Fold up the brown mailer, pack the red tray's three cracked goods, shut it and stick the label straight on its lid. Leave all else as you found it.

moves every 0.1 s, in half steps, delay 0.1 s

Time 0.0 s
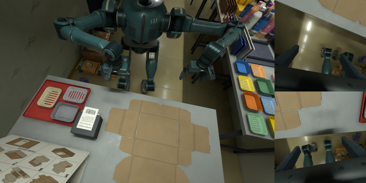C561 R484645344500600500400500506110e422600386 L589644351500600501400500507110e641600403

hold
R500496500 L500496500
R500488500e500488500 L500488500e500488500
R500478500e500476500 L500478500e500476500
R500468500e500466500 L500466500e500466500
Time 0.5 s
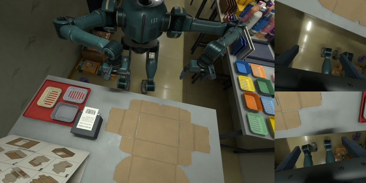C561 R484642344500600500400500506110e422599386 L589642351500600501400500507110e641599403

R500458500e500460500 L500458500e500460500
R500448500e502454500 L500448500e498454500
R500452500e500458500 L500452500e500458500
R500456500e500458500 L500456500e500460500
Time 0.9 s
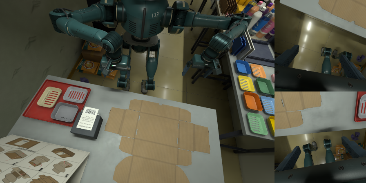C561 R484633344500600500400500506110e423591386 L589632351500600501400500507110e641591403

R500458500e500458500 L500460500e500460500
R500458500e500458500 L500458500e500458500
R500458500e500458500 L500458500e500458500
R500462500e500460500 L500460500e500458500
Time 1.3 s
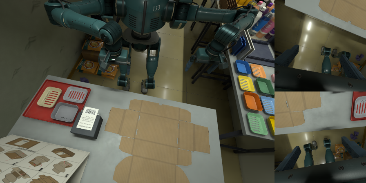C561 R484623344500600500400500506110e423582386 L589623351500600501400500507110e640582403

R500460500e500460500 L500460500e500460500
R500462500e500460500 L500462500e500460500
R500460500e500460500 L500462500e500460500
R500460500e500460500 L500460500e500460500
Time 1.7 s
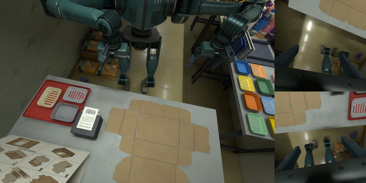C561 R484615344500600500400500506110e423573386 L589615351500600501400500507110e640573403

R500460500e500460500 L500458500e500460500
R500460500e500460500 L500460500e500460500
R500460500e500460500 L500462500e500460500
R500462500e500460500 L500462500e500460500
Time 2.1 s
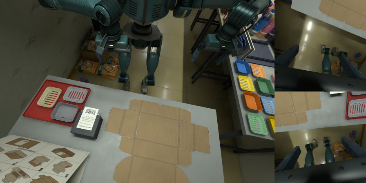C561 R484606344500600500400500506110e423564386 L589606351500600501400500507110e640564403

R500462500e500460500 L500460500e500460500
R500462500e500462500 L500462500e500460500
R500468500e498464500 L500468500e502464500
R500478500e498472500 L500478500e502470500
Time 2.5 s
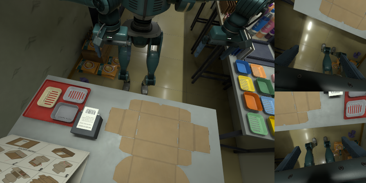C561 R484598344500600500400500506110e423555386 L589597351500600501400500507110e640555403

Re498486500
hold
hold
R500498500 L500498500
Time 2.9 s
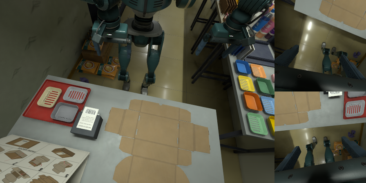C561 R484596344500600500400500506110e422552386 L589596351500600501400500507110e641551403

hold
R500498500
R502500500
R508502500501500496500
R516506501502500492500
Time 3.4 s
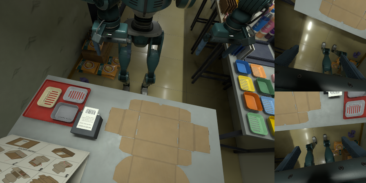C561 R484596344500600500400500506110e422552386 L589596351500600501400500507110e641551403

R526508503505502487500
R536512504506502481500e503508497
R544514503507504477500
R554512505510506473500
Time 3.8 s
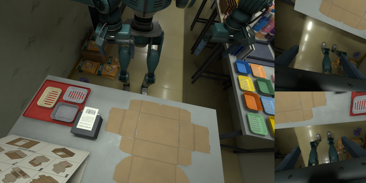C561 R490598345510599503401510507110e423554385 L589596351500600501400500507110e641551403

R564512507513508468500e506522491
R572510507514510464500e506522491
R577506504515512460500e506528491
R583500503518516455500e506534491
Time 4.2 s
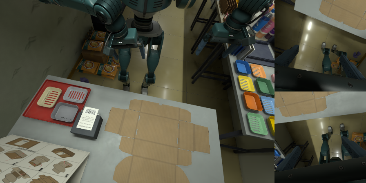C561 R503600346532594510406531515110e424558383 L589595351500600501400500507110e641551403

R588494500523518452500e508536491
R589484496525522450500e508542491
R586478488528528447500e510546490
R582472479532534445500e508548493
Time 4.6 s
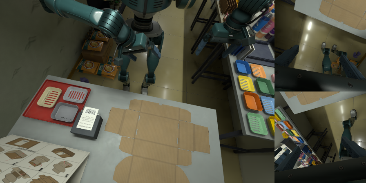C561 R522599347564575518425557534110e426566381 L589595351500600501400500507110e641552403

R575468465536540444500e509552496
R566466451541544443500e511554496
R551464435545548444500e513556499
R533474421550552447500e512562502
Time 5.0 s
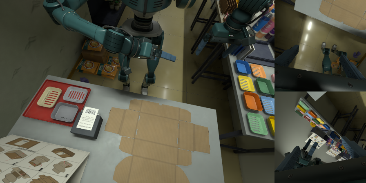C561 R538592340592538511465566567110e429576380 L589595351500600501400500507110e641551403

R518486408556556449500e513562505
R503500398562560450500e515558505
R489512396569560453500e517552506
R478524399579560453500e515540505
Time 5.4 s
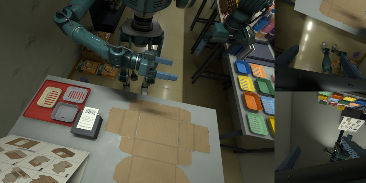C561 R543589320598503479519534592110e432589381 L589596351500600501400500507110e641551403

R472536410588558453500
R471550424595554455500
R472564441599552456500
R472584459603552458500
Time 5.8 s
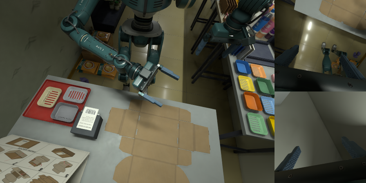C561 R538596301580500440556463575110e435595381 L589596351500600501400500507110e641551403

R475602484604554463500e519508496
R476616509605554467500e519508496
R476626536606556471500e520504494
R474626556607562476500e522498492
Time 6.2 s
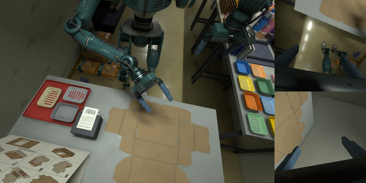C561 R532618297557535426553415500110e439596380 L589596351500600501400500507110e641551403

R472614564603568477500e524492491
R469586551590572478500e525486489
R468558534574574479500e525484487
R470536518559576482500e527482487
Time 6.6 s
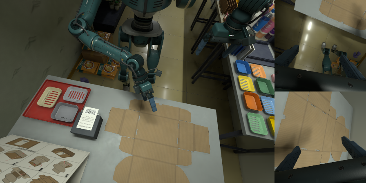C561 R526641308535577447517439423110e444595378 L589596351500600501400500507110e641551403

R471524510550578484500e525478489
R474518509544576487500e525478489
R474512509539574488500e522482490
R478506510537574491500e522484494
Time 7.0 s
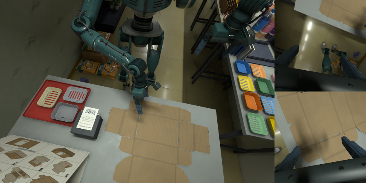C561 R520648311521591466461476411110e449591376 L589596351500600501400500507110e641552403

R479502512534572493500e522482492
R483500513530570494500e520482492
R485496511527566498500e519484496
R487494514525562499500e520484494
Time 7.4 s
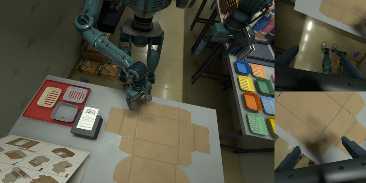C561 R516649314512597482419499442110e453588374 L589596351500600501400500507110e641551403

R489492514523560499500e515484495
R491490512522556501500e519484496
R492490510520552500500e517490497
R494488511518548502500e515490497
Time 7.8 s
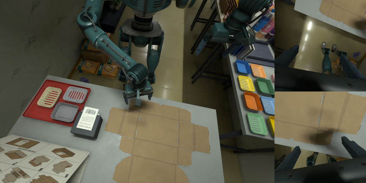C561 R513647317508600495402507484110e458584373 L589595351500600501400500507110e641551403

R496488511516542503500e515488497
R496488509514538503500e511488498
R498490510512534502500e509490498
R498490508510528502500
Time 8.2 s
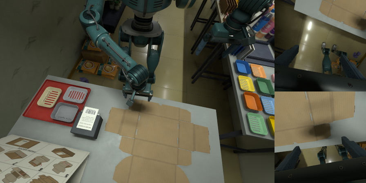C561 R512645319506600506402505518110e460582373 L589596351500600501400500507110e641551403

R499490506508524502500
R499492506508520502500
R499496504506514501500
R500498502503510503500
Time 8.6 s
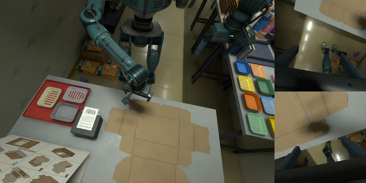C561 R512643321506599511407502536110e461581373 L589595351500600501400500507110e641552403

R500498502
R500498500500502500500
R500500500
hold
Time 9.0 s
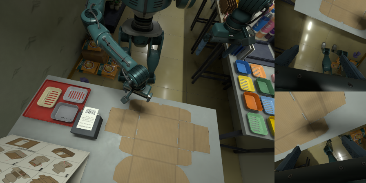C561 R512642321506599513409500541110e462581373 L589596351500600501400500507110e641552403

hold
B501500501
B508498505
B521496513
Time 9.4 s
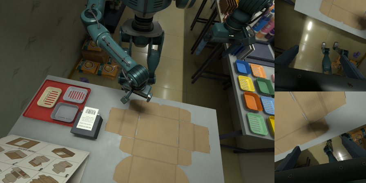C561 R512642321506599512409500541110e462581373 L589595351500600501400500507110e641552403

B536494522
R499504494502500500500 B548492529
B555491534
B559491537
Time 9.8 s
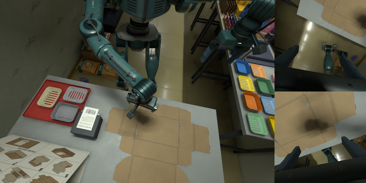C561 R517642307505599513406500535110e464581356 L592595341500600500400500501110e641552397

B560491538
B556491535
B549492531
B539494524
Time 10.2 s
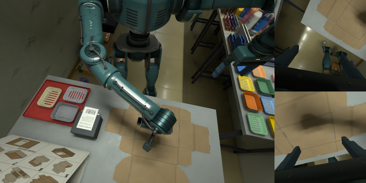C561 R530643279503599514403500524110e471581325 L601596322500600501401500489110e642552385

B526496517
B511498508
hold
hold
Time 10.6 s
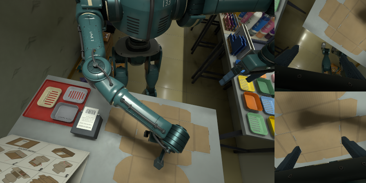C561 R536643270503599514402500519110e476581310 L604596317499600501401500484110e643552380

hold
hold
hold
hold
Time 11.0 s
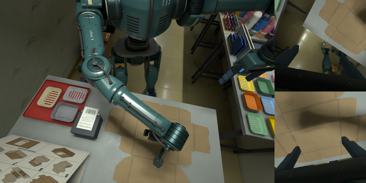C561 R535643271503599514402500519110e476581311 L604596317500600501401500484110e643552380

R501520507 L501526498495514497500
R502542514500500500490 L501558494487528494486
R502556519 L502592492483542490500
R502552519499500497500 L502614492477554487476
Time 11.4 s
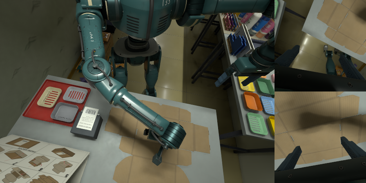C561 R536648273503599514402500519101e475583311 L604604316502600494400502498102e644554381

R500536513 L499624493475560486500e517542530
R500516504 L496622498475562488481e513540530
R502504501 L493620506475562488500e512542532
L491618515473562487482
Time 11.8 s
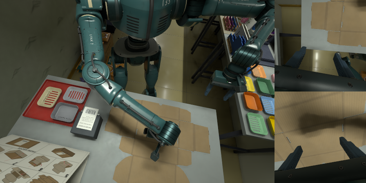C561 R536655275504599513402501519100e474588311 L604627315505597477407513535074e647563386

L487614529473562487500
L481608540474562486482
L472600551474560486500
L464592558475560488483e501536536
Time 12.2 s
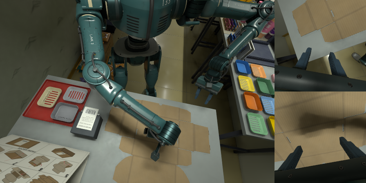C561 R536655275504599513402501519100e474588311 L600654322499590455439534571043e648572394

L451578563475562488500e499538530
L438564568475562488482e497538521
L422548572475560488500e496534505
L414536572475560488478e494534493
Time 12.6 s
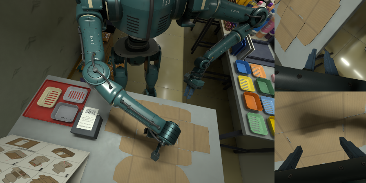C561 R536655275504599513402501519100e474588311 L589670336483581444479553582017e649580400

L413524568476556489500e492538490
L422516559478546490500e493540492
L453508535487528494500
hold
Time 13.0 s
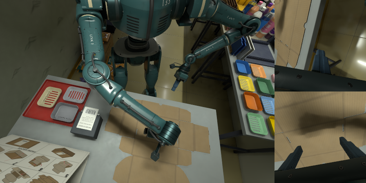C561 R536655275504599513402501519100e474588311 L571675350467573440513566574000e647588399

hold
L501500498
E498501
E483511
E459525
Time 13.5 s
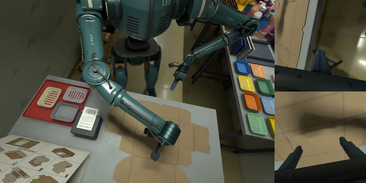C561 R536655275504599513402501519100e474588311 L571675350466573441514566573000e647589398

E440537
E439537
E458526
hold
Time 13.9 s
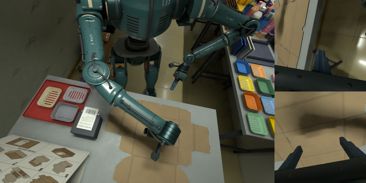C561 R536655275504599513402501519100e474588311 L571675350466573441514566574000e647589398

hold
hold
hold
hold
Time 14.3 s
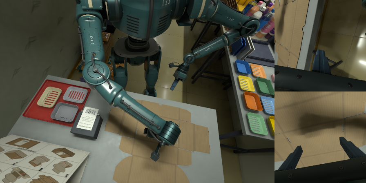C561 R536655275504599513402501519100e474588311 L571675350466573441514566573000e647589398

hold
R500520500
R500542500
R498566500
R498578500
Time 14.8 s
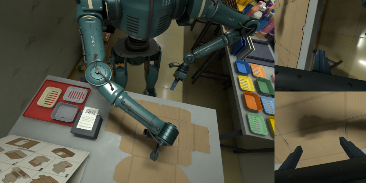C561 R536661275504599514402501519100e475590312 L571675350466573441514566574000e647589398

R500576502
R500562500500500500500
R500540498
R502522500
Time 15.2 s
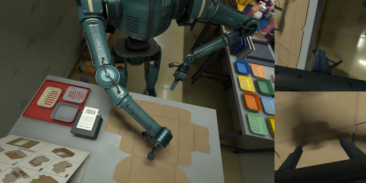C561 R536676275504599514402501519100e481598316 L571675350466573441514566574000e647589398

R500512500
R501510504
R502506514
R506508527e475498492
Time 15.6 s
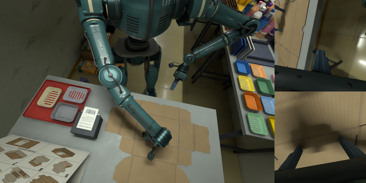C561 R536678276503599514402501519100e483600318 L571675350466573441514566573000e647589398

R507508535
R506508537
R506508539
R508508540
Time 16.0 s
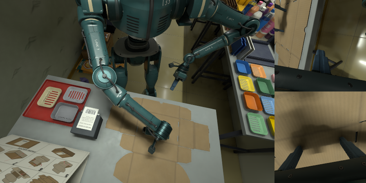C561 R537678282503599513402501519100e477599316 L571675350466573441514566573000e647589398

R508508540
R508508538
R508508540
R508508540
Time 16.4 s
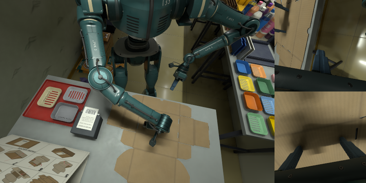C561 R539678289503599513402501519100e474599315 L571675350466573441514566573000e647589398

R506508539
R508508540
R508508538
R508508540
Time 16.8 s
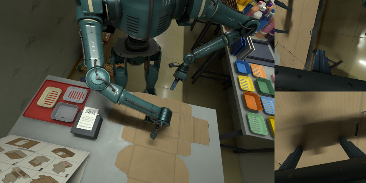C561 R540678297503599513402501519100e471600315 L571675350466573441514566573000e647589398

R506508539
R506508537e498502500
R507508535
R505508531
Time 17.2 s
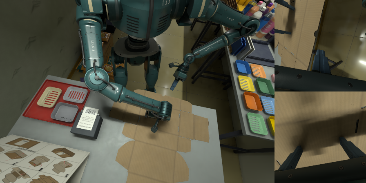C561 R542678304503599513402501519100e470600315 L571675350466573441514566573000e647589398

R503508521
hold
hold
R501504504 L504512490500504500500
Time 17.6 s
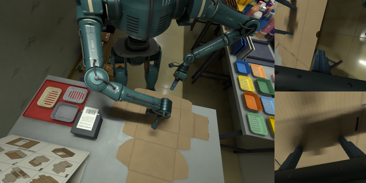C561 R542678307503599513402501519100e470600315 L571675350466573441514566573000e647589398

R499498504 L507524483500506500500
R496492499 L507528479500506498500
R487484494500502500500 L503528480500506498500
R461488490500506500500 L499522482
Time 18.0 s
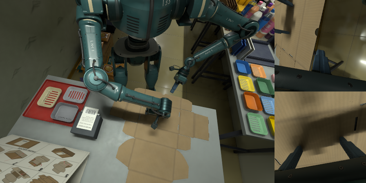C561 R541677307504599514402501519100e469600314 L572680347464573442518566573000e646591396

R440496485500508500500 L496514487
R448504486500506500500 L495510491
R469508491 L495510491
R488512498 L495512491
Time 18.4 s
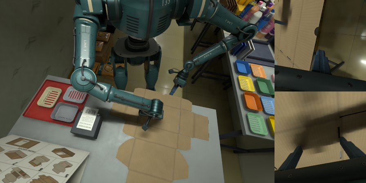C561 R531676305504599513403501524100e459599313 L571683344464573442519566573000e645593393

R496514499 L495512491
R500516500 L497510493
R500516500500502500500 L497508493
R500518500
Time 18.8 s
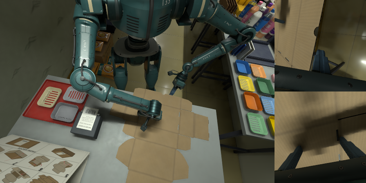C561 R530678304504599513403501524100e458600314 L570685343464573442518566573000e644595390

hold
hold
hold
L501490496
L499478492
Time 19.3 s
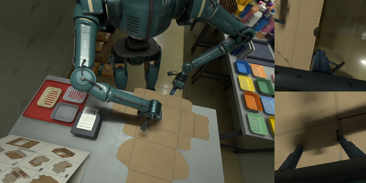C561 R530678304504599513403501524100e458600314 L570685342464573442518566573000e644596390

L500464490
R500520500 L498454488
L495450481
L494450475
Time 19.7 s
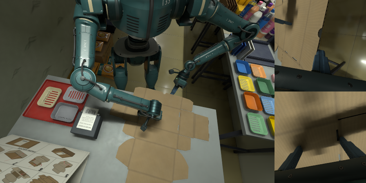C561 R530678304504599513403501524100e458600314 L570677341464574443518566573000e645592391

L493450467498500502500
L492454462
L491460456
L491466452
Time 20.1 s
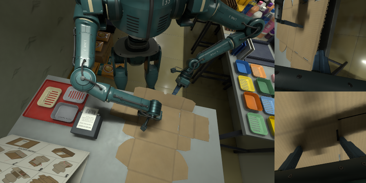C561 R531678304504599513403501525100e459600314 L569669335464573442518566573000e646587390

L490474448502500498500e493480454
L488480446507500497500
L488490446510500498500
L488498446515500496500
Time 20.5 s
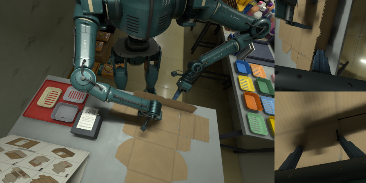C561 R531678304504599513403501526100e459600314 L566663325465576446519563576000e645583381

L490506448517500495500e473488437
Re502502500 L490514448517500495500
L491520454515500496500
L494524459513500496500e473496453
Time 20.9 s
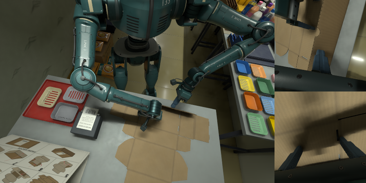C561 R531678304504599513403501526100e459600313 L564665315467584456521552583000e640579368

L495526467511500496500e477508466
L498526473509498497500
L499530478508498499500
L499536478506500499500
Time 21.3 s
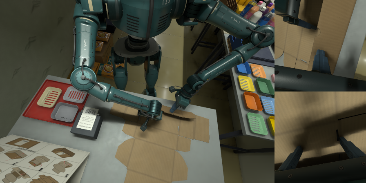C561 R531678304504599512403501526100e459599313 L563669310469588463522544587000e635578359

L499544478505500497500
L499548480507498497500
L501546482
L500542486504500499500
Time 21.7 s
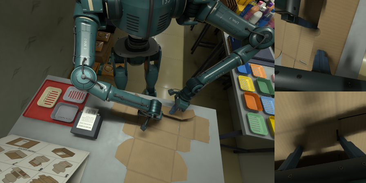C561 R531678304504599512403501525100e459599313 L562671308470589465522542588000e632578356

L502532490502500498500
L505518497498500500500
L506490513493500503500
L510462528489500504500
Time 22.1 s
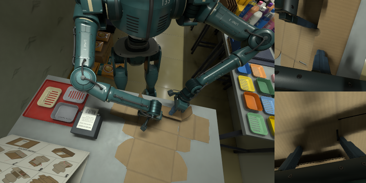C561 R531678304504599513403501525100e459599313 L562672308469588464522543587000e632580356

L512448538485500504500
L512448538488500502513
L512456530504500499500
L511466518521500495495e506460503
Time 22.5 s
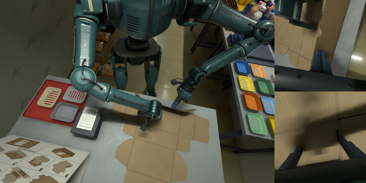C561 R531678304504599513403501525100e459599313 L565661316468585457521550584006e640578368

L510474512531500493500e498466490
Re501510504 L508478511536500491509e489472480
L509478509538500490500
L509482509538500490536
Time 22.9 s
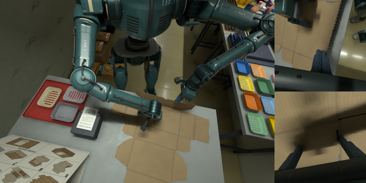C561 R531678304504599513403501525100e459599313 L567655319473594477523529593005e640571367

L506492511536500491500
L506500511531500493500
L503504507519500495500
hold
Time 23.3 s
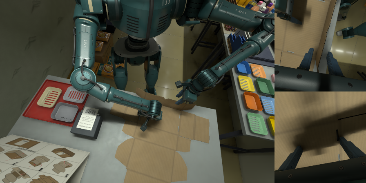C561 R531678304504599513403501525100e459599313 L568653322479598501525504597036e635567360

hold
L502502498
R498516502
R498496502500498500500 L506506501493502503500
R498470502498496500489 L512510502487506504497
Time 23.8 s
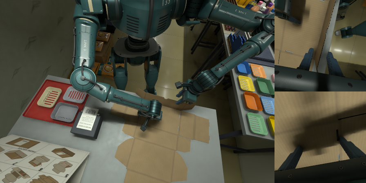C561 R531678304504599513403501525100e459599313 L568653322479598501525504597036e635567359

R502428502496498499500 L512522502487506504500
R501402504496498501478 L506536499490504502494
R502406510496498501500e492446485 L501546494
R505422519494498501484 L499548494500500502496
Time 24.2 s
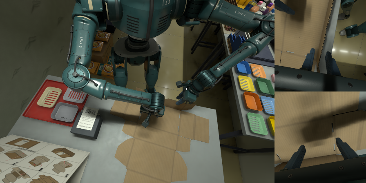C561 R530662305504599510403501523078e456593311 L570659322476597494528513595029e637570363

R507442531493498503500 L499540494
R509460544493498503484 L501532496500500500475
R513478557494498501500 L498518498e492504489
R514492565494498501484
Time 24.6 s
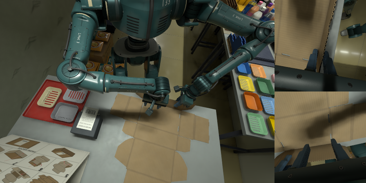C561 R532650313502600504402501522053e456585309 L570667321476597494528512595012e636574361

R515502571493498503500
R515506573493500503484 L502502500
R515506573494500501500
R515508573494498501484e542506504 L500502500
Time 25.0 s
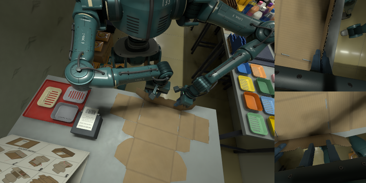C561 R535650328501600499402501521028e461586309 L570667321476597494528513595002e635574360

R515512571494498501500e546504505
R516514569494498501481
R514514563496498501500
R512512552496498501500
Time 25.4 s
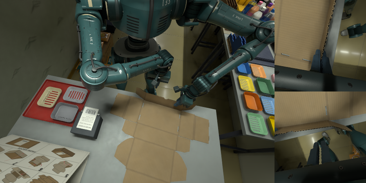C561 R538653344500600494402501520003e471587311 L570667321476597494528513595002e635574360

R505508531
hold
hold
hold
R502500498
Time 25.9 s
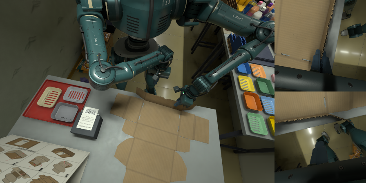C561 R539654349500600493402501519000e477589312 L570667321476597494528513595002e635574360

R505500497 L504500503
R505500497 L515500506500496500500
R505500497 L530500513500494500500e521508534
L546500519500492500500e528516551
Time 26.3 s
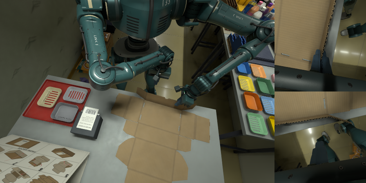C561 R540654349500600493402501519000e477590312 L572667322476597494527513596002e636574361

L553500522500490500500
L552500520500490500500
L542502517500494500500
L525502510500496500500
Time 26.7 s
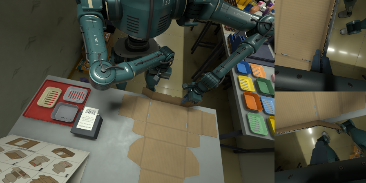C561 R540654348500600493402501519000e477589313 L583667326476597492521513597002e642575373

hold
hold
hold
R500520500498500500500
R500542500496500501500 L500502500
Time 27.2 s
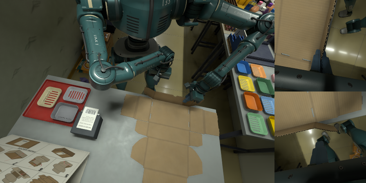C561 R540654348500600493402501519000e477589313 L585667327476597492520513597002e644575376

R496564501496500501500 L500504500
R490576500494500501500
R471566491e481524503 L500506500
R452546480e457508493
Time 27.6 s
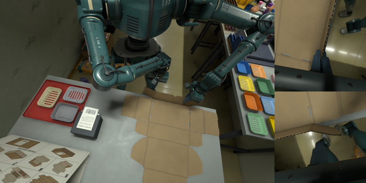C561 R539667349499599490402501519000e478596315 L585667327476597492520513597002e644575376

R443520461e438490484
R448500443
R469492428
R492490424
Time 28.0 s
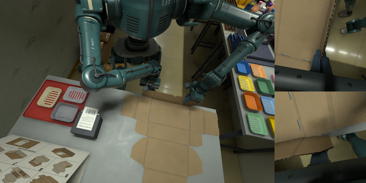C561 R529672341499599489402501519000e466595312 L585667327476597491519513597002e644575376

R520492424
R545494434e525486498
R568496456e552496504
R578498480e565504510
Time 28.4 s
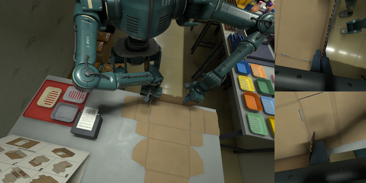C561 R532671325499599489402501519000e464591311 L584667327477597491518514597002e644575376

R574502505e569510515
R565504524e562514518
R548504532e546512515
R530504531e531506511
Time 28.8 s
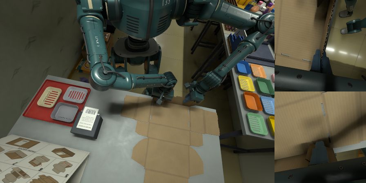C561 R547671325498599489402501519000e478593314 L585667327476597491519514597002e644575376

R513504518
R505500505501500496500
R494490475500500490500 L498500498502498498500
R480478444499498482500 L499494496504498499500
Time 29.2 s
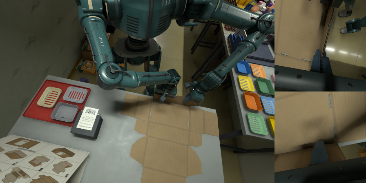C561 R551671329499599489402502520000e482594315 L585667327476597491520514597002e644575376

R463472423499498478500 L499480494506498499500
R450470421500498474500 L497466493508498499500
R441470426498498473500e382476488 L497462495508500499500
R432472433498498473500 L499462496509500497500
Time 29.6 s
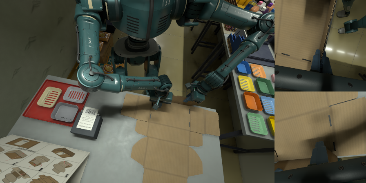C561 R544666314515598488403517519000e464591311 L585664326477597496519509598002e643574375

R424480444500498474500 L499464494509500497500
R417490451500498474500 L499466494508500499500
R413506458498498473500e381500538 L499474496e497484493
R414518464498500473500 L498486498502500498500
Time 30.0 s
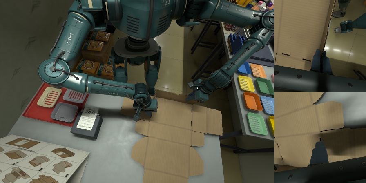C561 R528661301535593488408537517000e437588313 L584656325478598502520503598002e643571374

R418530469500500474500 L500494500502500500500
R425540472500498476500
R453544478499498482500
R482544483498500490500
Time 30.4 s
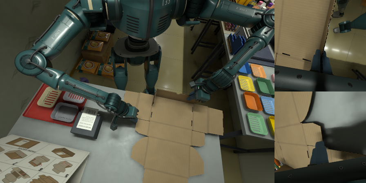C561 R510667294553584488417554516000e416590323 L584654325478598503520501598002e643569373

R510540489499500496500
R526532492e531516485
R525514494
R517500495
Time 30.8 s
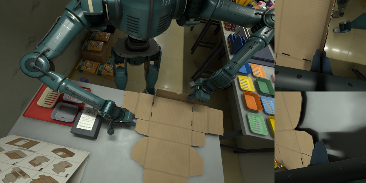C561 R511675291557581487420558515000e418595323 L584654325479598503520501598002e643569373

R509496497
hold
hold
R504490501
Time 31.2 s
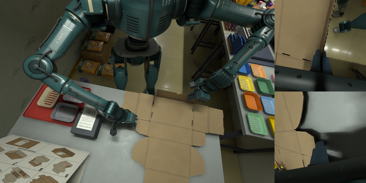C561 R513675290557581487420558515000e420595322 L585654325479598503519501598002e643569373

R506480499
R509466495
R515454492 L496500499
R528450492 L496506499498502502500
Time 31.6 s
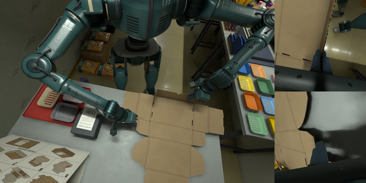C561 R513671290556582487420558515000e420593322 L585654325479598503519501598002e643569373

R540452492497500504500 L498516502496502501500
R550466494496500514500e550478467 L499528506493502503500
R556480493496500524500 L501538508491502505500
R556498493498502528500 L501540506490500502500
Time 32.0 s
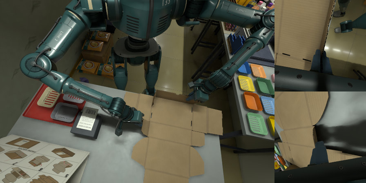C561 R521662288553584485418555514000e425589318 L584657325478598501519504598002e643571374

R556510494497502530500 L501538506490500500500
R552520494500502528500 L501534504492500501500
R550526492500502528500 L499528504494502501500
R546534491504504529500 L500518502496502501500
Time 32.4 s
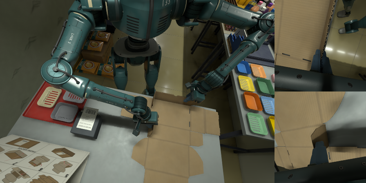C561 R533664287534593484408536515000e445588311 L585665327477597493519511598002e644575376

R542540492506504527500 L500510502
R531540495505502523500
R519538497503502519500
R510532498504502513500e549510510
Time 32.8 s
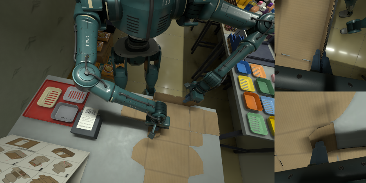C561 R541672285514598487403516518000e466591311 L585667327476597491519514597002e644576376

R507524497503500509500e535508508
R504508499501496504500
R506500501500492502513
R510478502496480501500
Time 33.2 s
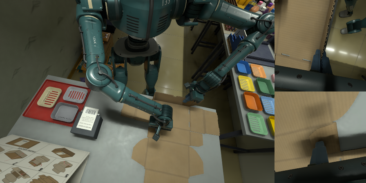C561 R543676285506599489402508518000e473592313 L585667327476597491519514597002e644576376

R516456504494468501495 L500502500
R513446506494464501500
R512448512496462501503 L500502500500502500519
R513452518495462503500
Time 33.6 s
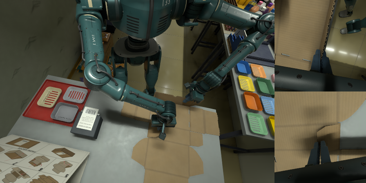C561 R545668286507599486400507498001e473588311 L585667327476597491519513597002e644576376

R513456522495462503500e499466494
R512462528495462503491e497466495
R509466532495462503500 L500498500
R511470536495462503503 L500494500502496500500
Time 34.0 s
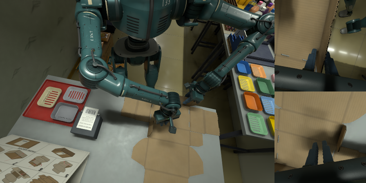C561 R548659291510598485405504469010e472581310 L585668327476597491520513597021e644576376

R510472540495462503515 L500486500502492500500
R509476546494462501500 L500476500502484498500
R508482550494462501512 L502468500502478498500
R510488554495462503500 L504464501502472500500
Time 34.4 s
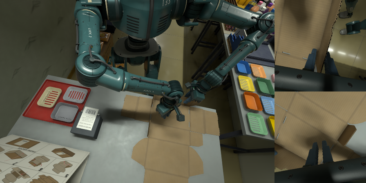C561 R550653300512598484418501443016e471577309 L585665327477597491513512598021e644575377

R509492558495462503503e508484501 L506464501504468501497
R509496558495462503500e512484500 L508470503504468501500
R507498558495462503503 L510474504504468501500e508494515
R507500558495462503500 L511480506506466499500e506492515
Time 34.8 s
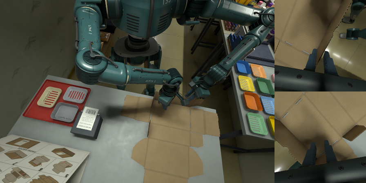C561 R552650312515597483438496422023e473573309 L586657327480597488491510599018e646572381

R509498558496462501504 L512480504504464499496e504490513
R507508558495464503500 L513490506504464499500e504498515
R506510554495466503503 L517494507504464501500e503498517
R505514543496470501500 L519498509504462501500
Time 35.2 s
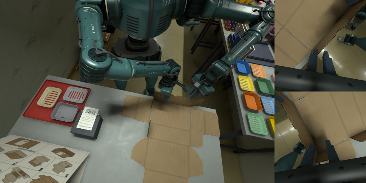C561 R553651325518597484462492408030e476572310 L588653328483598487465507594014e647571385

R505518533498478502500 L519502509506462501500
R503522523498486502500 L519504509506462499500
R502524512500492500500 L521504509504462499485
R501526506 L519504511504462499500
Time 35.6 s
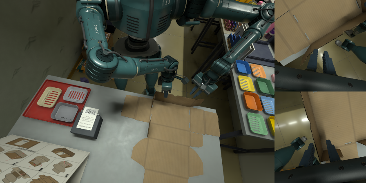C561 R554655332519597485479489403033e480573311 L593654330487598487440503580014e647571388

R500528500500500500497 L519502511504462501500
R500528500 L519502509504462501511
R500528500500500500496 L521504509506462499500
R498526500 L521504511506462499495
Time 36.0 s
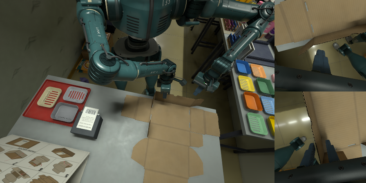C561 R554661333519597485480489403030e481577312 L597654333491599486420501560001e648572392

R498524498 L519504511504462501500
R500520498 L519504511504462501505
R502516500500500500472 L519504509504464499500
L515502506504474499495
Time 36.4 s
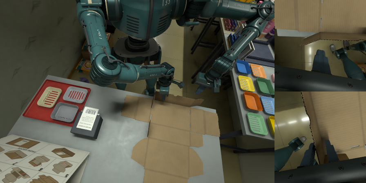C561 R554666333520597485480489403029e481581312 L601655335495599488406499534002e649573395

L509502505502484500500
R498500500
L500500500500498500500
hold
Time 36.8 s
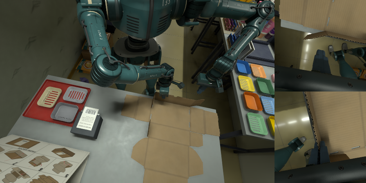C561 R554667333520597485481489403003e481581312 L603655336497599490402499521000e649573396

hold
R500502500 L500520500
L500542498502500500500e498502475
R500504500 L505564495
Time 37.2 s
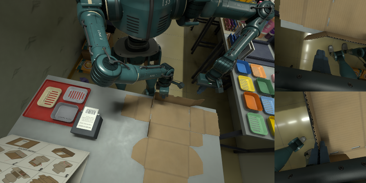C561 R554667333520597485481489403003e481581312 L603657336497599490402499520000e649573395

L512574490502500498500
R500506500 L525564480
L536542461
L534518440
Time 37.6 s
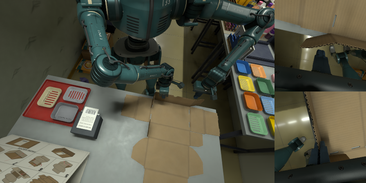C561 R554667333520597485481489403003e481581312 L606671334498600492402500520000e647576387

L522500426
L500492421e479496438
L477490426
L451492440
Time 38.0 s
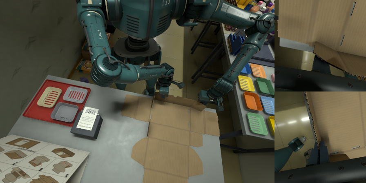C561 R554667333519597485480489403003e481582312 L610673319498600492402499520000e644577377

L431494461
L423498488
L423500512
L436502535e490502484
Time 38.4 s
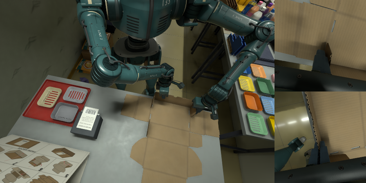C561 R554667333519597485480489403003e481582312 L597672311498600492402500520000e638578365

L452504547e497500495
L471504546e505498507
L486504538
L494502523
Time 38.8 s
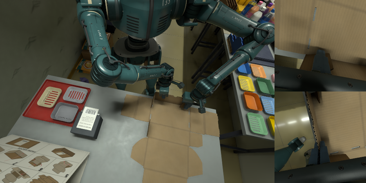C561 R554667333520597485480489403003e482581312 L587672319498600491402500520000e637578364

R500504498 L497500506502500502500
R501500496 L496490471500500510500
R499494496504504501500 L498478437498502516500
R499480496506502499500 L507470414497504520500
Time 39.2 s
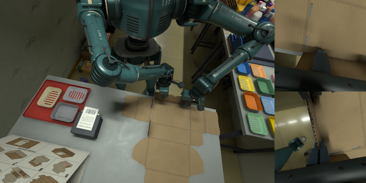C561 R554667333520597485481489402003e481581312 L585671319495599491402497520000e638578365

R499468494508500499500 L515468405497504522500
R501462494509500497500 L525468405495504521500
R501462494509500497500e485472494 L534472410495504521500
R499464496508500499500e488478496 L547480416494504523500
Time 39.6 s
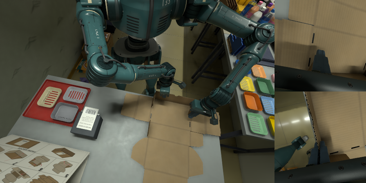C561 R554661332521597491480495402003e478579311 L589665300479597489404482523000e636578362

R501466496506500499500e486482496 L557492422494506523500
R501476496504500499500 L564506427495506521500
R500486498504500499500 L565516435495504521500
R500492500 L556522450495502517500
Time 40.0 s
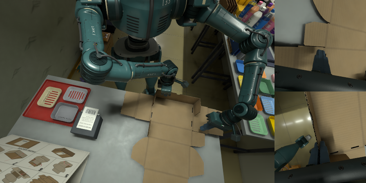C561 R554654331521598495480500402003e475574310 L600663283463592487410467527000e633584358

L544528464498502514500
L537528469496502512500
L526526476497502508500
L510524485499500504500
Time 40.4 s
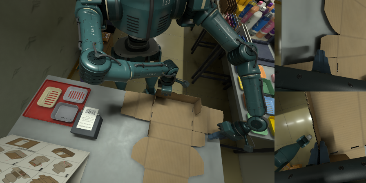C561 R554653331522598496480501402003e475574310 L610668274451586485415457530000e623593350

L502522488
L502522490498500500500e422524457
L490522496498500502500e427524464
L478526501e475518490
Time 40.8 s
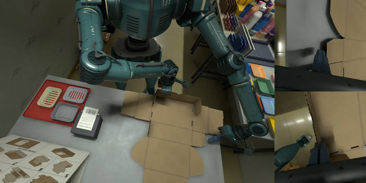C561 R554653331522598496480501402003e475574310 L612673271449584485416455531000e609599341

L478520497e520506513
R500500500 L482508499e538498516
L488492498e538490514
L494482497e534488513
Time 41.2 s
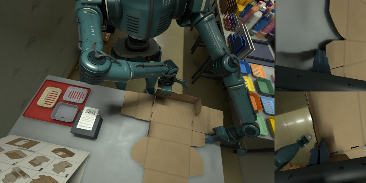C561 R554653331522598496480501402003e475574310 L607677271448584485417454531000e609600342

L492472497
L488458496
R502504500 L478452501
R502512502496498499500 L467454507498500498500
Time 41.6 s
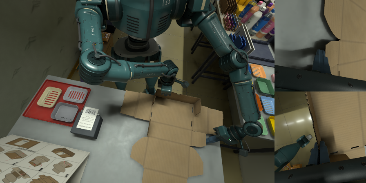C561 R554653331522598496480501402003e474574310 L606671270449584484416455531000e617596346

R502522502494498501500 L458462512499500494500
R501530504492500501500 L453476519500498488500
R501538506490500500500 L448492522500496484500e524464512
R501540506490500502500 L446506522501494480500
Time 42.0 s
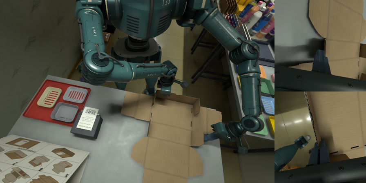C561 R554658331521597493480497402003e477576310 L597663272454587483414460530000e626589352

R501536504491500503500 L445516518503494478500
R501530504493498503500 L447524514505494479500
R500522502494498501500 L450530510508496477500
R500514502 L454538509510496475500
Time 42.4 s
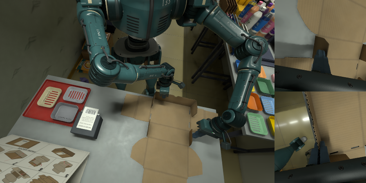C561 R554665332520597486480490403003e481581312 L586666276469594483407473525000e625584350

L462540508510496477500
R500506500 L475540504509496481500
L485536504506498485500
L492530501504500490500
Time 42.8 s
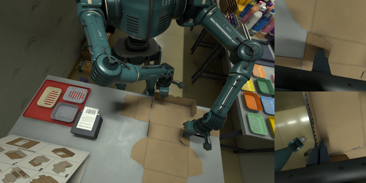C561 R554667333519597484480488403003e482581312 L578674278485598490403488521000e616584342

L496518501503500494500
R500508500 L498508500
R500510500 L496494501504500499513
L494468501504500499500e499476494
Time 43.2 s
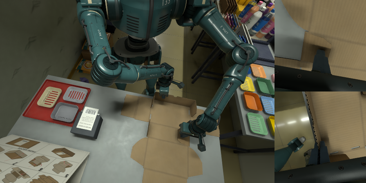C561 R554667333519597484480488403003e482581312 L577677278491599492402493521000e612586340

R500512500 L494444499506500499500e503464494
R500514500e504504501 L498436498507500497493e499462494
L507440495511500496500
R500516500 L518448491513500494504
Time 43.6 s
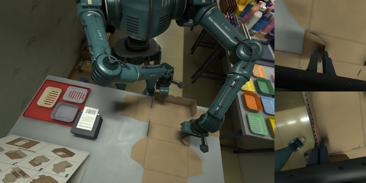C561 R554667333519597484480488403003e482581312 L575667278493600496402494520009e612579338

L528460486515500492517
R500518500 L540472480518500491500
L548480477520500491519
L550490477520500491500
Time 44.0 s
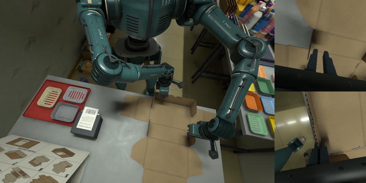C561 R554667333519597484480488403003e482581312 L581658275498600507402497520017e608576336

L541496482515500492500
L522500491
hold
hold
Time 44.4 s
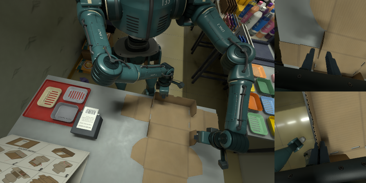C561 R554667333519597484480488403003e482581312 L589656272503598518402499520030e600579332

hold
hold
hold
L502502498
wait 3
L500510498
L501518496502500500495
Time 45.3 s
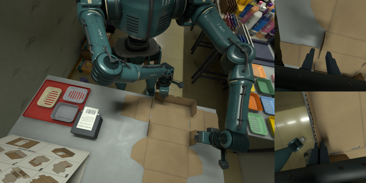C561 R554667333519597484480488403003e482581312 L589656272503598517402500520030e600579332

L499530496
L496538497500502500490
L496540497
L499540496500500500493
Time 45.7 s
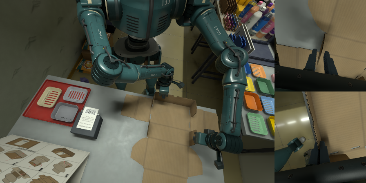C561 R554667333519597484480488403003e482581312 L589663272503598518402500521020e597583332

L499536496
L498530498
L498518498
hold
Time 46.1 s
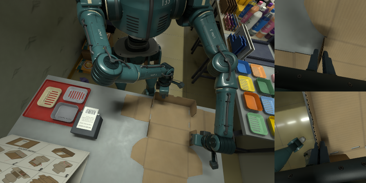C561 R554667333519597484480488403003e482581312 L588670271503598518402500520013e592589331

hold
hold
L502502498500500500497
hold
hold
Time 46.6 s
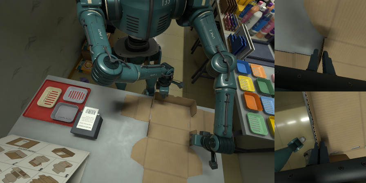C561 R554667333519597484480488403003e482581312 L588670271504598518402500520011e591590331

L500502500500500500497
hold
L504500499500500500497
hold
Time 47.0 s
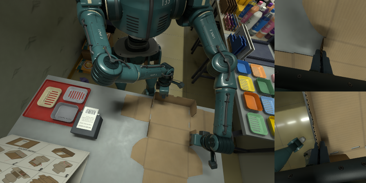C561 R554667333519597484480488403003e482581312 L588670271503598518402500520003e592589331

hold
L505500497498500498507
L506496501496500497500
L509490507492500499500e553466510
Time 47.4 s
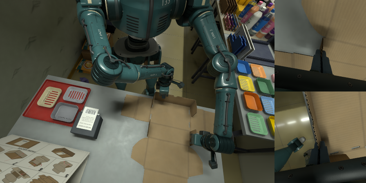C561 R554667333520597484480488403003e482581312 L588670271503598518402499520002e592589331

L509482518488502502500
L510480528486502502500
L509482536487502504500
L508488542489502504507
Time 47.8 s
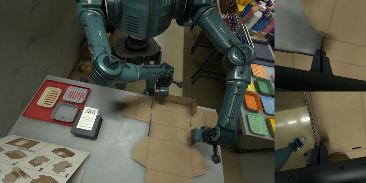C561 R554667333520597485482488402003e482581312 L589666274503600508402501520003e607581335

L507494546489502504500
L507500546489502504500
L505506547489502506507
L505512547491502507500
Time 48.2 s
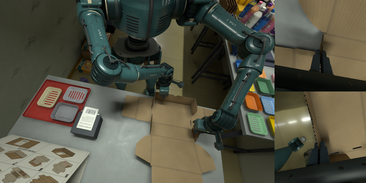C561 R554667333521597485483489402003e482581312 L591663281501600496402502520004e620575344

L505514547489502504500e539490536
L505518545489502504500
L505522543491502505500
L504528541491502505500
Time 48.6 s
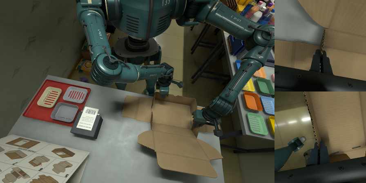C561 R554667333521597485483489402003e482581312 L593665289498599485402501520003e629573352

L504534539493502503500
L504538537
L503540531
L503536523504502501500
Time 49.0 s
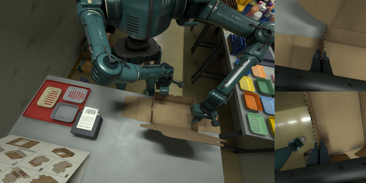C561 R554667333521597485483488402003e482581312 L594669296496597477402501520003e634575358

hold
hold
hold
R497516493504504501500 L499514504504502499490
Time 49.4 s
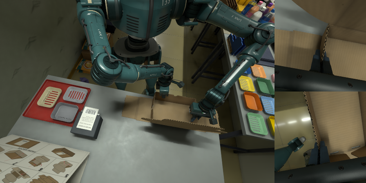C561 R554667333521597485483488402003e482581312 L594672298496597477402500520003e635576359

R497514493508504501500 L500510502500502500500
R497510493510502500500 L500512502492502501500
R499506494512502500500 L499512504484502501500
R499502496512500498500 L501510504480502501500
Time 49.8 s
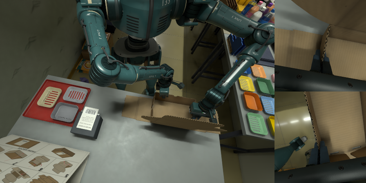C561 R554667333521597489483493402003e480581312 L594673299495596474402500520002e636577361

R498500498509500497517 L502508502482500501500
R500498500504502499500 L502504500488500500500
R500492500 L502504500
R494468499502504498500
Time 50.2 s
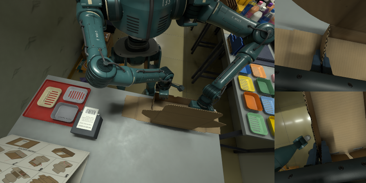C561 R554666332522597495483499401013e477582311 L595674299493592463402500520002e638579365

R486444498502508498500
R470438495505518495500
R452446497510528489497e427466487
R428464495514540486500e400482491 Le497494493
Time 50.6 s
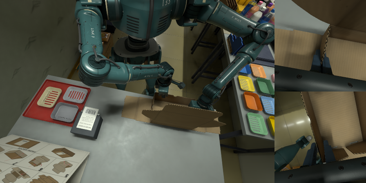C561 R551656332524597496476502403020e472577309 L595674299492592462402500520002e639579366

R412480492519550483497
R402490491519556481500
R398496490520560479500
R396500492521560479500 L502500500500500502500
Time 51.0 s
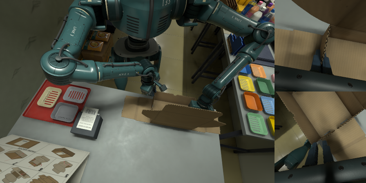C561 R533651330535594497445518418014e445576309 L595674299492592462402500520002e638578365

R394502490521560479486 L502500498499500504500
R399510486521560481500e359518585 L502500498501500508500
R403520487519558481508e382512595 L502498498500500512500
R407534486519556483500 L504498499500500512500
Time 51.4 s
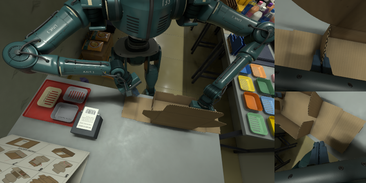C561 R510651327547588493420539455000e413581324 L595674299490592463402497520002e639578366

R413546484519554483500 L502498498500500510500e508508515
R426552484517548484491 L500500500501500508500
R439550486512538488500 L500500500501500506500
R465532491507522493500 L500500500499500504500
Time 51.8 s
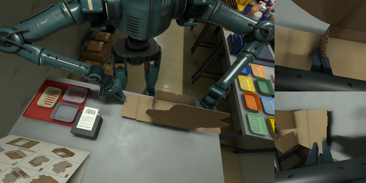C561 R492660324554583485416554494008e394584344 L595674299483592464403490520002e640579368

R488510496
L500502500
R500500500
hold
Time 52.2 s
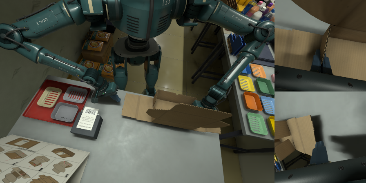C561 R487664323555581482418557504000e392584348 L596674299482592464403489520002e640578368

hold
hold
hold
L498500502
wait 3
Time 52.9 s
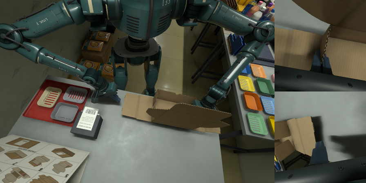C561 R487664323555581482418557504000e392584348 L595674299482591464403489520002e640579368

R505510497
R511520494
R518532489498500498500
R520538487
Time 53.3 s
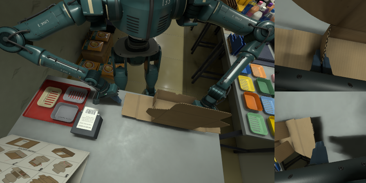C561 R489667322555581482418557504000e393586346 L595674299482592464403489520002e640579368

R520526489498500498500
R518506491
R513488494500500498500 L500500500498500500500
R510474498501500496513 L500500500498500498500
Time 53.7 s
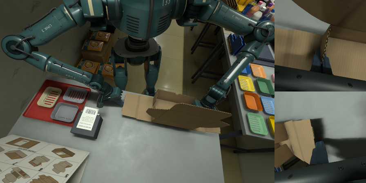C561 R493671319557580481419558504000e397591342 L595674299483592464403490520002e640579368

R508468499499500496500 L496500501498500498500
R508470499499500496514 L494500501498500498500
R510472498499500494500 L494500501498502498500
R510476498499500494508 L494500499499502496500
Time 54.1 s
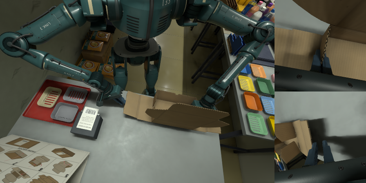C561 R495664319559579481420560504015e396589343 L596674299486592463402493519002e640579368

R512480498499500494500 L494500499499502494500
R516482499499500494507e503494492 L494500499497502493500
R523480497499500494500 L496500499497502493500
R529478496499500496507 L496502501499502496500
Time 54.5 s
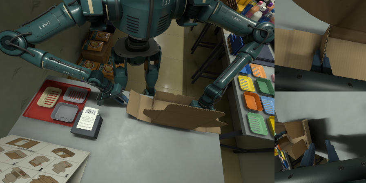C561 R497660319562576480423564503029e396587343 L595674299491592462402498520002e639579367

R535474495 L498504502498500498500
R541470496500500500507 L498504500498500498500
R543468495500500502500 L500502500
R543470495500500502507 L500502500
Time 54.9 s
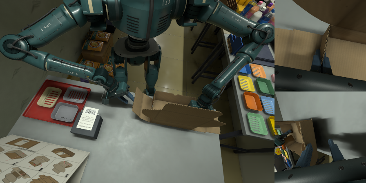C561 R505654318563575480424565503043e399588338 L594674299492592462402500520002e639580366

R547474495
R550480494502500500503
R550486492e543504460
R552490490500500500503e549506461
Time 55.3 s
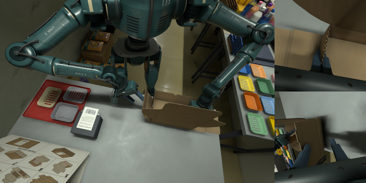C561 R515649317563576481424564504053e407590331 L594674299492592462402500520002e639580366

R552492492e550510465
R552492492500500500504e550508467
R552498492
R552504492498500500505
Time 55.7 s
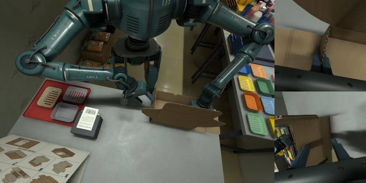C561 R527647315562576481423564504060e417591323 L594674299492592462402500520002e639580366

R548514491
R546524493500500500506
R537534494502500502500
R531540495501500506504
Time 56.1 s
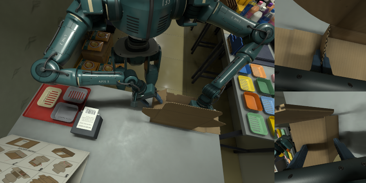C561 R537651314562576480423564504071e428595319 L594674299492592462402500520002e639580366

R523544495501502518500e555508482
R515542496504504527500e564494478
R509526497505504523500 L500500500
R502514498502502512500 L500498500500502498520
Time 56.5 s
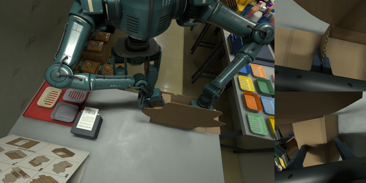C561 R542659313552584481416553506075e439597315 L594674299492592462402500520002e639580366

L500496500
R500504500500500502497 L500494500501504496500
L502490500501516494500
L500484500503528492507
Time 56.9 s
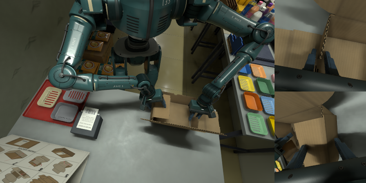C561 R542659313549585481414551507072e442597314 L594673300493592463403502523022e639579366

L500478500505534491500
L500478502507536491507e502484500
L500480502507536491500e502492502
L500480502507536491506e499484496
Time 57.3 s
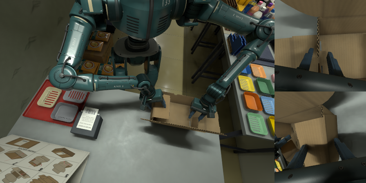C561 R542660313549585481414551507072e442597314 L594669300490594469412506547036e639576366

L500480502507536491500
L498480502507536491507
L499478504505536491500
L501478504505536491507
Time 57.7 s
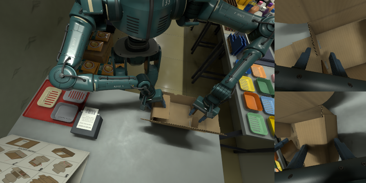C561 R542660313549585481414551507072e442597314 L594665300489596476426508567050e638572365

L502478502507536491500
L500480502507536491507
L502482502507536491500
L501484504507536491506
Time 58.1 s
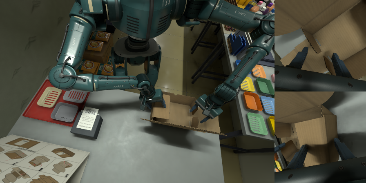C561 R542660313549585481414551507072e442597314 L594660301490598484450508586064e638570364

L503486507505536491500
L503486507505536491507
L505488507507536491500e493486491
L505490507507536491507e493486491
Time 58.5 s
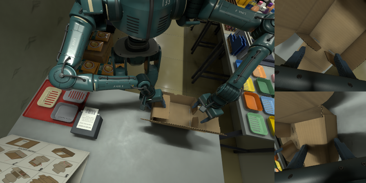C561 R542660313549585481414551507072e442597314 L595657303493599491476507597077e637568362

L507492509507536491500e495492493
L507492509505536491513e497494495
L506494511505534491500e497494495
L506496511507532493500e495494493
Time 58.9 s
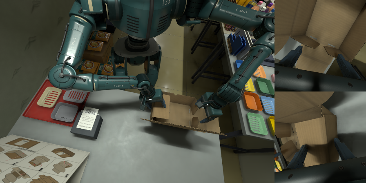C561 R542660313549585481414551507072e442597314 L596655305498600498504502600097e636566361

L505500507505520495500
hold
hold
hold
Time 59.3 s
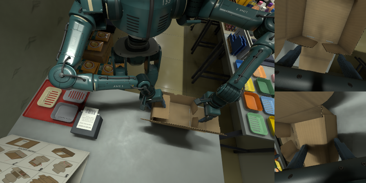C561 R542660313549585481414551507072e442597314 L597655306501600501516499599097e635565360

L498504502500502502500
L495510503500504502495
L498516502500504500500
L500516500
L500512500
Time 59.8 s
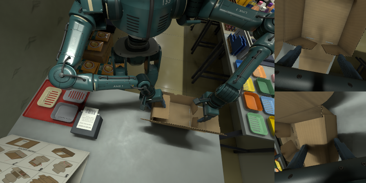C561 R542660313549585481414551507072e442597314 L596657306500600500518500598097e635566360

L500506502500500500492
L500508502
L500512502500500500485
L500516502
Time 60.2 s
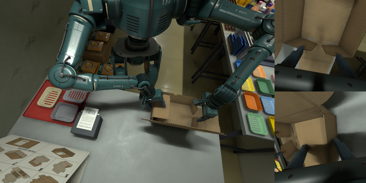C561 R542660313549585481414551507072e442597314 L596658306500600500518500598086e635567359

R500502500500500502500 L502518502502500500479
R500502500501500504500 L502520502
R502506500501502506500 L502520502502500500485
R506516501501504516500
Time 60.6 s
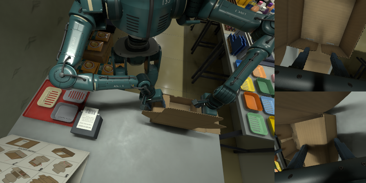C561 R542660313548586481413550507072e443597314 L596659306500600500518500598055e635567359

R506526503502508529500 L502514502
R501530504499508534500
R498534502496508538490
R492536501494506538500
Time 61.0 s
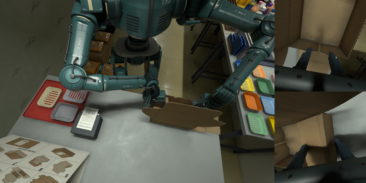C561 R542664314531593479407534511072e453597313 L596660306500600500518500598047e634568359

R490532500493506533483e565500500
R488526500492506527500e553498500
R486520500492506523483 Le498502498
R486514502493504517500
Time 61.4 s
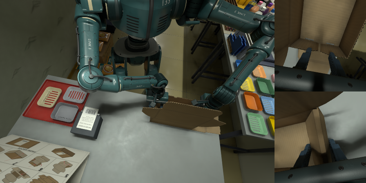C561 R540671314507596473402511515049e466597313 L596660306500600500518500598046e634568359

R486508502494502513483
R488506500496502510500
R492502499499502506500
hold
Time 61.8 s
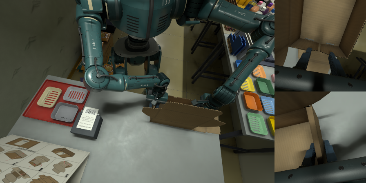C561 R537673315496595469401502517024e471597313 L596660306500600500518500598046e634568359

R498500500
R498500500500500500476
hold
hold
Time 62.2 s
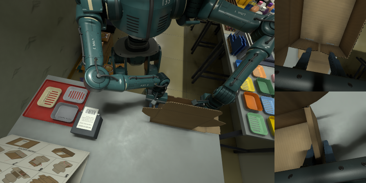C561 R537673315495595469402501518015e470597313 L596660306500600500518500598046e634568359

hold
hold
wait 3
R500500498496500501508
R501500496491500503500
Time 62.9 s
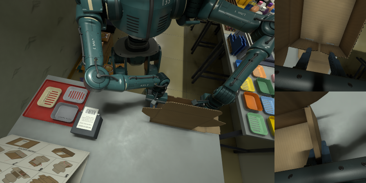C561 R537673315495595469402501518009e471597313 L596660306500600500519500598046e634568359

R499500496488500502500
R501504496488500502500
R501510496491500503500
R500518498
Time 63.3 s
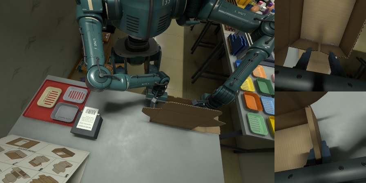C561 R537673314494592462402501518009e472597314 L596660306500600500519500598046e634568359

R500524498
R500526498
R500530498500500500500
R498532498
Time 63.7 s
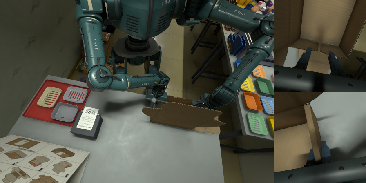C561 R537674314494592461402501518009e473598314 L596660306500600500519500598046e634568358

R498532498
hold
R499530496
hold
hold
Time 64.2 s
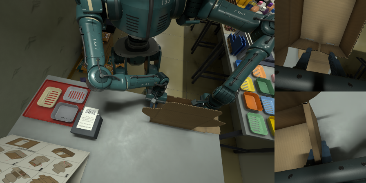C561 R537675315494593462402501518009e472599314 L596660306500600500519500598046e634568358

R499530496
R499532496
R499534496
hold
R501534496496496501500
R501534496496494501500
hold
R501534496494496501500
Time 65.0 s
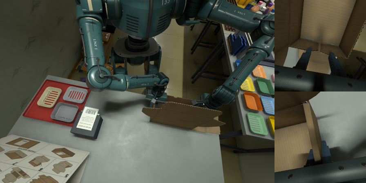C561 R537675315494593463402501517010e472599314 L596660306500600500519500598046e634568358

R499534496494502501500
R497534495494506501500
hold
hold
R499532496493500503500
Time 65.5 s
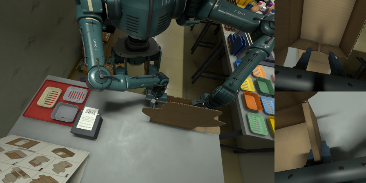C561 R537675315494593463402501518010e472599315 L596660306500600500519500598046e634568358

R499532496493498503500
hold
hold
R499526496494498501490 L502506500
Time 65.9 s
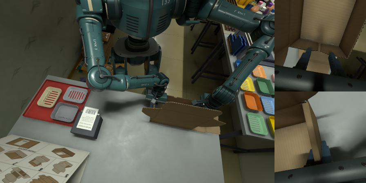C561 R537675315494593464402501518010e472599315 L596660306500600500519500598046e634568358

R499518496496500501500 L502498500
R500508498498500502500e504496499 L502478500
R500500500498500500500 L508460499500494502497
R500498500 L533464497500476512500
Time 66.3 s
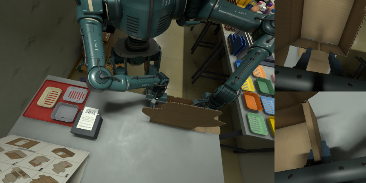C561 R537675315494593464402501518009e472599314 L597657306500600500518500598047e635567359

R500500498500500500500 L563478496503456521492e531500549
L584490495506444527500e529508549
L588496492507438531492e525516546
R500500500499500496500 L589500490507436531500e520522540
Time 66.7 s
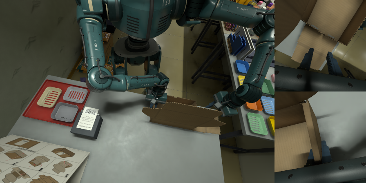C561 R537675315494593464402501518009e472598314 L611652305484599500484497599031e640567369

R500500502497500493500 L589504490507436531491e514522528
R500500502498500490500 L585512487508436530500
R498500500498500490500 L579520484508436530494
R498500500500502490500 L572532481508436530500
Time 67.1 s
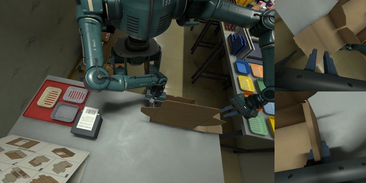C561 R537675315499593462402506518009e470598314 L629653303463592493442483580014e643571375

R500500500498500490500 L568542480506436529487
R500500500497500491500 L558548479506442527500
R500500500499500494500 L546546479505452523500
L525530486502472512500
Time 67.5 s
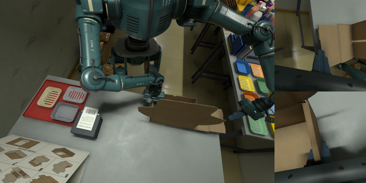C561 R536675315505592461403513518009e467599314 L643662298450584477419464546000e642581372

hold
hold
hold
L494510497500500500500
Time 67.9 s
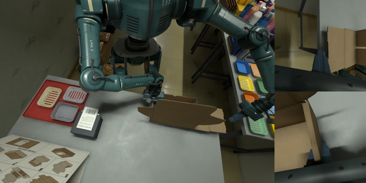C561 R536675315505592461403513518009e466599314 L645664297449582474417461539000e640586370

L487520492
L478530488e489526490
L474534486e487532492
L475524490e494522497
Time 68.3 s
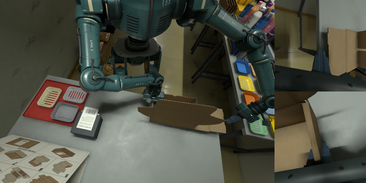C561 R536675315505592462403513518009e466599314 L642669295449582474417461539000e638588369

R500500500500500500500 L479506495e503506505
R500498500500500502500 L486486500500500502500
R500498500500500502500 L490474500501500504513
R502500500500500502500 L494470501501500504500
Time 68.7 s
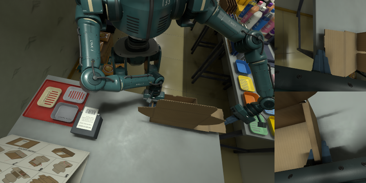C561 R536675315504592462402512518009e466599314 L638669294448582474417460539000e638590369

R502500500501500504500 L491472503501502504514
R504498499501500504500 L490476502501502506500
R504498499499500504500 L490480502501500508508
R504500499501500506500 L488484502501500508500
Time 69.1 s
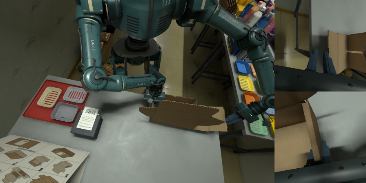C561 R536675315501593463402508518009e468599314 L637663295446580474418457539019e640588371

R504500499501500506500 L483486503503502509507
R502500498501500506500 L477482506503500507500
R502500500501502504500 L470480510501500504507
R502500500500502502500 L464474513499500504500
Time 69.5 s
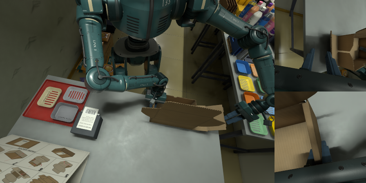C561 R537675315496593464402502518009e471599314 L633659296442577475421452538034e641587373

R502502500500502502500 L459470514499500504507
R500504498 L459468514
L459470514502502500507
L455474513504502501500
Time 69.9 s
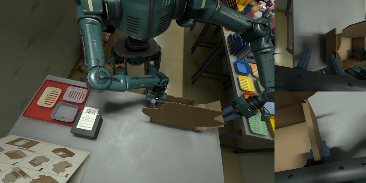C561 R537675315495593464402501518009e472599314 L624653298440576475422451538047e644583379

L453480513506500501503e506480513
L452486511508500499500
L448488510510500498503
L448492510512500498500
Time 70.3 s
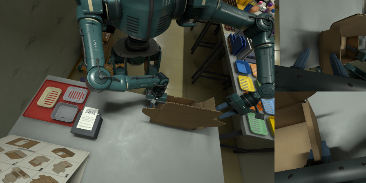C561 R537675315495593464402501518009e472599314 L614649301441578479421450536056e646579382

L450492510512502498503
L450496510514502498500
L448502508517500497505
L450514508519500497500
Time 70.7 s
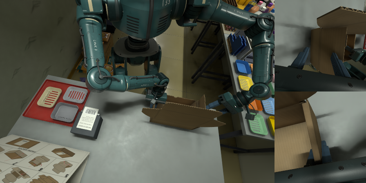C561 R537675315495593464402501518009e472599314 L603648303442581488420448531063e645578380

L454522509521500497505
L458532508517500497500e485502465
L463538506509500497500e487504470
L471544504503500494500
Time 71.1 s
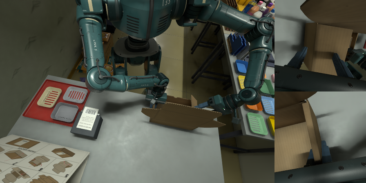C561 R537675315494593465402501519009e471599314 L593653305444583498419447524068e642578373

L481550503498498488504
L492550501494496477500
L498546500491494468500
L504540499485494465500
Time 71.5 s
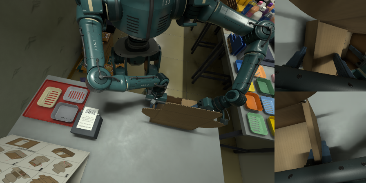C561 R537675315494593465402501519009e472599314 L590663305455589495413458523073e641579369

L509536497483494467489
L510534498481492469500
L513532496480492473480
L513528496481494477500
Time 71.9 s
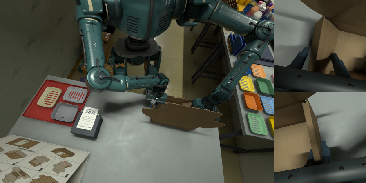C561 R537675315494593465402501519009e472599314 L591670305478596481404483522057e639577367

L515522496485494481483
R500502500 L517514497488496486500e498502498
L517506497489496490484e502498502
L517504497493498493500
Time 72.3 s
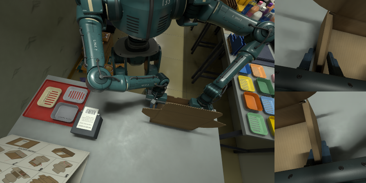C561 R537675315494593464402501519009e472599314 L593674305490595471402496520033e639578366

L521504495497498493500
L519504495499498494490
L517506497499498494490
L514506498499498496490
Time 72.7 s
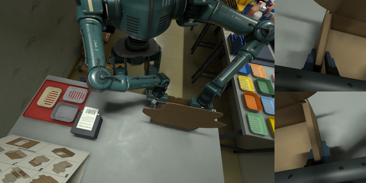C561 R538675315494593465402501519009e472599314 L594674304492595469402498519023e639578367

L512506498499500496490
L510508498499500494490
L510508498499500494492
L506508499501500496494
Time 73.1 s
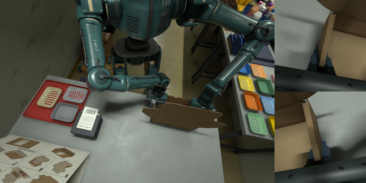C561 R537675315494593465402501519009e472599314 L595674304492594468402498519011e640578367

L504508499501500496495
L504508499501498496495
hold
hold
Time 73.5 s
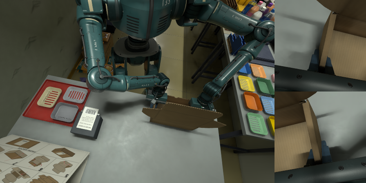C561 R537675315494593465402501519009e472599314 L596674304493594467402500519009e640578367

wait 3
L502506498498500502508
L502506498494500501500
L500506498488500502500
L500508498488500502500
L500514500
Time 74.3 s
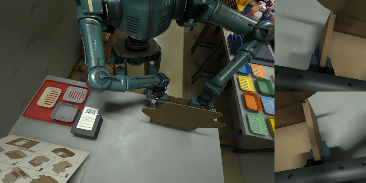C561 R537675315494593465402501519009e472599314 L595674304493593463402500519009e640579369

L502522502
L502528502500500500500
L502528502
L502532502
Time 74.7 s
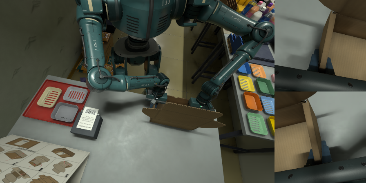C561 R537675315494593465402501519009e472599314 L595675303492592460402500519010e640580369

L504536503
L504536501498500502500
L504536501
hold
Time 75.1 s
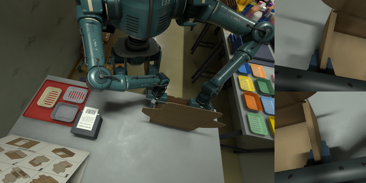C561 R537675315494593465402501519009e472599314 L595676304493592461402500519009e640581369

hold
hold
hold
L502524500498500502490
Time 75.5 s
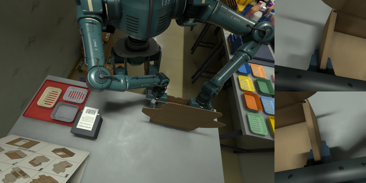C561 R537675315494593465402501519009e472599314 L595676304493592461402500519009e640581369

R492500497498500500500 L496514499
R473498492500502500500e477488492 L473508490498502500500
R449498488 L448502482498504500500
R432498483500504500500 L429500475498506500500e466510448
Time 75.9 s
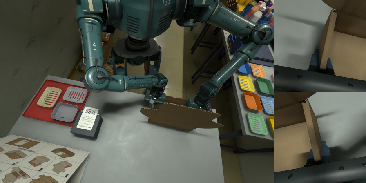C561 R533675314494593465402501520009e470598314 L591676302493592462402500520009e639581367

R422500482500506500500 L419500471498506500500
R420500481500506500500 L416500469500506500500
R420500481500506500500e425482499 L416500471500506500500
R420498481500506500500e427478501 L416500471498506500500
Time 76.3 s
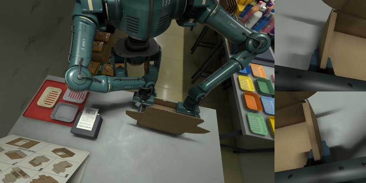C561 R517675310493593465403501524009e455596312 L574676296491592462403500523009e631584356

R418498481500506500500e426480507 L416500471498506500500
R420500481502506500500e425484513 L416500471500506500500
R420500481502506500500e427482517 L417500471498506500500
R428500485e432482518 L425500474498506500500
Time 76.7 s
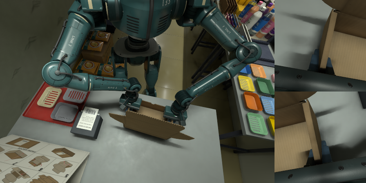C561 R499675306491593465404501527009e439592313 L556676290490592463404500527009e619587344

R441500487500504500500e447484516 L439500478498506500500
R467500493 L464500486
hold
R500500500
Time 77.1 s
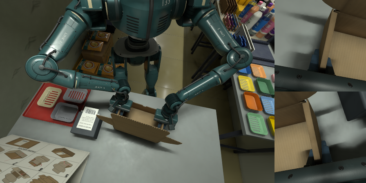C561 R488675303490593465404501529009e427589317 L545676286489592463404500529009e609588338

hold
hold
R500500500
R500498500500500500515 L500502500500500500515
hold
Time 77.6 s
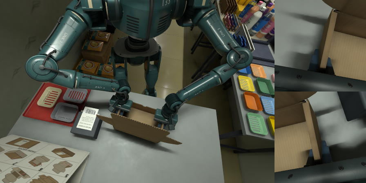C561 R489675303490593465404501529009e427589317 L545676286489592463404500529009e609589338

R500496500 L502498502
R500480500 L502482502
R500458500 L502458500
R500434500 L500432500e512454498
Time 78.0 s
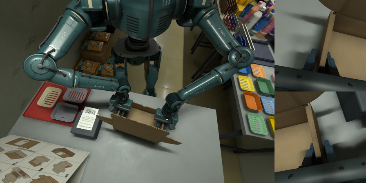C561 R489672303490593465404501529024e427588317 L545673286489592463404500529024e609588338

R500420500 L502420500
R502412498e490448498 L512418500
R501410496e488442500 L526424502
R486416496 L548436501
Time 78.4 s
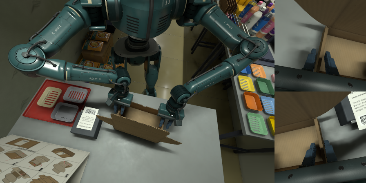C561 R489654303491593465404501529024e424579317 L547656286489592462404500529024e613578339

R474434498 L571454501
R491466495 L589482500
R516494490 L602508498
R520506491 L608526499e553500553
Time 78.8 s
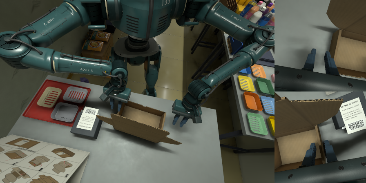C561 R486642302491593465404501529024e419571319 L563648286489592462404500529024e624572347

L605532502
R502502500 L597528503
L584526505
L552516502
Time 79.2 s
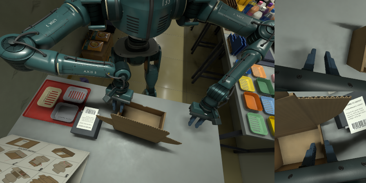C561 R488643301490593465404501529024e421571317 L585654287489592463404500529024e634573359

L518506501
R498500500
hold
hold
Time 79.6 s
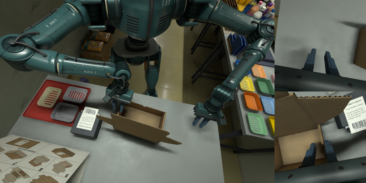C561 R488643301490593465404501529024e421571317 L589656287489592463404500529024e637574362

hold
B498502496
B494507484
B488515468
B483522452
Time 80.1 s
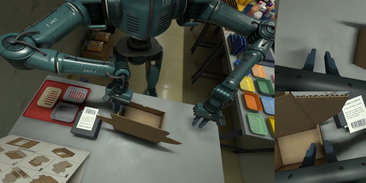C561 R487643303490593465405501531024e421571320 L588656287488592463405500531024e637574361

B479528441
B476531435
B476532433
B478530436
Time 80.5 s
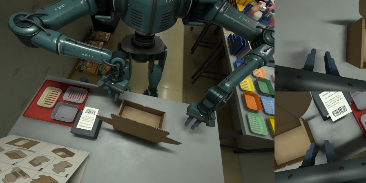C561 R480643319484593467411501546024e418571347 L577656286482592465411500546024e637574351

B481526444
L500502498 B484520456
B490513472
B496505488
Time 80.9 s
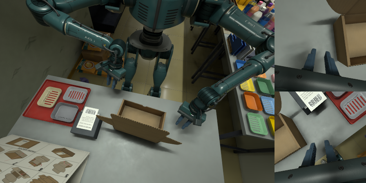C561 R476643336479593470421501561024e419571374 L566656287476592469421500561024e636574341

hold
hold
hold
hold
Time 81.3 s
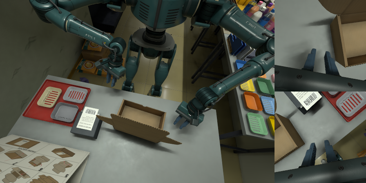C561 R476643337478593471422501562024e419571377 L564656287476592469422500562024e636574339

hold
hold
R487504495502488502500
R471508490505472505500
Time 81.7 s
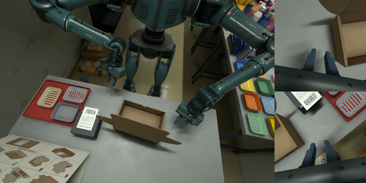C561 R476643337478593471421501561024e419571377 L564656287476592469422500562024e636574339

R451512484508456506500
R438516481510442508500
R432518479510436510500e469488552
R434518478511434512500e475486545
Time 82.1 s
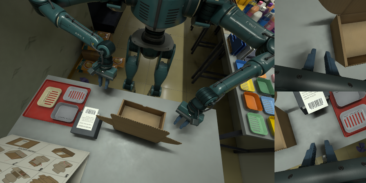C561 R464646334484594470405493530024e413570386 L564656287476592469422500562024e636574339

R434518478511434512500e480490539
R432518479510436510500
R432518479510436510500
R432518479511434512500
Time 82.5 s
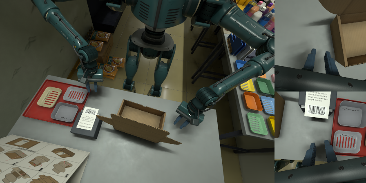C561 R450650329490595471403484481024e408568395 L564656287476592469422500562024e636574339

R432518479511434512500
R432518479511434512500
R432518481510434510500
R432518481510434510500e504500491
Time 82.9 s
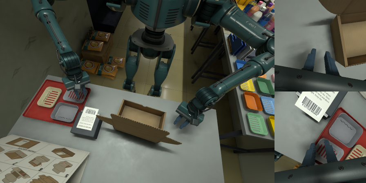C561 R435654324495597475425480437024e407568398 L564656287476592469422500562024e636574339

R432518481511436512500
R434516480509438512500
R439516483509442510500
R447512485508448508500
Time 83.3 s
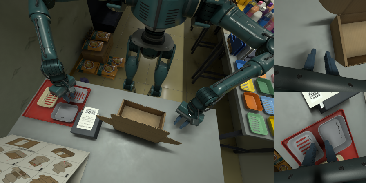C561 R420658320498598481463482409024e408569396 L564656287476592469422500562024e636574339

R469508491505468505500
hold
hold
hold
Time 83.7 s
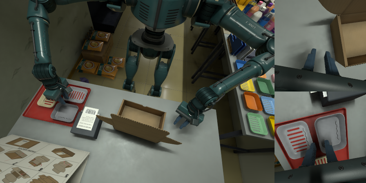C561 R415660318499599484482484403024e409572394 L564656287476592469422500562024e636574339

R498508498
R500520498
R501534496
R501542494498502502500
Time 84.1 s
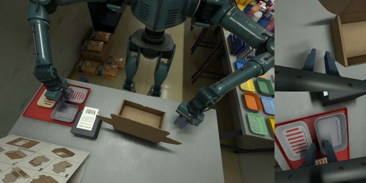C561 R415663318499599484482484403024e409573393 L564656287476592469422500562024e636574339

R501540494e510514481
R500534498e509512484
R500526498e506512490
R500526500e505512495
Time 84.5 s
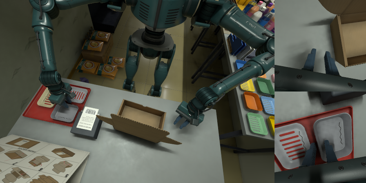C561 R415671317498599483481483403024e411576390 L564656287476592469422500562024e636574339

R500520500e505510493
R500516500
R500510500
hold
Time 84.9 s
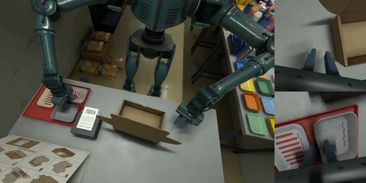C561 R415675317498599483481483403024e412578388 L564656287476592469422500562024e636574339

hold
R500500502500500500496
hold
R500500500500500500496
R500500498500500500496
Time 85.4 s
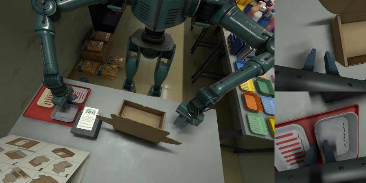C561 R415675317498599483481483403020e412579388 L564656287476592469422500562024e636574339

R500500500500500500496
R500500500500500500496
R500500500500500500496
hold
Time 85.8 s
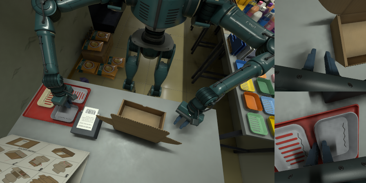C561 R415675317498599483481483403012e412579388 L564656287476592469422500562024e636574339

R500500500500500500497
hold
R500500500500500500497
hold
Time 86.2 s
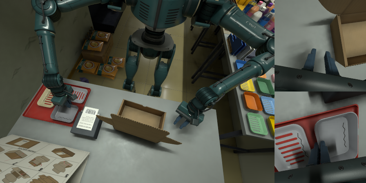C561 R415675317497598483481483403004e412579388 L564656287476592469422500562024e636574339

hold
hold
R501500504
R501490504506500499506
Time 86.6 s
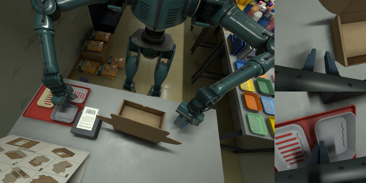C561 R415674316497598481481481404002e412578389 L564656287476592469422500562024e636574339

R501472504
R500452502
R498434502
R497424505e487462525 Le500502500
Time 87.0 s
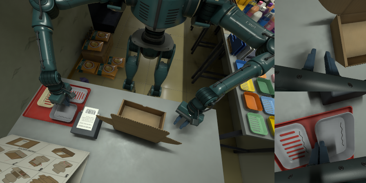C561 R415668317497599483481483403001e411575390 L564656287476592469422500562024e636574339

R494420512e486460530
R496422519e484468538
R502430528500502498500e483474545
R513438530e485478544
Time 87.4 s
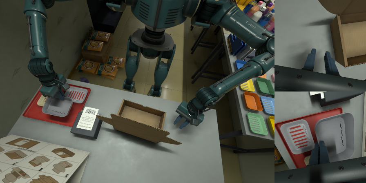C561 R414651319497599483481483403001e407568397 L564656287476592469422500562024e636574339

R531450528500502500500e491478533
R550460521e495486522
R571474517500502500500e499488506
R587484511e504486491
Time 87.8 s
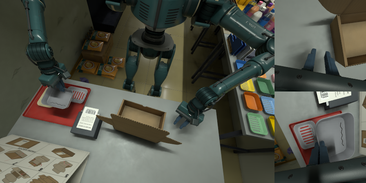C561 R420640325497598483480482404001e405563405 L564656287476592469422500562024e636574339

R596490509500502500500e510488473
R600492506500504500500e514486464
R602492506e519484457
R602492506498502500500e524484452
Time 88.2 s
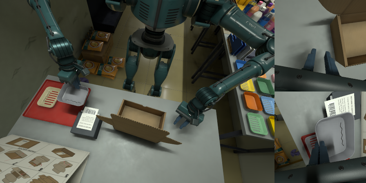C561 R440637327497598482477482404001e407560400 L564656287476592469422500562024e636574339

R602492506
R602492506500502500500
R601494502
R600496496500502498500e547486434
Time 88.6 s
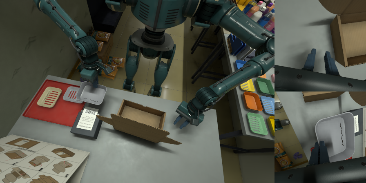C561 R462635329496598482476481405001e413557389 L564656287476592469422500562024e636574339

R596498489498502498500e554488432
R594500479498502500500e562494431
R589504468500502500500e568502431
R587508458500502498500e572504437
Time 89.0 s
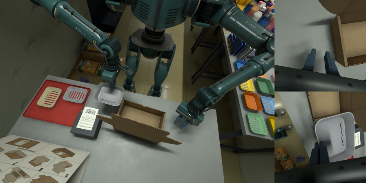C561 R484635327496598481475480405001e425555374 L564656287476592469422500562024e636574339

R585510450498502498500
R584512444498502500500
R581512443
R579512443498502500500
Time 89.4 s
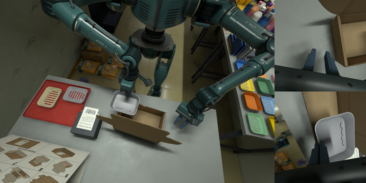C561 R502637317496598481473480406001e442558360 L564656287476592469422500562024e636574339

R572512449
R562510455e567516477
R537506473e544508486
Re512500497
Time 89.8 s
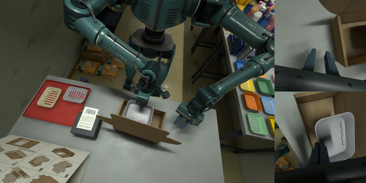C561 R518640306495598481472480406001e459562353 L564656287476592469422500562024e636574339

R498498498
hold
hold
hold
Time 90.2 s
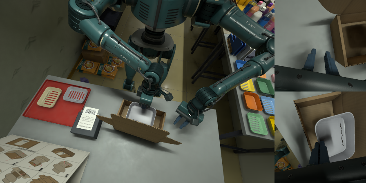C561 R520640305495598480472480406001e461563352 L564656287476592469422500562024e636574339

R500516498
R499534496
R499556494500502500500
R498570492
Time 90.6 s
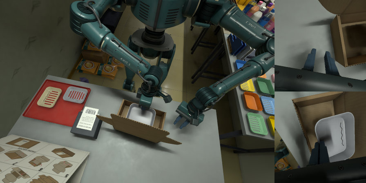C561 R520645304495598480472480406001e461565352 L564656287476592469422500562024e636574339

R499576494e515540495
R499572494
R499562494
R499552496
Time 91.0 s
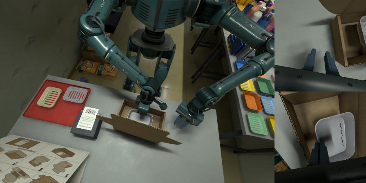C561 R520661303495598481471480406001e465574351 L564656287476592469422500562024e636574339

R500540498
R500534500
R500530500
R500528500500500500519
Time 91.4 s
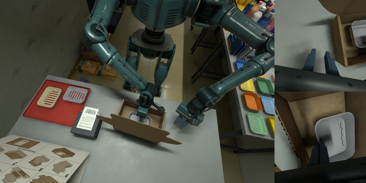C561 R519669302495598480471480406001e467581351 L564656287476592469422500562024e636574339

R500522500
R500512500
hold
hold
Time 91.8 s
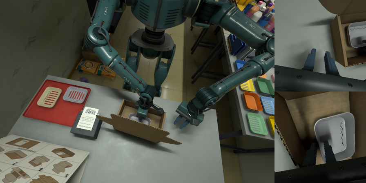C561 R520673302495598480471480406020e468584351 L564656287476592469422500562024e636574339

hold
R500490500
R500476500
R500456502e491462498
R499438506
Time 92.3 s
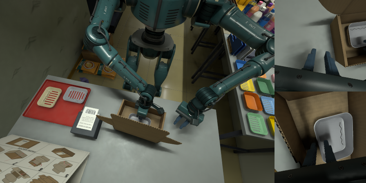C561 R520671302495598480471480407020e467582351 L564656287476592469422500562024e636574339

R496424511
R487422517
R467432526502500500500
R444450531504498499500
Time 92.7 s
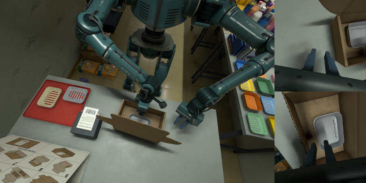C561 R518656305495598480471480407020e462571351 L564656287476592469422500562024e636574339

R418468537506498499500e419466531
R401482541506498499500e411470541
R393492545506496499500
R391498545508496498500
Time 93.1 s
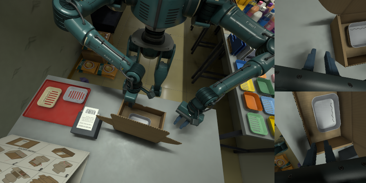C561 R502647312496598483472482406020e445564358 L564656287476592469422500562024e636574339

R391502543508496498500
R391508543506496499500e423496567
R391516545506498499500
R393518545506498499503
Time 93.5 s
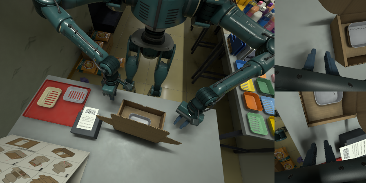C561 R478648321498599487475487404020e425563372 L564656287476592469422500562024e636574339

R391520543506496501500
R391520543506496501500e451506575
R393520543506496499500e455512580
R395520544506496499500e459528581
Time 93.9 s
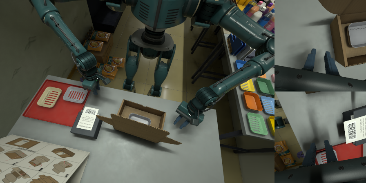C561 R454652331499600491477491403023e412564388 L564656287476592469422500562024e636574339

R396526546506498499500
R402532547506498499500
R414536546506496501500
R429534541
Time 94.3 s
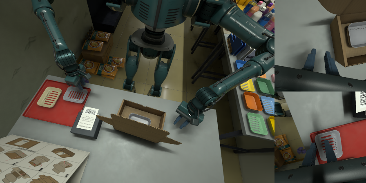C561 R432657340501600495480495402023e404570405 L564656287476592469422500562024e636574339

R458522524
R486508509502500500500
hold
hold
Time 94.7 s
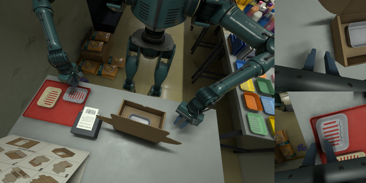C561 R422662346501600497481497402023e403572411 L564656287476592469422500562024e636574339

hold
hold
R500512498
R497528497498500500500
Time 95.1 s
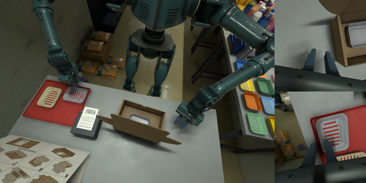C561 R422662346501600497481497402023e403572411 L564656287476592469422500562024e636574339

R497542497
R498546498
R498542500
R500532498
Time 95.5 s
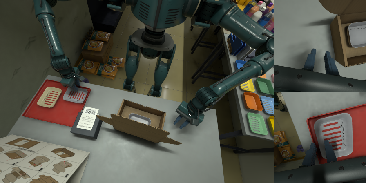C561 R421671345501600497481497402023e404574408 L564656287476592469422500562024e636574339

R500526498
R500522500500500502500
R500516502500500502496
hold
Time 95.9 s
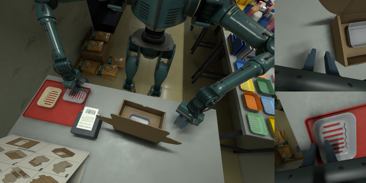C561 R421675345500600497481497402024e404576406 L565656287476592469422500562024e636574339

R500516502500500498496
R500516498498500498496
hold
R498516500498500500496
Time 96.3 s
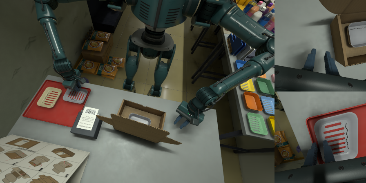C561 R422675345500600497481497402017e405576405 L564656287476592469422500562024e636574339

hold
R498516500498500500496
hold
R498516498498500500497
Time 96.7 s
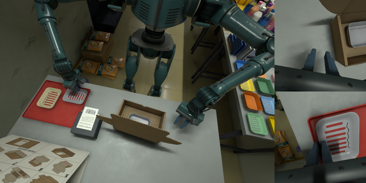C561 R422675345500600497481497402010e405576405 L565656287476592469422500562024e636574339

hold
R498516500498500500497
hold
hold
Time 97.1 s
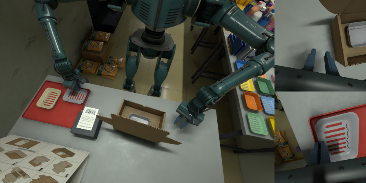C561 R422675345500600497481497402004e405576406 L564656287476592469422500562024e636574339

R498516498500500500506
hold
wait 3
R498508498
R498498498
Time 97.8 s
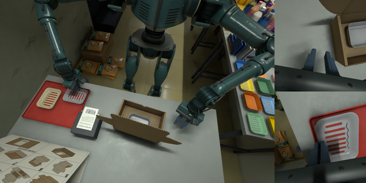C561 R422675345500600497481497402004e405576405 L565656287476592469422500562024e636574339

R498478498
R500456500
R504436499
R508430498
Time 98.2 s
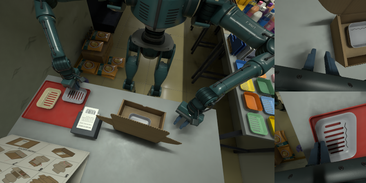C561 R421670345500600497481497402004e404575408 L564656287476592469422500562024e636574339

R521432495498500500500e497476515 Le500502500
R537438492
R554446486498502500500
R572454482496504499500
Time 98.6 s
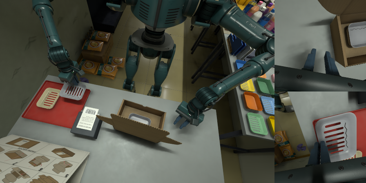C561 R426655344499600495481495402004e403570412 L564656287476592469422500562024e636574339

R583460479494502501500
R587464476494502501500e515480449
R590466473494502501500
R590468471494504501500
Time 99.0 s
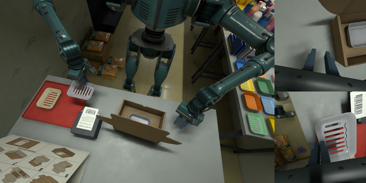C561 R443646340498600492479491403004e405567404 L564656287476592469422500562024e636574339

R590472471494504501500
R591474469494502499500e537482430
R591480465494502501500
R590484461494502501500
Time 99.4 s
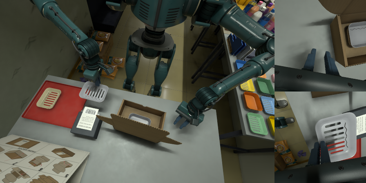C561 R463640334497599487477487404004e411563390 L564656287476592469422500562024e636574339

R589488459494502501500
R589494459494504501500e562492429
R588498455494504501500e568496431
R587502451494502499500e572502437
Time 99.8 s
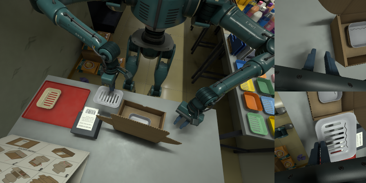C561 R482637326495599484475483405004e424561373 L564656287476592469422500562024e636574339

R587504450492502500500e575506442
R585506450492502502500e578506447
R585508452494502501500
R584506452494502501500
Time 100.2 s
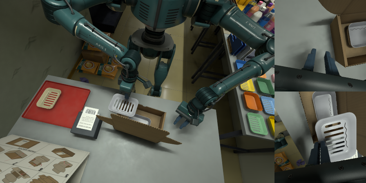C561 R502638315494598479473479406004e441562360 L564656287476592469422500562024e636575339

R576504454492502502500
R565504461
R538502477496502499500
hold
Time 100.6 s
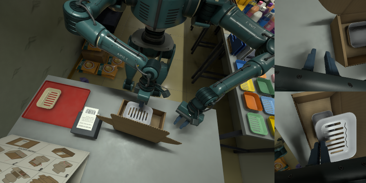C561 R518639306493597476472475407004e458565353 L564656287476592469422500562024e636575339

hold
R498500500
R500502500
R500514498
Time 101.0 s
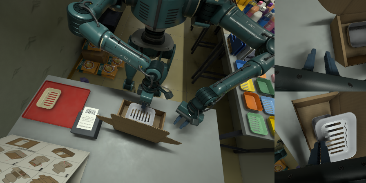C561 R520639305493597475471474408004e459566352 L564656287476592469422500562024e636575339

R500530498
R499550496e511524495
R499564496e513530495
R501568496e514534497
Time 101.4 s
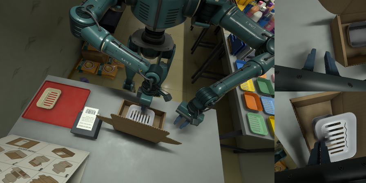C561 R520646304493597475471474408004e460569352 L564656287476592469422500562024e636574339

R499562496
R500550498
R500542500
R500536500
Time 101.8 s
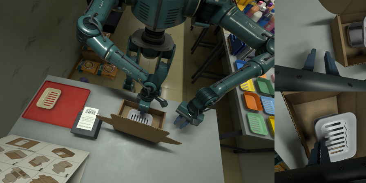C561 R520659304493597475471474408004e463576351 L564656287476592469422500562024e636575339

R500530500
R498528500
R500526500500500500516
R500518500
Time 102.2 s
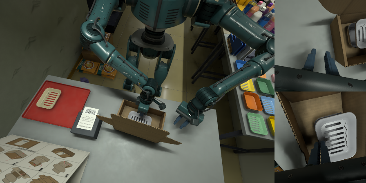C561 R520666304493597475471474408004e464581351 L564656287476592469422500562024e636575339

R500508500
hold
hold
hold
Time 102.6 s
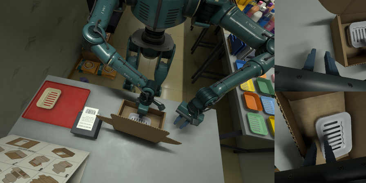C561 R520669304493597475471474408020e465583352 L564656287476592469422500562024e636575339

R500490500
R500476500
R500456502
R499440506500502500500e487456499
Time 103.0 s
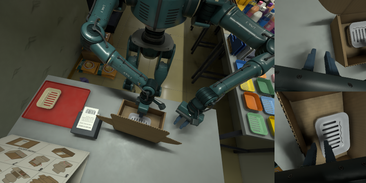C561 R520665304493597475471474408020e464581352 L564656287476592469422500562024e636575339

R489432515500508500500
R474434520500518498500
R450448526499534494500
R427464529498548492500
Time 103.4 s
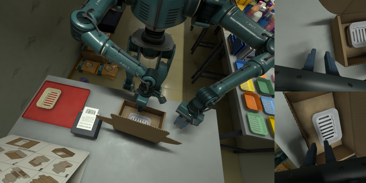C561 R516651307492597475462474411020e459572352 L564656287476592469422500562024e636574339

R408480529500558492500
R398490529500564490500e421486539
R394496530498568490500
R394500528498568490500
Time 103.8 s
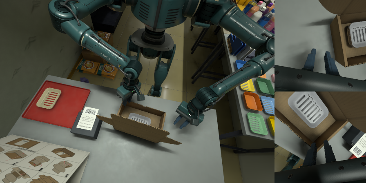C561 R495647313489597478425477437020e442568359 L564656287476592469422500562024e636574339

R396506528500568490500
R395510526500568492500e436506553
R395514526498568492500e441502556
R395516526498566490500 Le498496498
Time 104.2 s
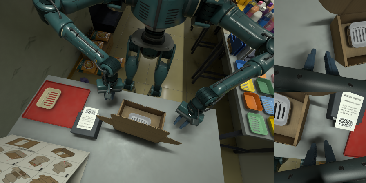C561 R472648319486598484403483483020e426569370 L564656287476592469422500562024e636575339

R395518524498566490500
R395518524498568490500
R395520524500568490500
R397516523498566492503
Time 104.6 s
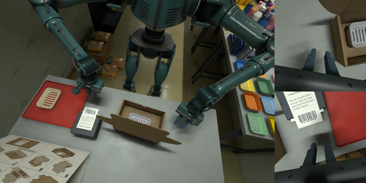C561 R449652324487599489406491533020e415570384 L564656287476592469422500562024e636574339

R397518525498566492500
R398516527498568490500
R398516531498568490500
R399516533498566490500
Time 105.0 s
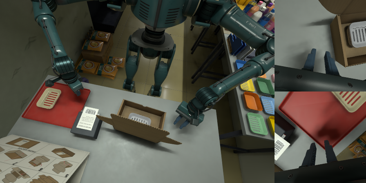C561 R427656330490599494434498575023e408573397 L564656287476592469422500562024e636574339

R400516537498566492500e484500547
R402514537498566492500
R404512536498566490500
R406512540498564490500
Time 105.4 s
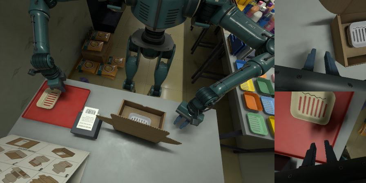C561 R405659337495600497478502598023e404574407 L564656287476592469422500562024e636575339

R412514538498560492500
R425510529499550494500
R456506516500530498500
R487502505
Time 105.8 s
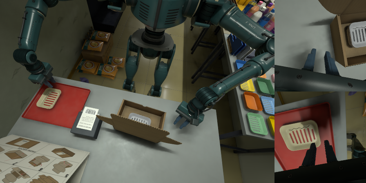C561 R387661344500600497519503598023e403576413 L564656287476592469422500562024e636574339

hold
hold
R500500500
hold
R497508497
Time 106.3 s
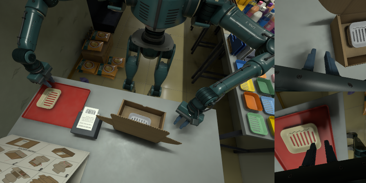C561 R387662344500600497521503598023e403576414 L564656287476592469422500562024e636575339

R494518491
R491532490
R491540490
R495540495500498500500e507512476
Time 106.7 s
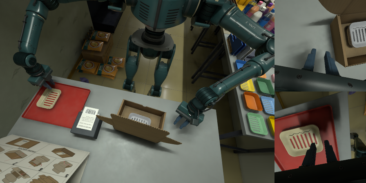C561 R386667343500600497521503598023e403578411 L564656287476592469422500562024e636574339

R500534498
R500528500500500500500
R500526500
R500520498
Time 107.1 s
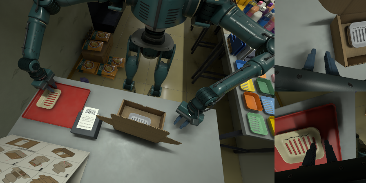C561 R385674342500600497520503598023e405581406 L564656287476592469422500562024e636574339

R500516500
R498508500
R500504500
hold
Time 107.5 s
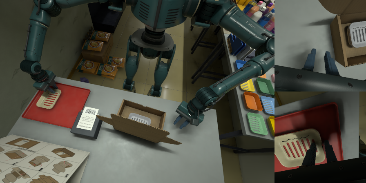C561 R385677342500600497520503598023e405583405 L564656287476592469422500562024e636574339

R500500500500500500496
R500500500
R500500500500500500496
R500500500500500500496
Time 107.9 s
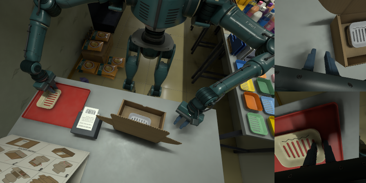C561 R385677342500600497520503598017e405583405 L564656287476592469422500562024e636574339

R500500500500500500496
R500500500500500500496
R500500500500500500497
R500500500500500500497
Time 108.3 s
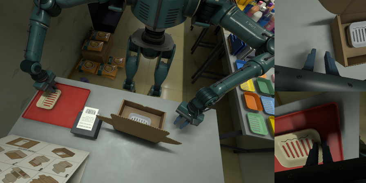C561 R385677342500600497520503598010e405583405 L564656287476592469422500562024e636574339

hold
R500500502500500500497
hold
hold
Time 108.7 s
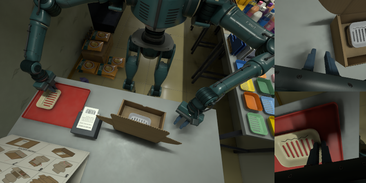C561 R385677342500600496520504598008e405583405 L564656287476592469422500562024e636574339

R500502500
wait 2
R500494500
R500482500
R500466500
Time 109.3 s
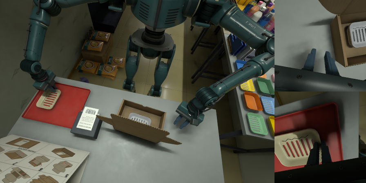C561 R385676342500600496520504598008e405582406 L564656287476592469422500562024e636574339

R500454502
R504440501
R508432498500498500500
R524434497500492498506
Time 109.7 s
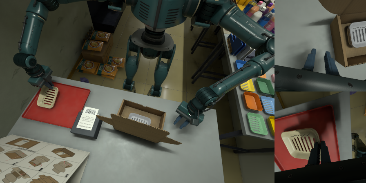C561 R386664342500600496520504598005e404578410 L564656287476592469422500562024e636574339

R540442497500486498500
R561452496497480497500e495478522
R579460494495474497500
R591466494495470497500
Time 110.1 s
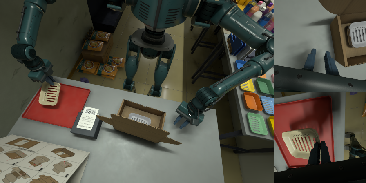C561 R396652342502600495508505600005e402574415 L564656287476592469422500562024e636574339

R595470493495470497500
R597472492495468495500
R597472492495468495500
R598472490495468497500
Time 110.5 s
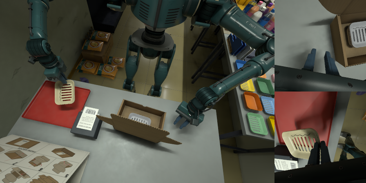C561 R417646340505600492484509598005e402572417 L564656287476592469422500562024e636574339

R597474486495468497500e504488470 Le500500498
R596478482497468497500
R598478480495468497500
R599482477495468495500
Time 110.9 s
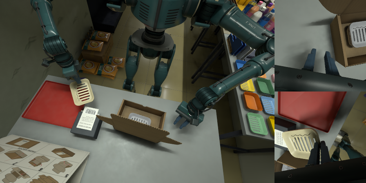C561 R438640337509599490462513592005e403570412 L564656287476592469422500562024e636574339

R597484476495468495500
R596484472495468497500e521488438
R596486470495470497500
R593488467495470497500
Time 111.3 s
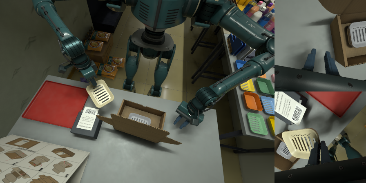C561 R459637332514598489441517579005e406569399 L564656287476592469422500562024e636574339

R590492461495468495500
R584498452495468495500
R580502445493468497500
R576506438493468497500e555506428
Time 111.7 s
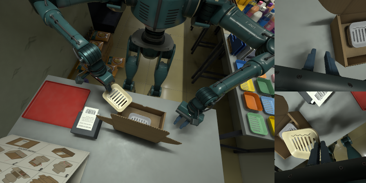C561 R478636323519598490425521563005e415569384 L564656287476592469422500562024e636574339

R573508432495470497500e559506433
R568510431495470497500e564512436
R565514432493470497500e567516442
R559512435493472497500
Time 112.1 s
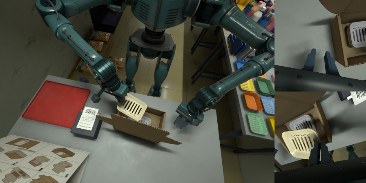C561 R494638309523597492413524542005e428571368 L564656287476592469422500562024e636574339

R551510443495476497500
R529506467498486498500
R508502490
hold
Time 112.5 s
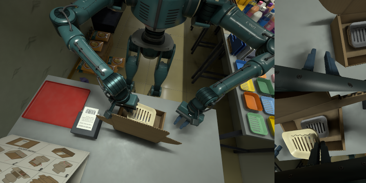C561 R503640299525596493408526529005e440574360 L564656287476592469422500562024e636574339

R498498500
R500502498
R499516496
R499534494
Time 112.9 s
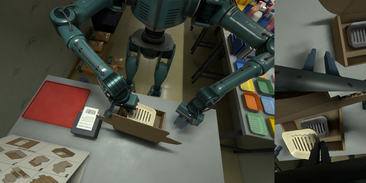C561 R503640299526596493408527529005e440575360 L564656287476592469422500562024e636574339

R498556490
R499568488498500498500
R500566490
R500556492e517524494
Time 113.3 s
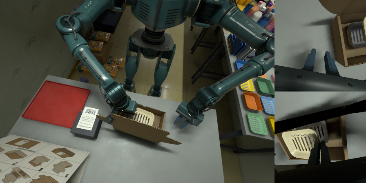C561 R503652297526596492408527529005e443581359 L564656287476592469422500562024e636574339

R501546496
R500536500
R498534500
R500530500500500500515
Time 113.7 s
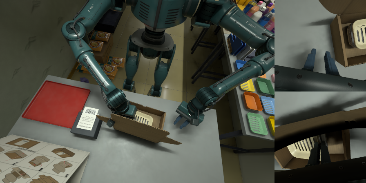C561 R503662296526596492408527529005e446586359 L564656287476592469422500562024e636574339

R500522500
R500512500
hold
hold
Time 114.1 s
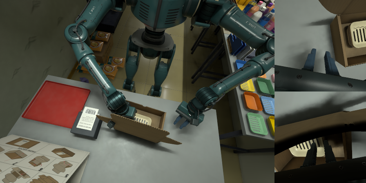C561 R503666297526596492408527529020e447589359 L564656287476592469422500562024e636574339

hold
R500488500 L505480487502514498500
R500474500 L512458473503530495500
R501454504498498500500 L515432458502546491500
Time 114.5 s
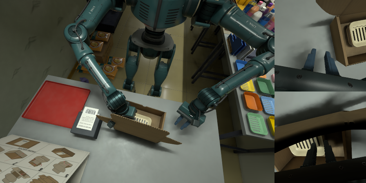C561 R503664296526596492408527529020e447589359 L565653285475593472427501568024e636573339

R499440513498496500500 L513416450504560489503
R489428523491488498500e455456516 L503402448504568489500
R479424533485478495500e437454531 L493400450504570489500
R463428543476464495500 L480408455504570489500
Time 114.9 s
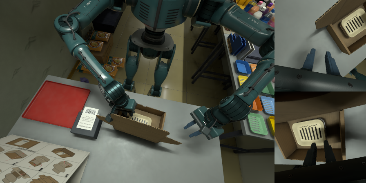C561 R502651300527595489407529521020e440582360 L567634274472595486463503593027e633568337

R447436547468452493503 L466424460503570487500
R435448539461446490500 L455454465504564489500
R427460531459444491500 L452484470504556489503
R422474518461442490500 L460512478502542491500
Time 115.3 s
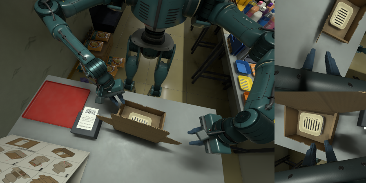C561 R489638309539589476408534479023e421576375 L559621266477597503512500599027e615564329

R416482503461442490503 L470520486501528496500
R418490484459442491500 L484518493500514498500
R425494468457442491500e491544531 L493508495
R438492453457442493500e509542496
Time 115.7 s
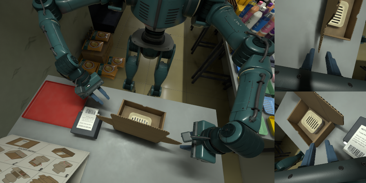C561 R472634308556578471429526434026e411581391 L554624264480598508530499595030e600567325

R456488442459444493504 L502500498500500500500
R476482432461448492500
R491482432466454493500
R500488455479472497500
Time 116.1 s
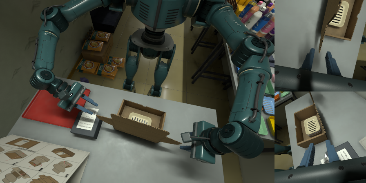C561 R463631295572565475462506408030e416589385 L554624263480598508530499595030e600567325

R502496483492490500500
hold
hold
hold
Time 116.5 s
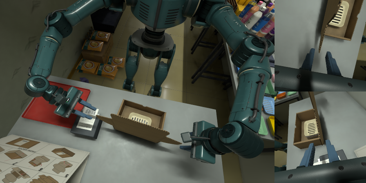C561 R464630291574563478471501404030e421590379 L554624263480598507530499595030e600567325

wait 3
L500500498
hold
L500500500
hold
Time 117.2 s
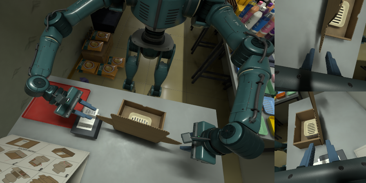C561 R464630291574563477470501405030e421590379 L554624263480598508530499595030e599567325

R502502500 L500504500e498492500
R510508498 L498514500e500498502
R519516494500500500496 L494524501500500500496
R529524491 L492536502
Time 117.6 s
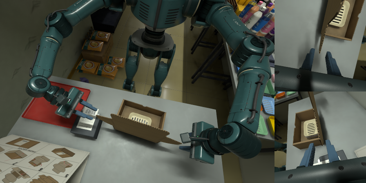C561 R465631291574563477470501405029e421590378 L553626263480598508530499595030e599567325

R531528491500500502496 L490542502500500500492
R531528491 L490542502
R527522492500502500478 L493534504500502500478
R515512495500502500500 L496518501
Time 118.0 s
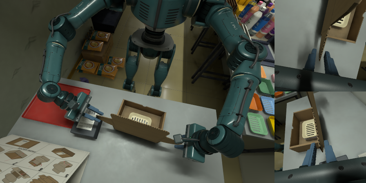C561 R471637289574564478470501405018e425593376 L552634264481598508530498595017e598571325

R508504498 L498506500500498500500
R502500502498504500500 L500502502500496500500
R503502505500510500500 L501502506500490500500
R504502507500520500500e473496527 L500502510500480500500
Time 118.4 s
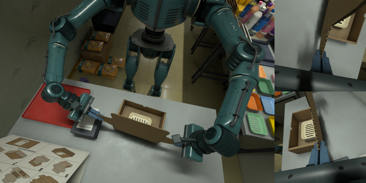C561 R473638289573564475467500405002e425594376 L551636264480598507528498596002e598572325

R507502511500528502500e465490537 L501502514500472500500
R509502512500532502500e466490540 L500502516500468500500
R509504512500534502500e470488538 L500502516500466500500
R511504514498536502500e473482533 L498502519498462500500
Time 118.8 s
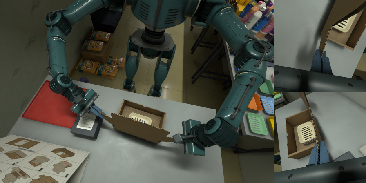C561 R474637291566564460448500415002e418593384 L552636267479598502508499600002e605571326

R511504514498538502500e476476528 L496502519498460500500
R511506514498538502500e482472519 L496502519498462502500
R511506514498536502500 L496502519498464502500
R513506513498534500500 L494502520498464502500e523482509
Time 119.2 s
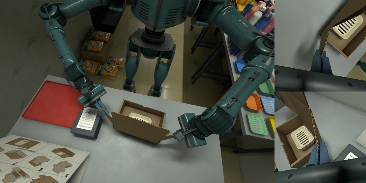C561 R476637294551563441426498433002e413588390 L552636272479598494480501598002e613568328

R515508513498532500500 L494504518498464502500e516484507
R517508511498532500500 L494504518497464503500e513486505
R517508511498536500500 L494504518497464503500
R519510510496536501500 L492504518497462505500
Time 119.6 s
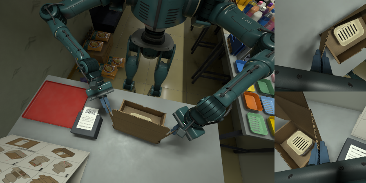C561 R479638297535560428411496454002e412590393 L550636276480597486454503589002e617565330

R518510508494536499500 L492506518495462505500
R518510506494536499500 L490506519495464505500
R520510506494536499500 L490506519495464505500
R519510504493536497500 L490506519495462507500e500488502
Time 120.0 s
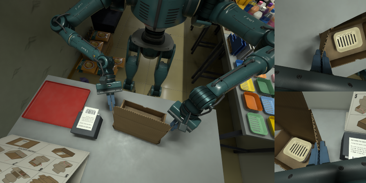C561 R483638299513555418402495481002e417602392 L548637280481595476431505572002e619563331

R519510504491536498500 L488508519494464508500
R517512504491534498500 L487508517494466508500
R517512504491532498500e548540477 L487508515494466510500
R517512504491532496500e550536476 L487508513494468510500
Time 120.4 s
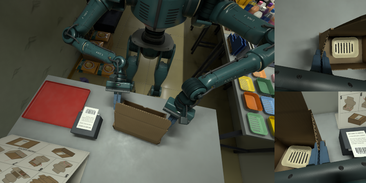C561 R487640300491548413400496509002e426613388 L546639284484592465414504551002e619561331

R515512505489530496500 L487508513492470510500
R513514505485526499500 L491512514490474510500
R512516508482520500500 L493514516486480511500
R510520510478514503500 L498518517480486511500
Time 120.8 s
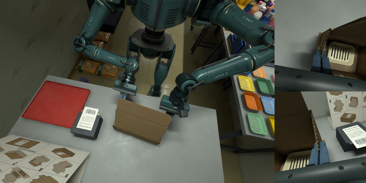C561 R490642302473539412405500530002e437621384 L544641287485588455405500531002e618563330

R507522511475508506500 L500522516477492509500e506524501
R505524511473504508500 L501524514476498510500e509530502
R505524511473502508500 L503524514475500508500e509536502
R505522511475500508500e508508506 L503524514477500507500e509536502
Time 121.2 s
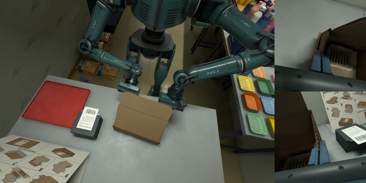C561 R491646304467519408406503535002e442627387 L544645290481576438403497526002e621569331

R504520509481498506500e510510508 L502520510481500506500
R503512505489500505500 L499510504490502502500
hold
L498500500
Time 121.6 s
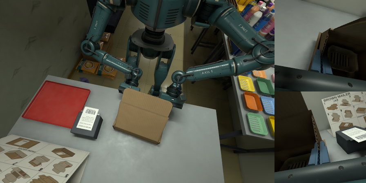C561 R492648305466507406406504535002e444629388 L545648291478567429404496526002e622575332

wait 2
L500500500500500500500
L500500500500500500518
hold
L500496502
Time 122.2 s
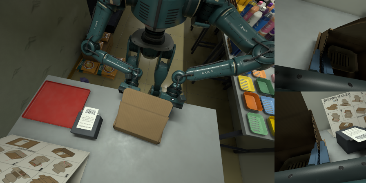C561 R492648305466507406406503534002e444629388 L545648292478567429404496526010e623575332

L505484515
L511470528
L517458537502502498500
L522454536503506495500
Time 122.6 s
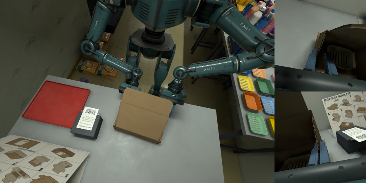C561 R492648305467506406406504534002e444629388 L546644296478567429404496526020e625574333

L528450522504516491500e547454526
L531448509507526486508e549440534
L525440501510536479500
L513430503511544475514
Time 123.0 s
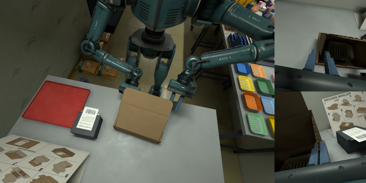C561 R492648305467506406406504534002e444629388 L552632300474572436409503541026e634564338

R498504500502500500500 L496420511513546475500
L484414520514548472507
L475412526514548472500
L473416525514548472507
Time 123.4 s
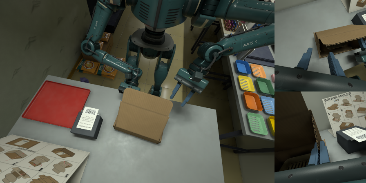C561 R492648305467506406406503533002e444629389 L551615303469583453430513570042e638549345

L471426519514550472500
L468442511514550472507e455460490
L461464499515550474500e439472477
L454484486513550475507
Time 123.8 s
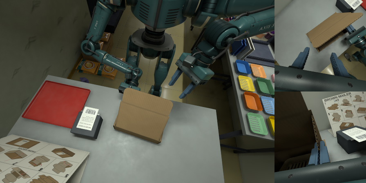C561 R492648305467506406406503533002e444629389 L544600307473592473463516592057e631538345

L448506471512550473500
L443524458512548473507
L441538450512548473500
L443542447513548475509
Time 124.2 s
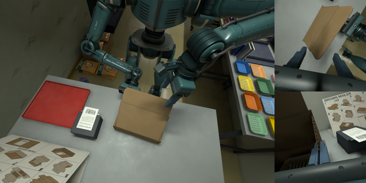C561 R492648305467506406406503533002e444629389 L533602299486599491502509600071e612538336

L446540451511544477500
L456534459508536482500
L476518475502520489500
Le482498502
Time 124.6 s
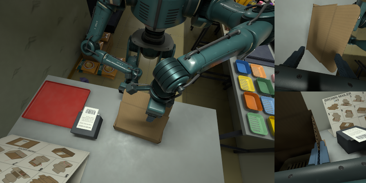C561 R492648305467506406406503533002e444629389 L522610290500600502532498595080e587547329

hold
hold
L502510502
L504522507
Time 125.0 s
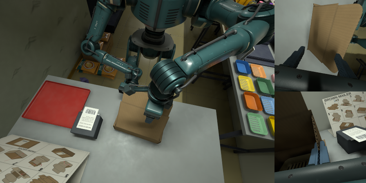C561 R492648305467506406406503533002e444629389 L522610290500600501532499595080e585547329

L505534515
L507540521502498500500
L510542524
L511542528500500500500
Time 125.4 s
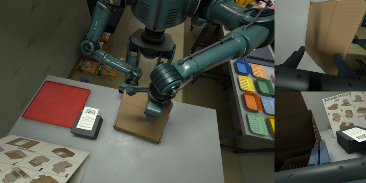C561 R492648305467506406406503533002e444629389 L524617293500600501531499595080e588549328

L509548523e514508497
L505554515e505512497
R498500498 L503556503e499522494
L501558494e494528493
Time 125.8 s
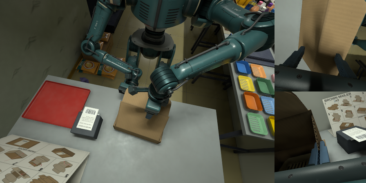C561 R492649306467506406406503533002e444629389 L525626298500600502532498595080e590551328

L496554482e486530493
L493550477e482532494
L492540473e481526496
L493530477498500500490
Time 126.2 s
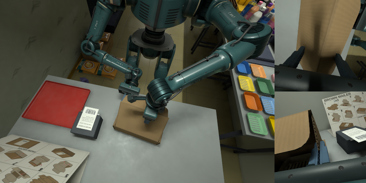C561 R492649305467506406406503534002e444629389 L524636295501600502532498595080e588557326

hold
L500504500498500500478
L501498506
L501496506
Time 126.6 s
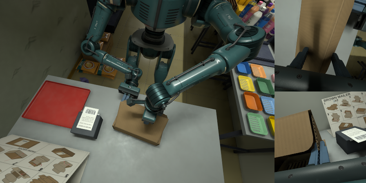C561 R492648305466507406406502534002e444629388 L524639294501600502532498595059e586559326

hold
hold
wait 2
R500500500500500500516
R500500502
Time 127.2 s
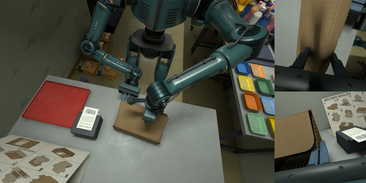C561 R492648305466507406406503534002e444629388 L524638295500600501532498595056e587558326

R501500506
R507498521
R512496536
R511494549
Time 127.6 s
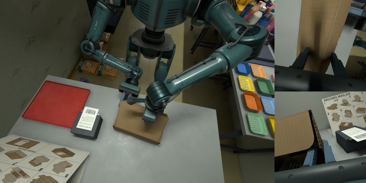C561 R492648307467507406406503534018e444630389 L524638295500600501532498595056e587558326

R502494555e488504519
R475490551e466492524 L500504500496500501500
R448484541e448482532 L500506502491500504500
R436486533e440474536 L503514503479500507500
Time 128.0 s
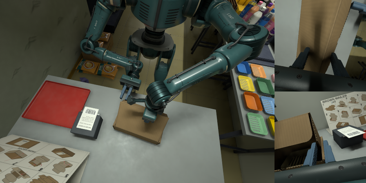C561 R492647318467507406406503534018e440630394 L524638295500600501532499595056e587558326

R440488526 L503522503471500509500
R462490515 L503526505468502511497
R485496505 L506526507466502512509e525490502
L507528511470500511500e522506499
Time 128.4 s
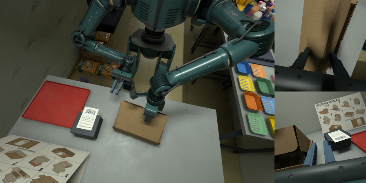C561 R480644324467507406406503533018e429625401 L524642295494598481531520593054e592555327

L504522509479500509500e514510499
L501512504491500504500e504506499
R500500498 Le502502500
hold
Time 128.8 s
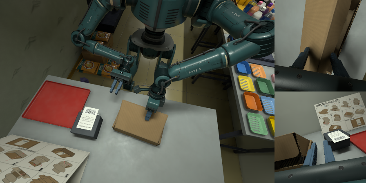C561 R480644324467507406406503534018e429625401 L525645297488593465530537588055e595555327

R500500500 L500500500500500500500
hold
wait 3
L500506502498500500500
R500502498 L499512504494500501500
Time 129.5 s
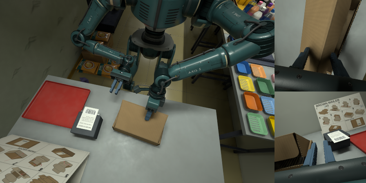C561 R480644324466507406406503534018e429625401 L525645297488593465530537588055e595555327

L502522508489500505500e507522496
L503528512485500505503e515536495
L505528515496500501500
L506522519513500495509
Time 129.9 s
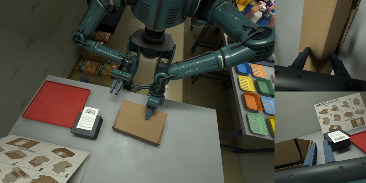C561 R480644324466507406406503534018e429625401 L526649299485589457529545585060e597559326

L507518521525500492500
L507518523528500489512
L508522525528500489500
L507522523525500492511
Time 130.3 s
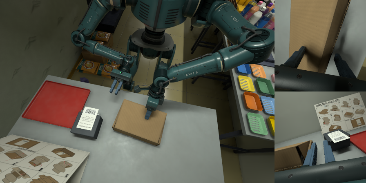C561 R480644324466507406406503534018e429625401 L527652304491596472531529591080e596561326

L506522519521502493500
L505524513517500494500
L504526509513500495500
L503526505
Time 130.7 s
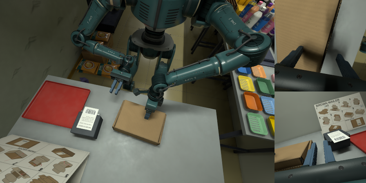C561 R480644324466507406406503534018e429625401 L528656307495599485532516594089e595564325

L503524503504500499500
L502522502
L500516502
L500510500
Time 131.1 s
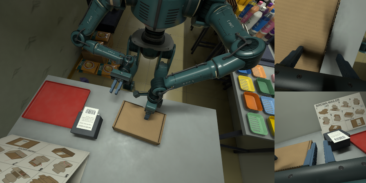C561 R480644324466507406406503534018e429625401 L528661307495599487532514594089e594567325

hold
hold
hold
R493504495507498511500 L500496502e498492500
R484510493514498526500 L500480502e502482502
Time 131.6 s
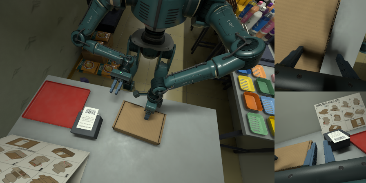C561 R480644324466507406406503534018e429625401 L528661307495599487532514594089e594568325

R476514493520498543500 L500460500e507472503
R469518491525496556503 L500448500
R465520490528496559500 L500456500
R463522490530496561500e483474489 L500470498
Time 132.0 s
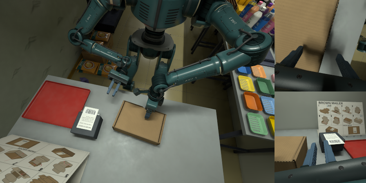C561 R475647323466510406409471530021e426621400 L528654307495599488532513594089e595562325

R463522490530496561500e485474487 L500484500
R463520490528496561503e487476489 L500492500
R463520490530496559500e489480488
R463520490530496559500e491480488
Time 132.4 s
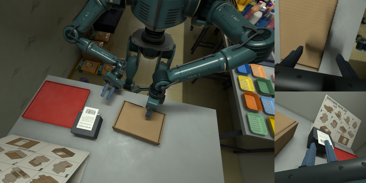C561 R467651320464513408432428516024e423616398 L528649307495599488532513594089e596560326

R465520490528496559500e493482487
R467518491527496557503
R470516493526498553500
R472514492523498546500
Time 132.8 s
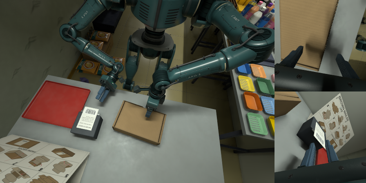C561 R460656318460515410470405497027e421612395 L528649307495599488532513594089e596560326

R483510496512498528500
hold
hold
hold
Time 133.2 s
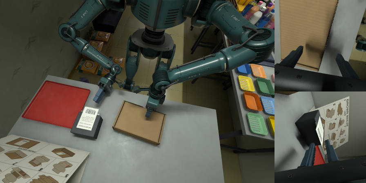C561 R456658317457515411492401487027e421611394 L528649307495599488532513594089e596560326

hold
R499500494
R497502486
R493504477
R489506472
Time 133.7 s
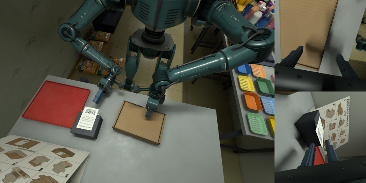C561 R455658315457515411492401487027e421611394 L528649307495599488532513594089e596560326

R487506470e505494485
R487506470
R489506472500498500500
R493506477
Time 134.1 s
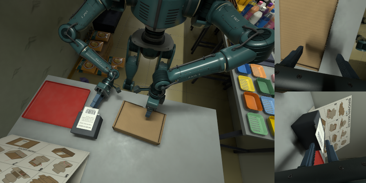C561 R453659308457515411492401487027e422610391 L528649307495599488532513594089e596560326

R495504487
hold
hold
R500500502500500500473
hold
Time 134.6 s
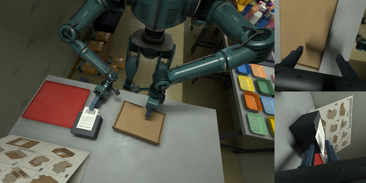C561 R452660306458515411492401487027e423610390 L528649307495599488532513594089e596560326

hold
R500500500
hold
hold
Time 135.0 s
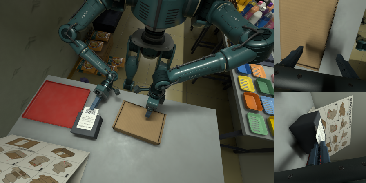C561 R452660306458515411492401487002e423610390 L528649307495599488532513594089e596560326

hold
R500508500502500500500
hold
hold
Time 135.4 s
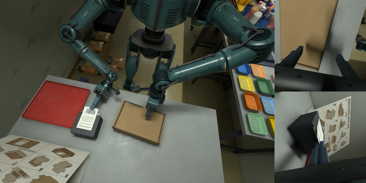C561 R452659306458513410493401489000e423610390 L528649307495599488532513594089e596560326

R500500500
R500490500
R500474500
R500462500
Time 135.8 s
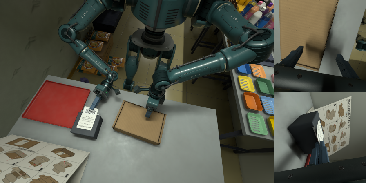C561 R452658306458514411493401487000e422610390 L528649307495599488532513594089e596560326

R500458500
R500458498
R500458500e487476499
R500454500
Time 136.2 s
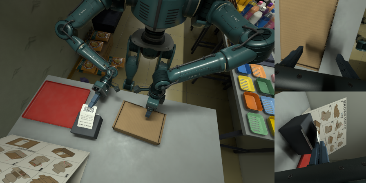C561 R452650306458515411493401487000e419606391 L528649307495599488532513594089e596560326

R500454500
R500456498
R500472500
hold
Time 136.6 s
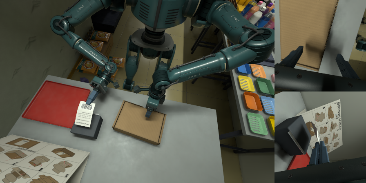C561 R452640306458515411493401487000e416601392 L528649307495599488532513594089e596560326

R500500500
hold
R504500499 L500500498
R520500499 L504492489
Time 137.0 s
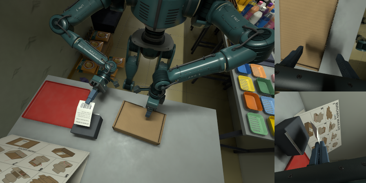C561 R452639306458515411493401487000e416601392 L528649307495599488532513594089e596560326

R541498499498502500500 L507482476500500502489
R569494499496504501500e543526455 L511468459501500504500
R592492498495506503500e562532441 L514460445501500504477
R600492496495506503500e575536440 L515458441501500504500
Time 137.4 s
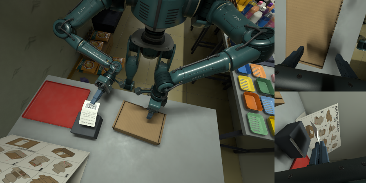C561 R460638306456513411493401489000e421604387 L529645302494599488532513594080e599559326

R600492496497506503500e580536445 L513458442501502504482
R599492494497506503500e585534450 L512456444501502504500
R599496492495506503500e590530455 L509456449503500505484
R598500490494504501500e595526460 L499458461503500505500
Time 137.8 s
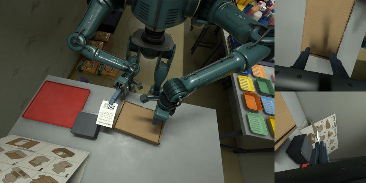C561 R482636305452510413494400492000e439612375 L532636290491599489532513594053e602558327

R600506490496504501500e599534476 L486464476501500504484
R598510490497504503500e604552499 L470472493501500504500
R594512491495504503500e604558517 L457484500501500506483
R584516491496504501500e597550523 L448500504
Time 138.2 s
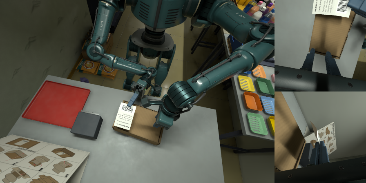C561 R503637303448506415496400496000e460620370 L530628284487599491532513594028e599557327

R570514492496504501500e585536524 L441512503501500504480
R550510495e561520515 L440520499501500504500
R532506497 L450522495501500504500
R516504496 L470516494
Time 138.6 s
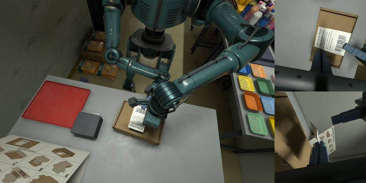C561 R519640302445503416497400499000e479628374 L518630284484598492532512594000e589560326

hold
R500500500 L500500500
hold
hold
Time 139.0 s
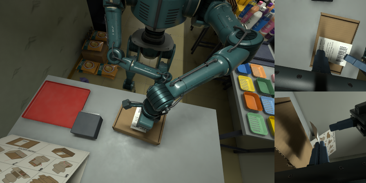C561 R521641301446503416497400499000e481628374 L514632284483598493531512594000e586562326

hold
R500510500500502500500 L500508498
R500522502 L500518498
R503530503500502502500 L500530500500502500500
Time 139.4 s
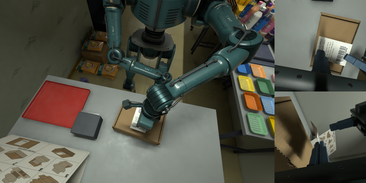C561 R521642301445503416497400499000e481628374 L514633283483598492531513594000e586562326

R503532503 L500538500
R501530504 L500542500
R501528506 L500542500498500500500
R501526506 L500544500e494518499
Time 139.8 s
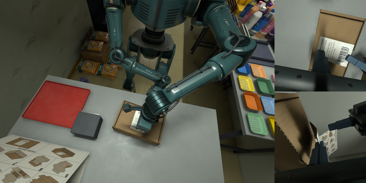C561 R521649302445503417498400499000e484630376 L514641283483598492532513594000e585566325

R503524505 L500544500e489520498
R501522504 L500548498e489524498
R500518502 L498548500
R500512502 L500542500
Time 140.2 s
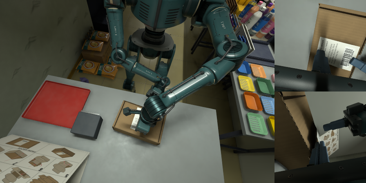C561 R521654303445502417498400499000e485631378 L514651283483598492532513594000e583571325

L502528500
L500518500
L500512498
L500510498
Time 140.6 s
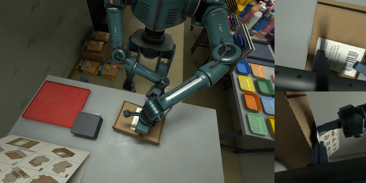C561 R521654303445502417498400499000e486632378 L514657283483598492532513594000e582575325

R500502500500500500512 L500506500
R502500500
R502498502502500500495
R502504502
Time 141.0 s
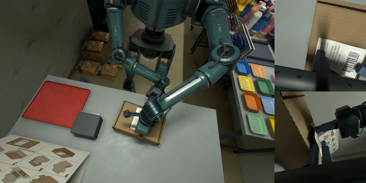C561 R521653303445502417498400500011e486631378 L514658283483598492532514594000e582576325

R503498503500500500504
R507492511
R513492520
R515498519
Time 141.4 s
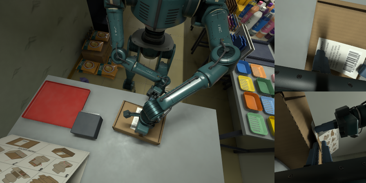C561 R522653305445502417497400499012e486632378 L514658283483598492532513594000e582576325

R511500514
R506504507
R503510503
R500510500
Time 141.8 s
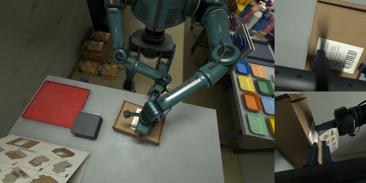C561 R524653308445502417497400499012e487632380 L514658283483598492532513594000e582576325

R500506500
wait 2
R498506500 L500504500
R500508500 L500506500
R500510500 L501508506
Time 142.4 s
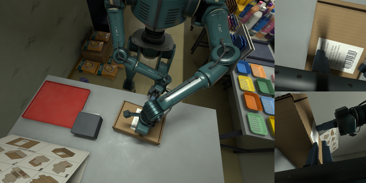C561 R524654308445502417498400500012e487633380 L514658283483598492532514594000e582576325

R498512500 L503510512
L507512521
L511512530
L512514536
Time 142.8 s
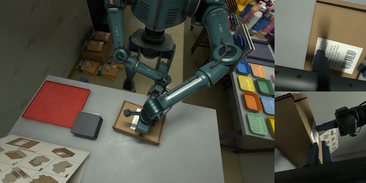C561 R524654308445501417498400500011e488633380 L514658284483598490532515594000e583576325

L512514536
L512514536e514490499
L513516538
L513516538
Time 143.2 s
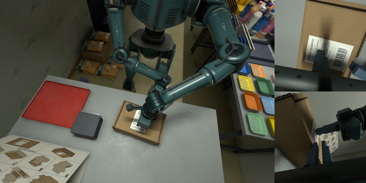C561 R524654308445501417498400501010e488633380 L516658290482598490532516593000e588573325

L513516540
L513516540
L513516540
L513516538
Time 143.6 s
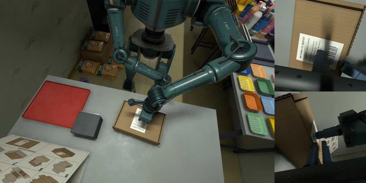C561 R524654308445501417498400501011e488633380 L518658296482598489532516593000e591571325

L513516538
L513518538
R497510497 L512518534e506496501
L510518524
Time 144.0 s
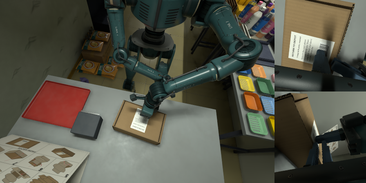C561 R525654308445501417498400500011e488633380 L520658302482598489532516593000e593569325

hold
hold
hold
hold
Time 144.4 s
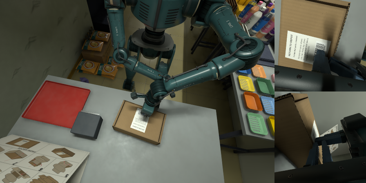C561 R525654308445501417498400500011e488633380 L520658303482598489532516593000e594568325

R497506497 L507502511
R500500498 L507488511
R503492505 L507466505
R507484515e497506513 L513450505502500500513
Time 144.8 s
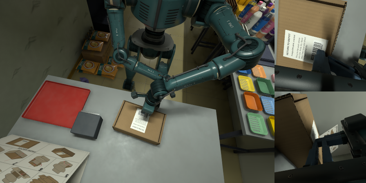C561 R525654308445501417498400500012e487633380 L521658305483598491532514594000e595568325

R510476526e497514525 L522450505
R505476532500498500510e493520530 L528456506500500500520
R492476528e482520529 L532460505
R477472526500500500518e473520527 L530462507500500500515
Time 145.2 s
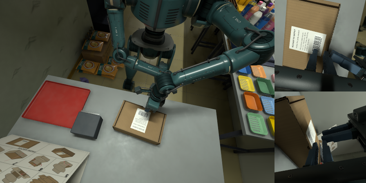C561 R526649313445502416497400499017e486636384 L525647306483598492532514594021e601561326

R470470523e469520527 L530462507
R468472524500500500519e470518531 L532462507502500500518
R472474521e476516532 L528468506
R477478516e484514530 L522474505500500500500
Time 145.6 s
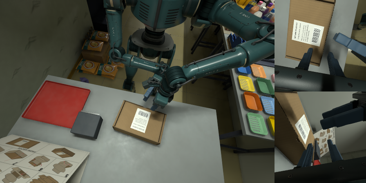C561 R520643318445503416497400498043e480640391 L532639307483598492532513594044e609556329

R486488509e494510518 L511486504
hold
hold
hold
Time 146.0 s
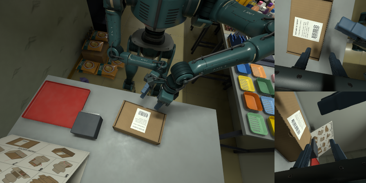C561 R517640320445503416497400498050e477642395 L535635308483598492532514594049e612554330

hold
R500500500
hold
hold
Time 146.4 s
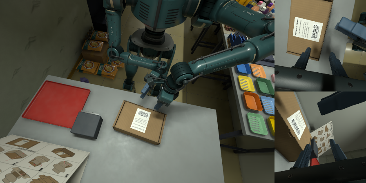C561 R517640320445503416497400499050e477642395 L535635308483598492532513594049e612554330

hold
hold
hold
hold
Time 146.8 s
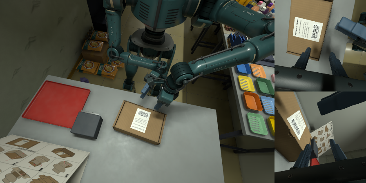C561 R517640320445503416497400499050e477642395 L535635308483598492532513594049e612554330

done
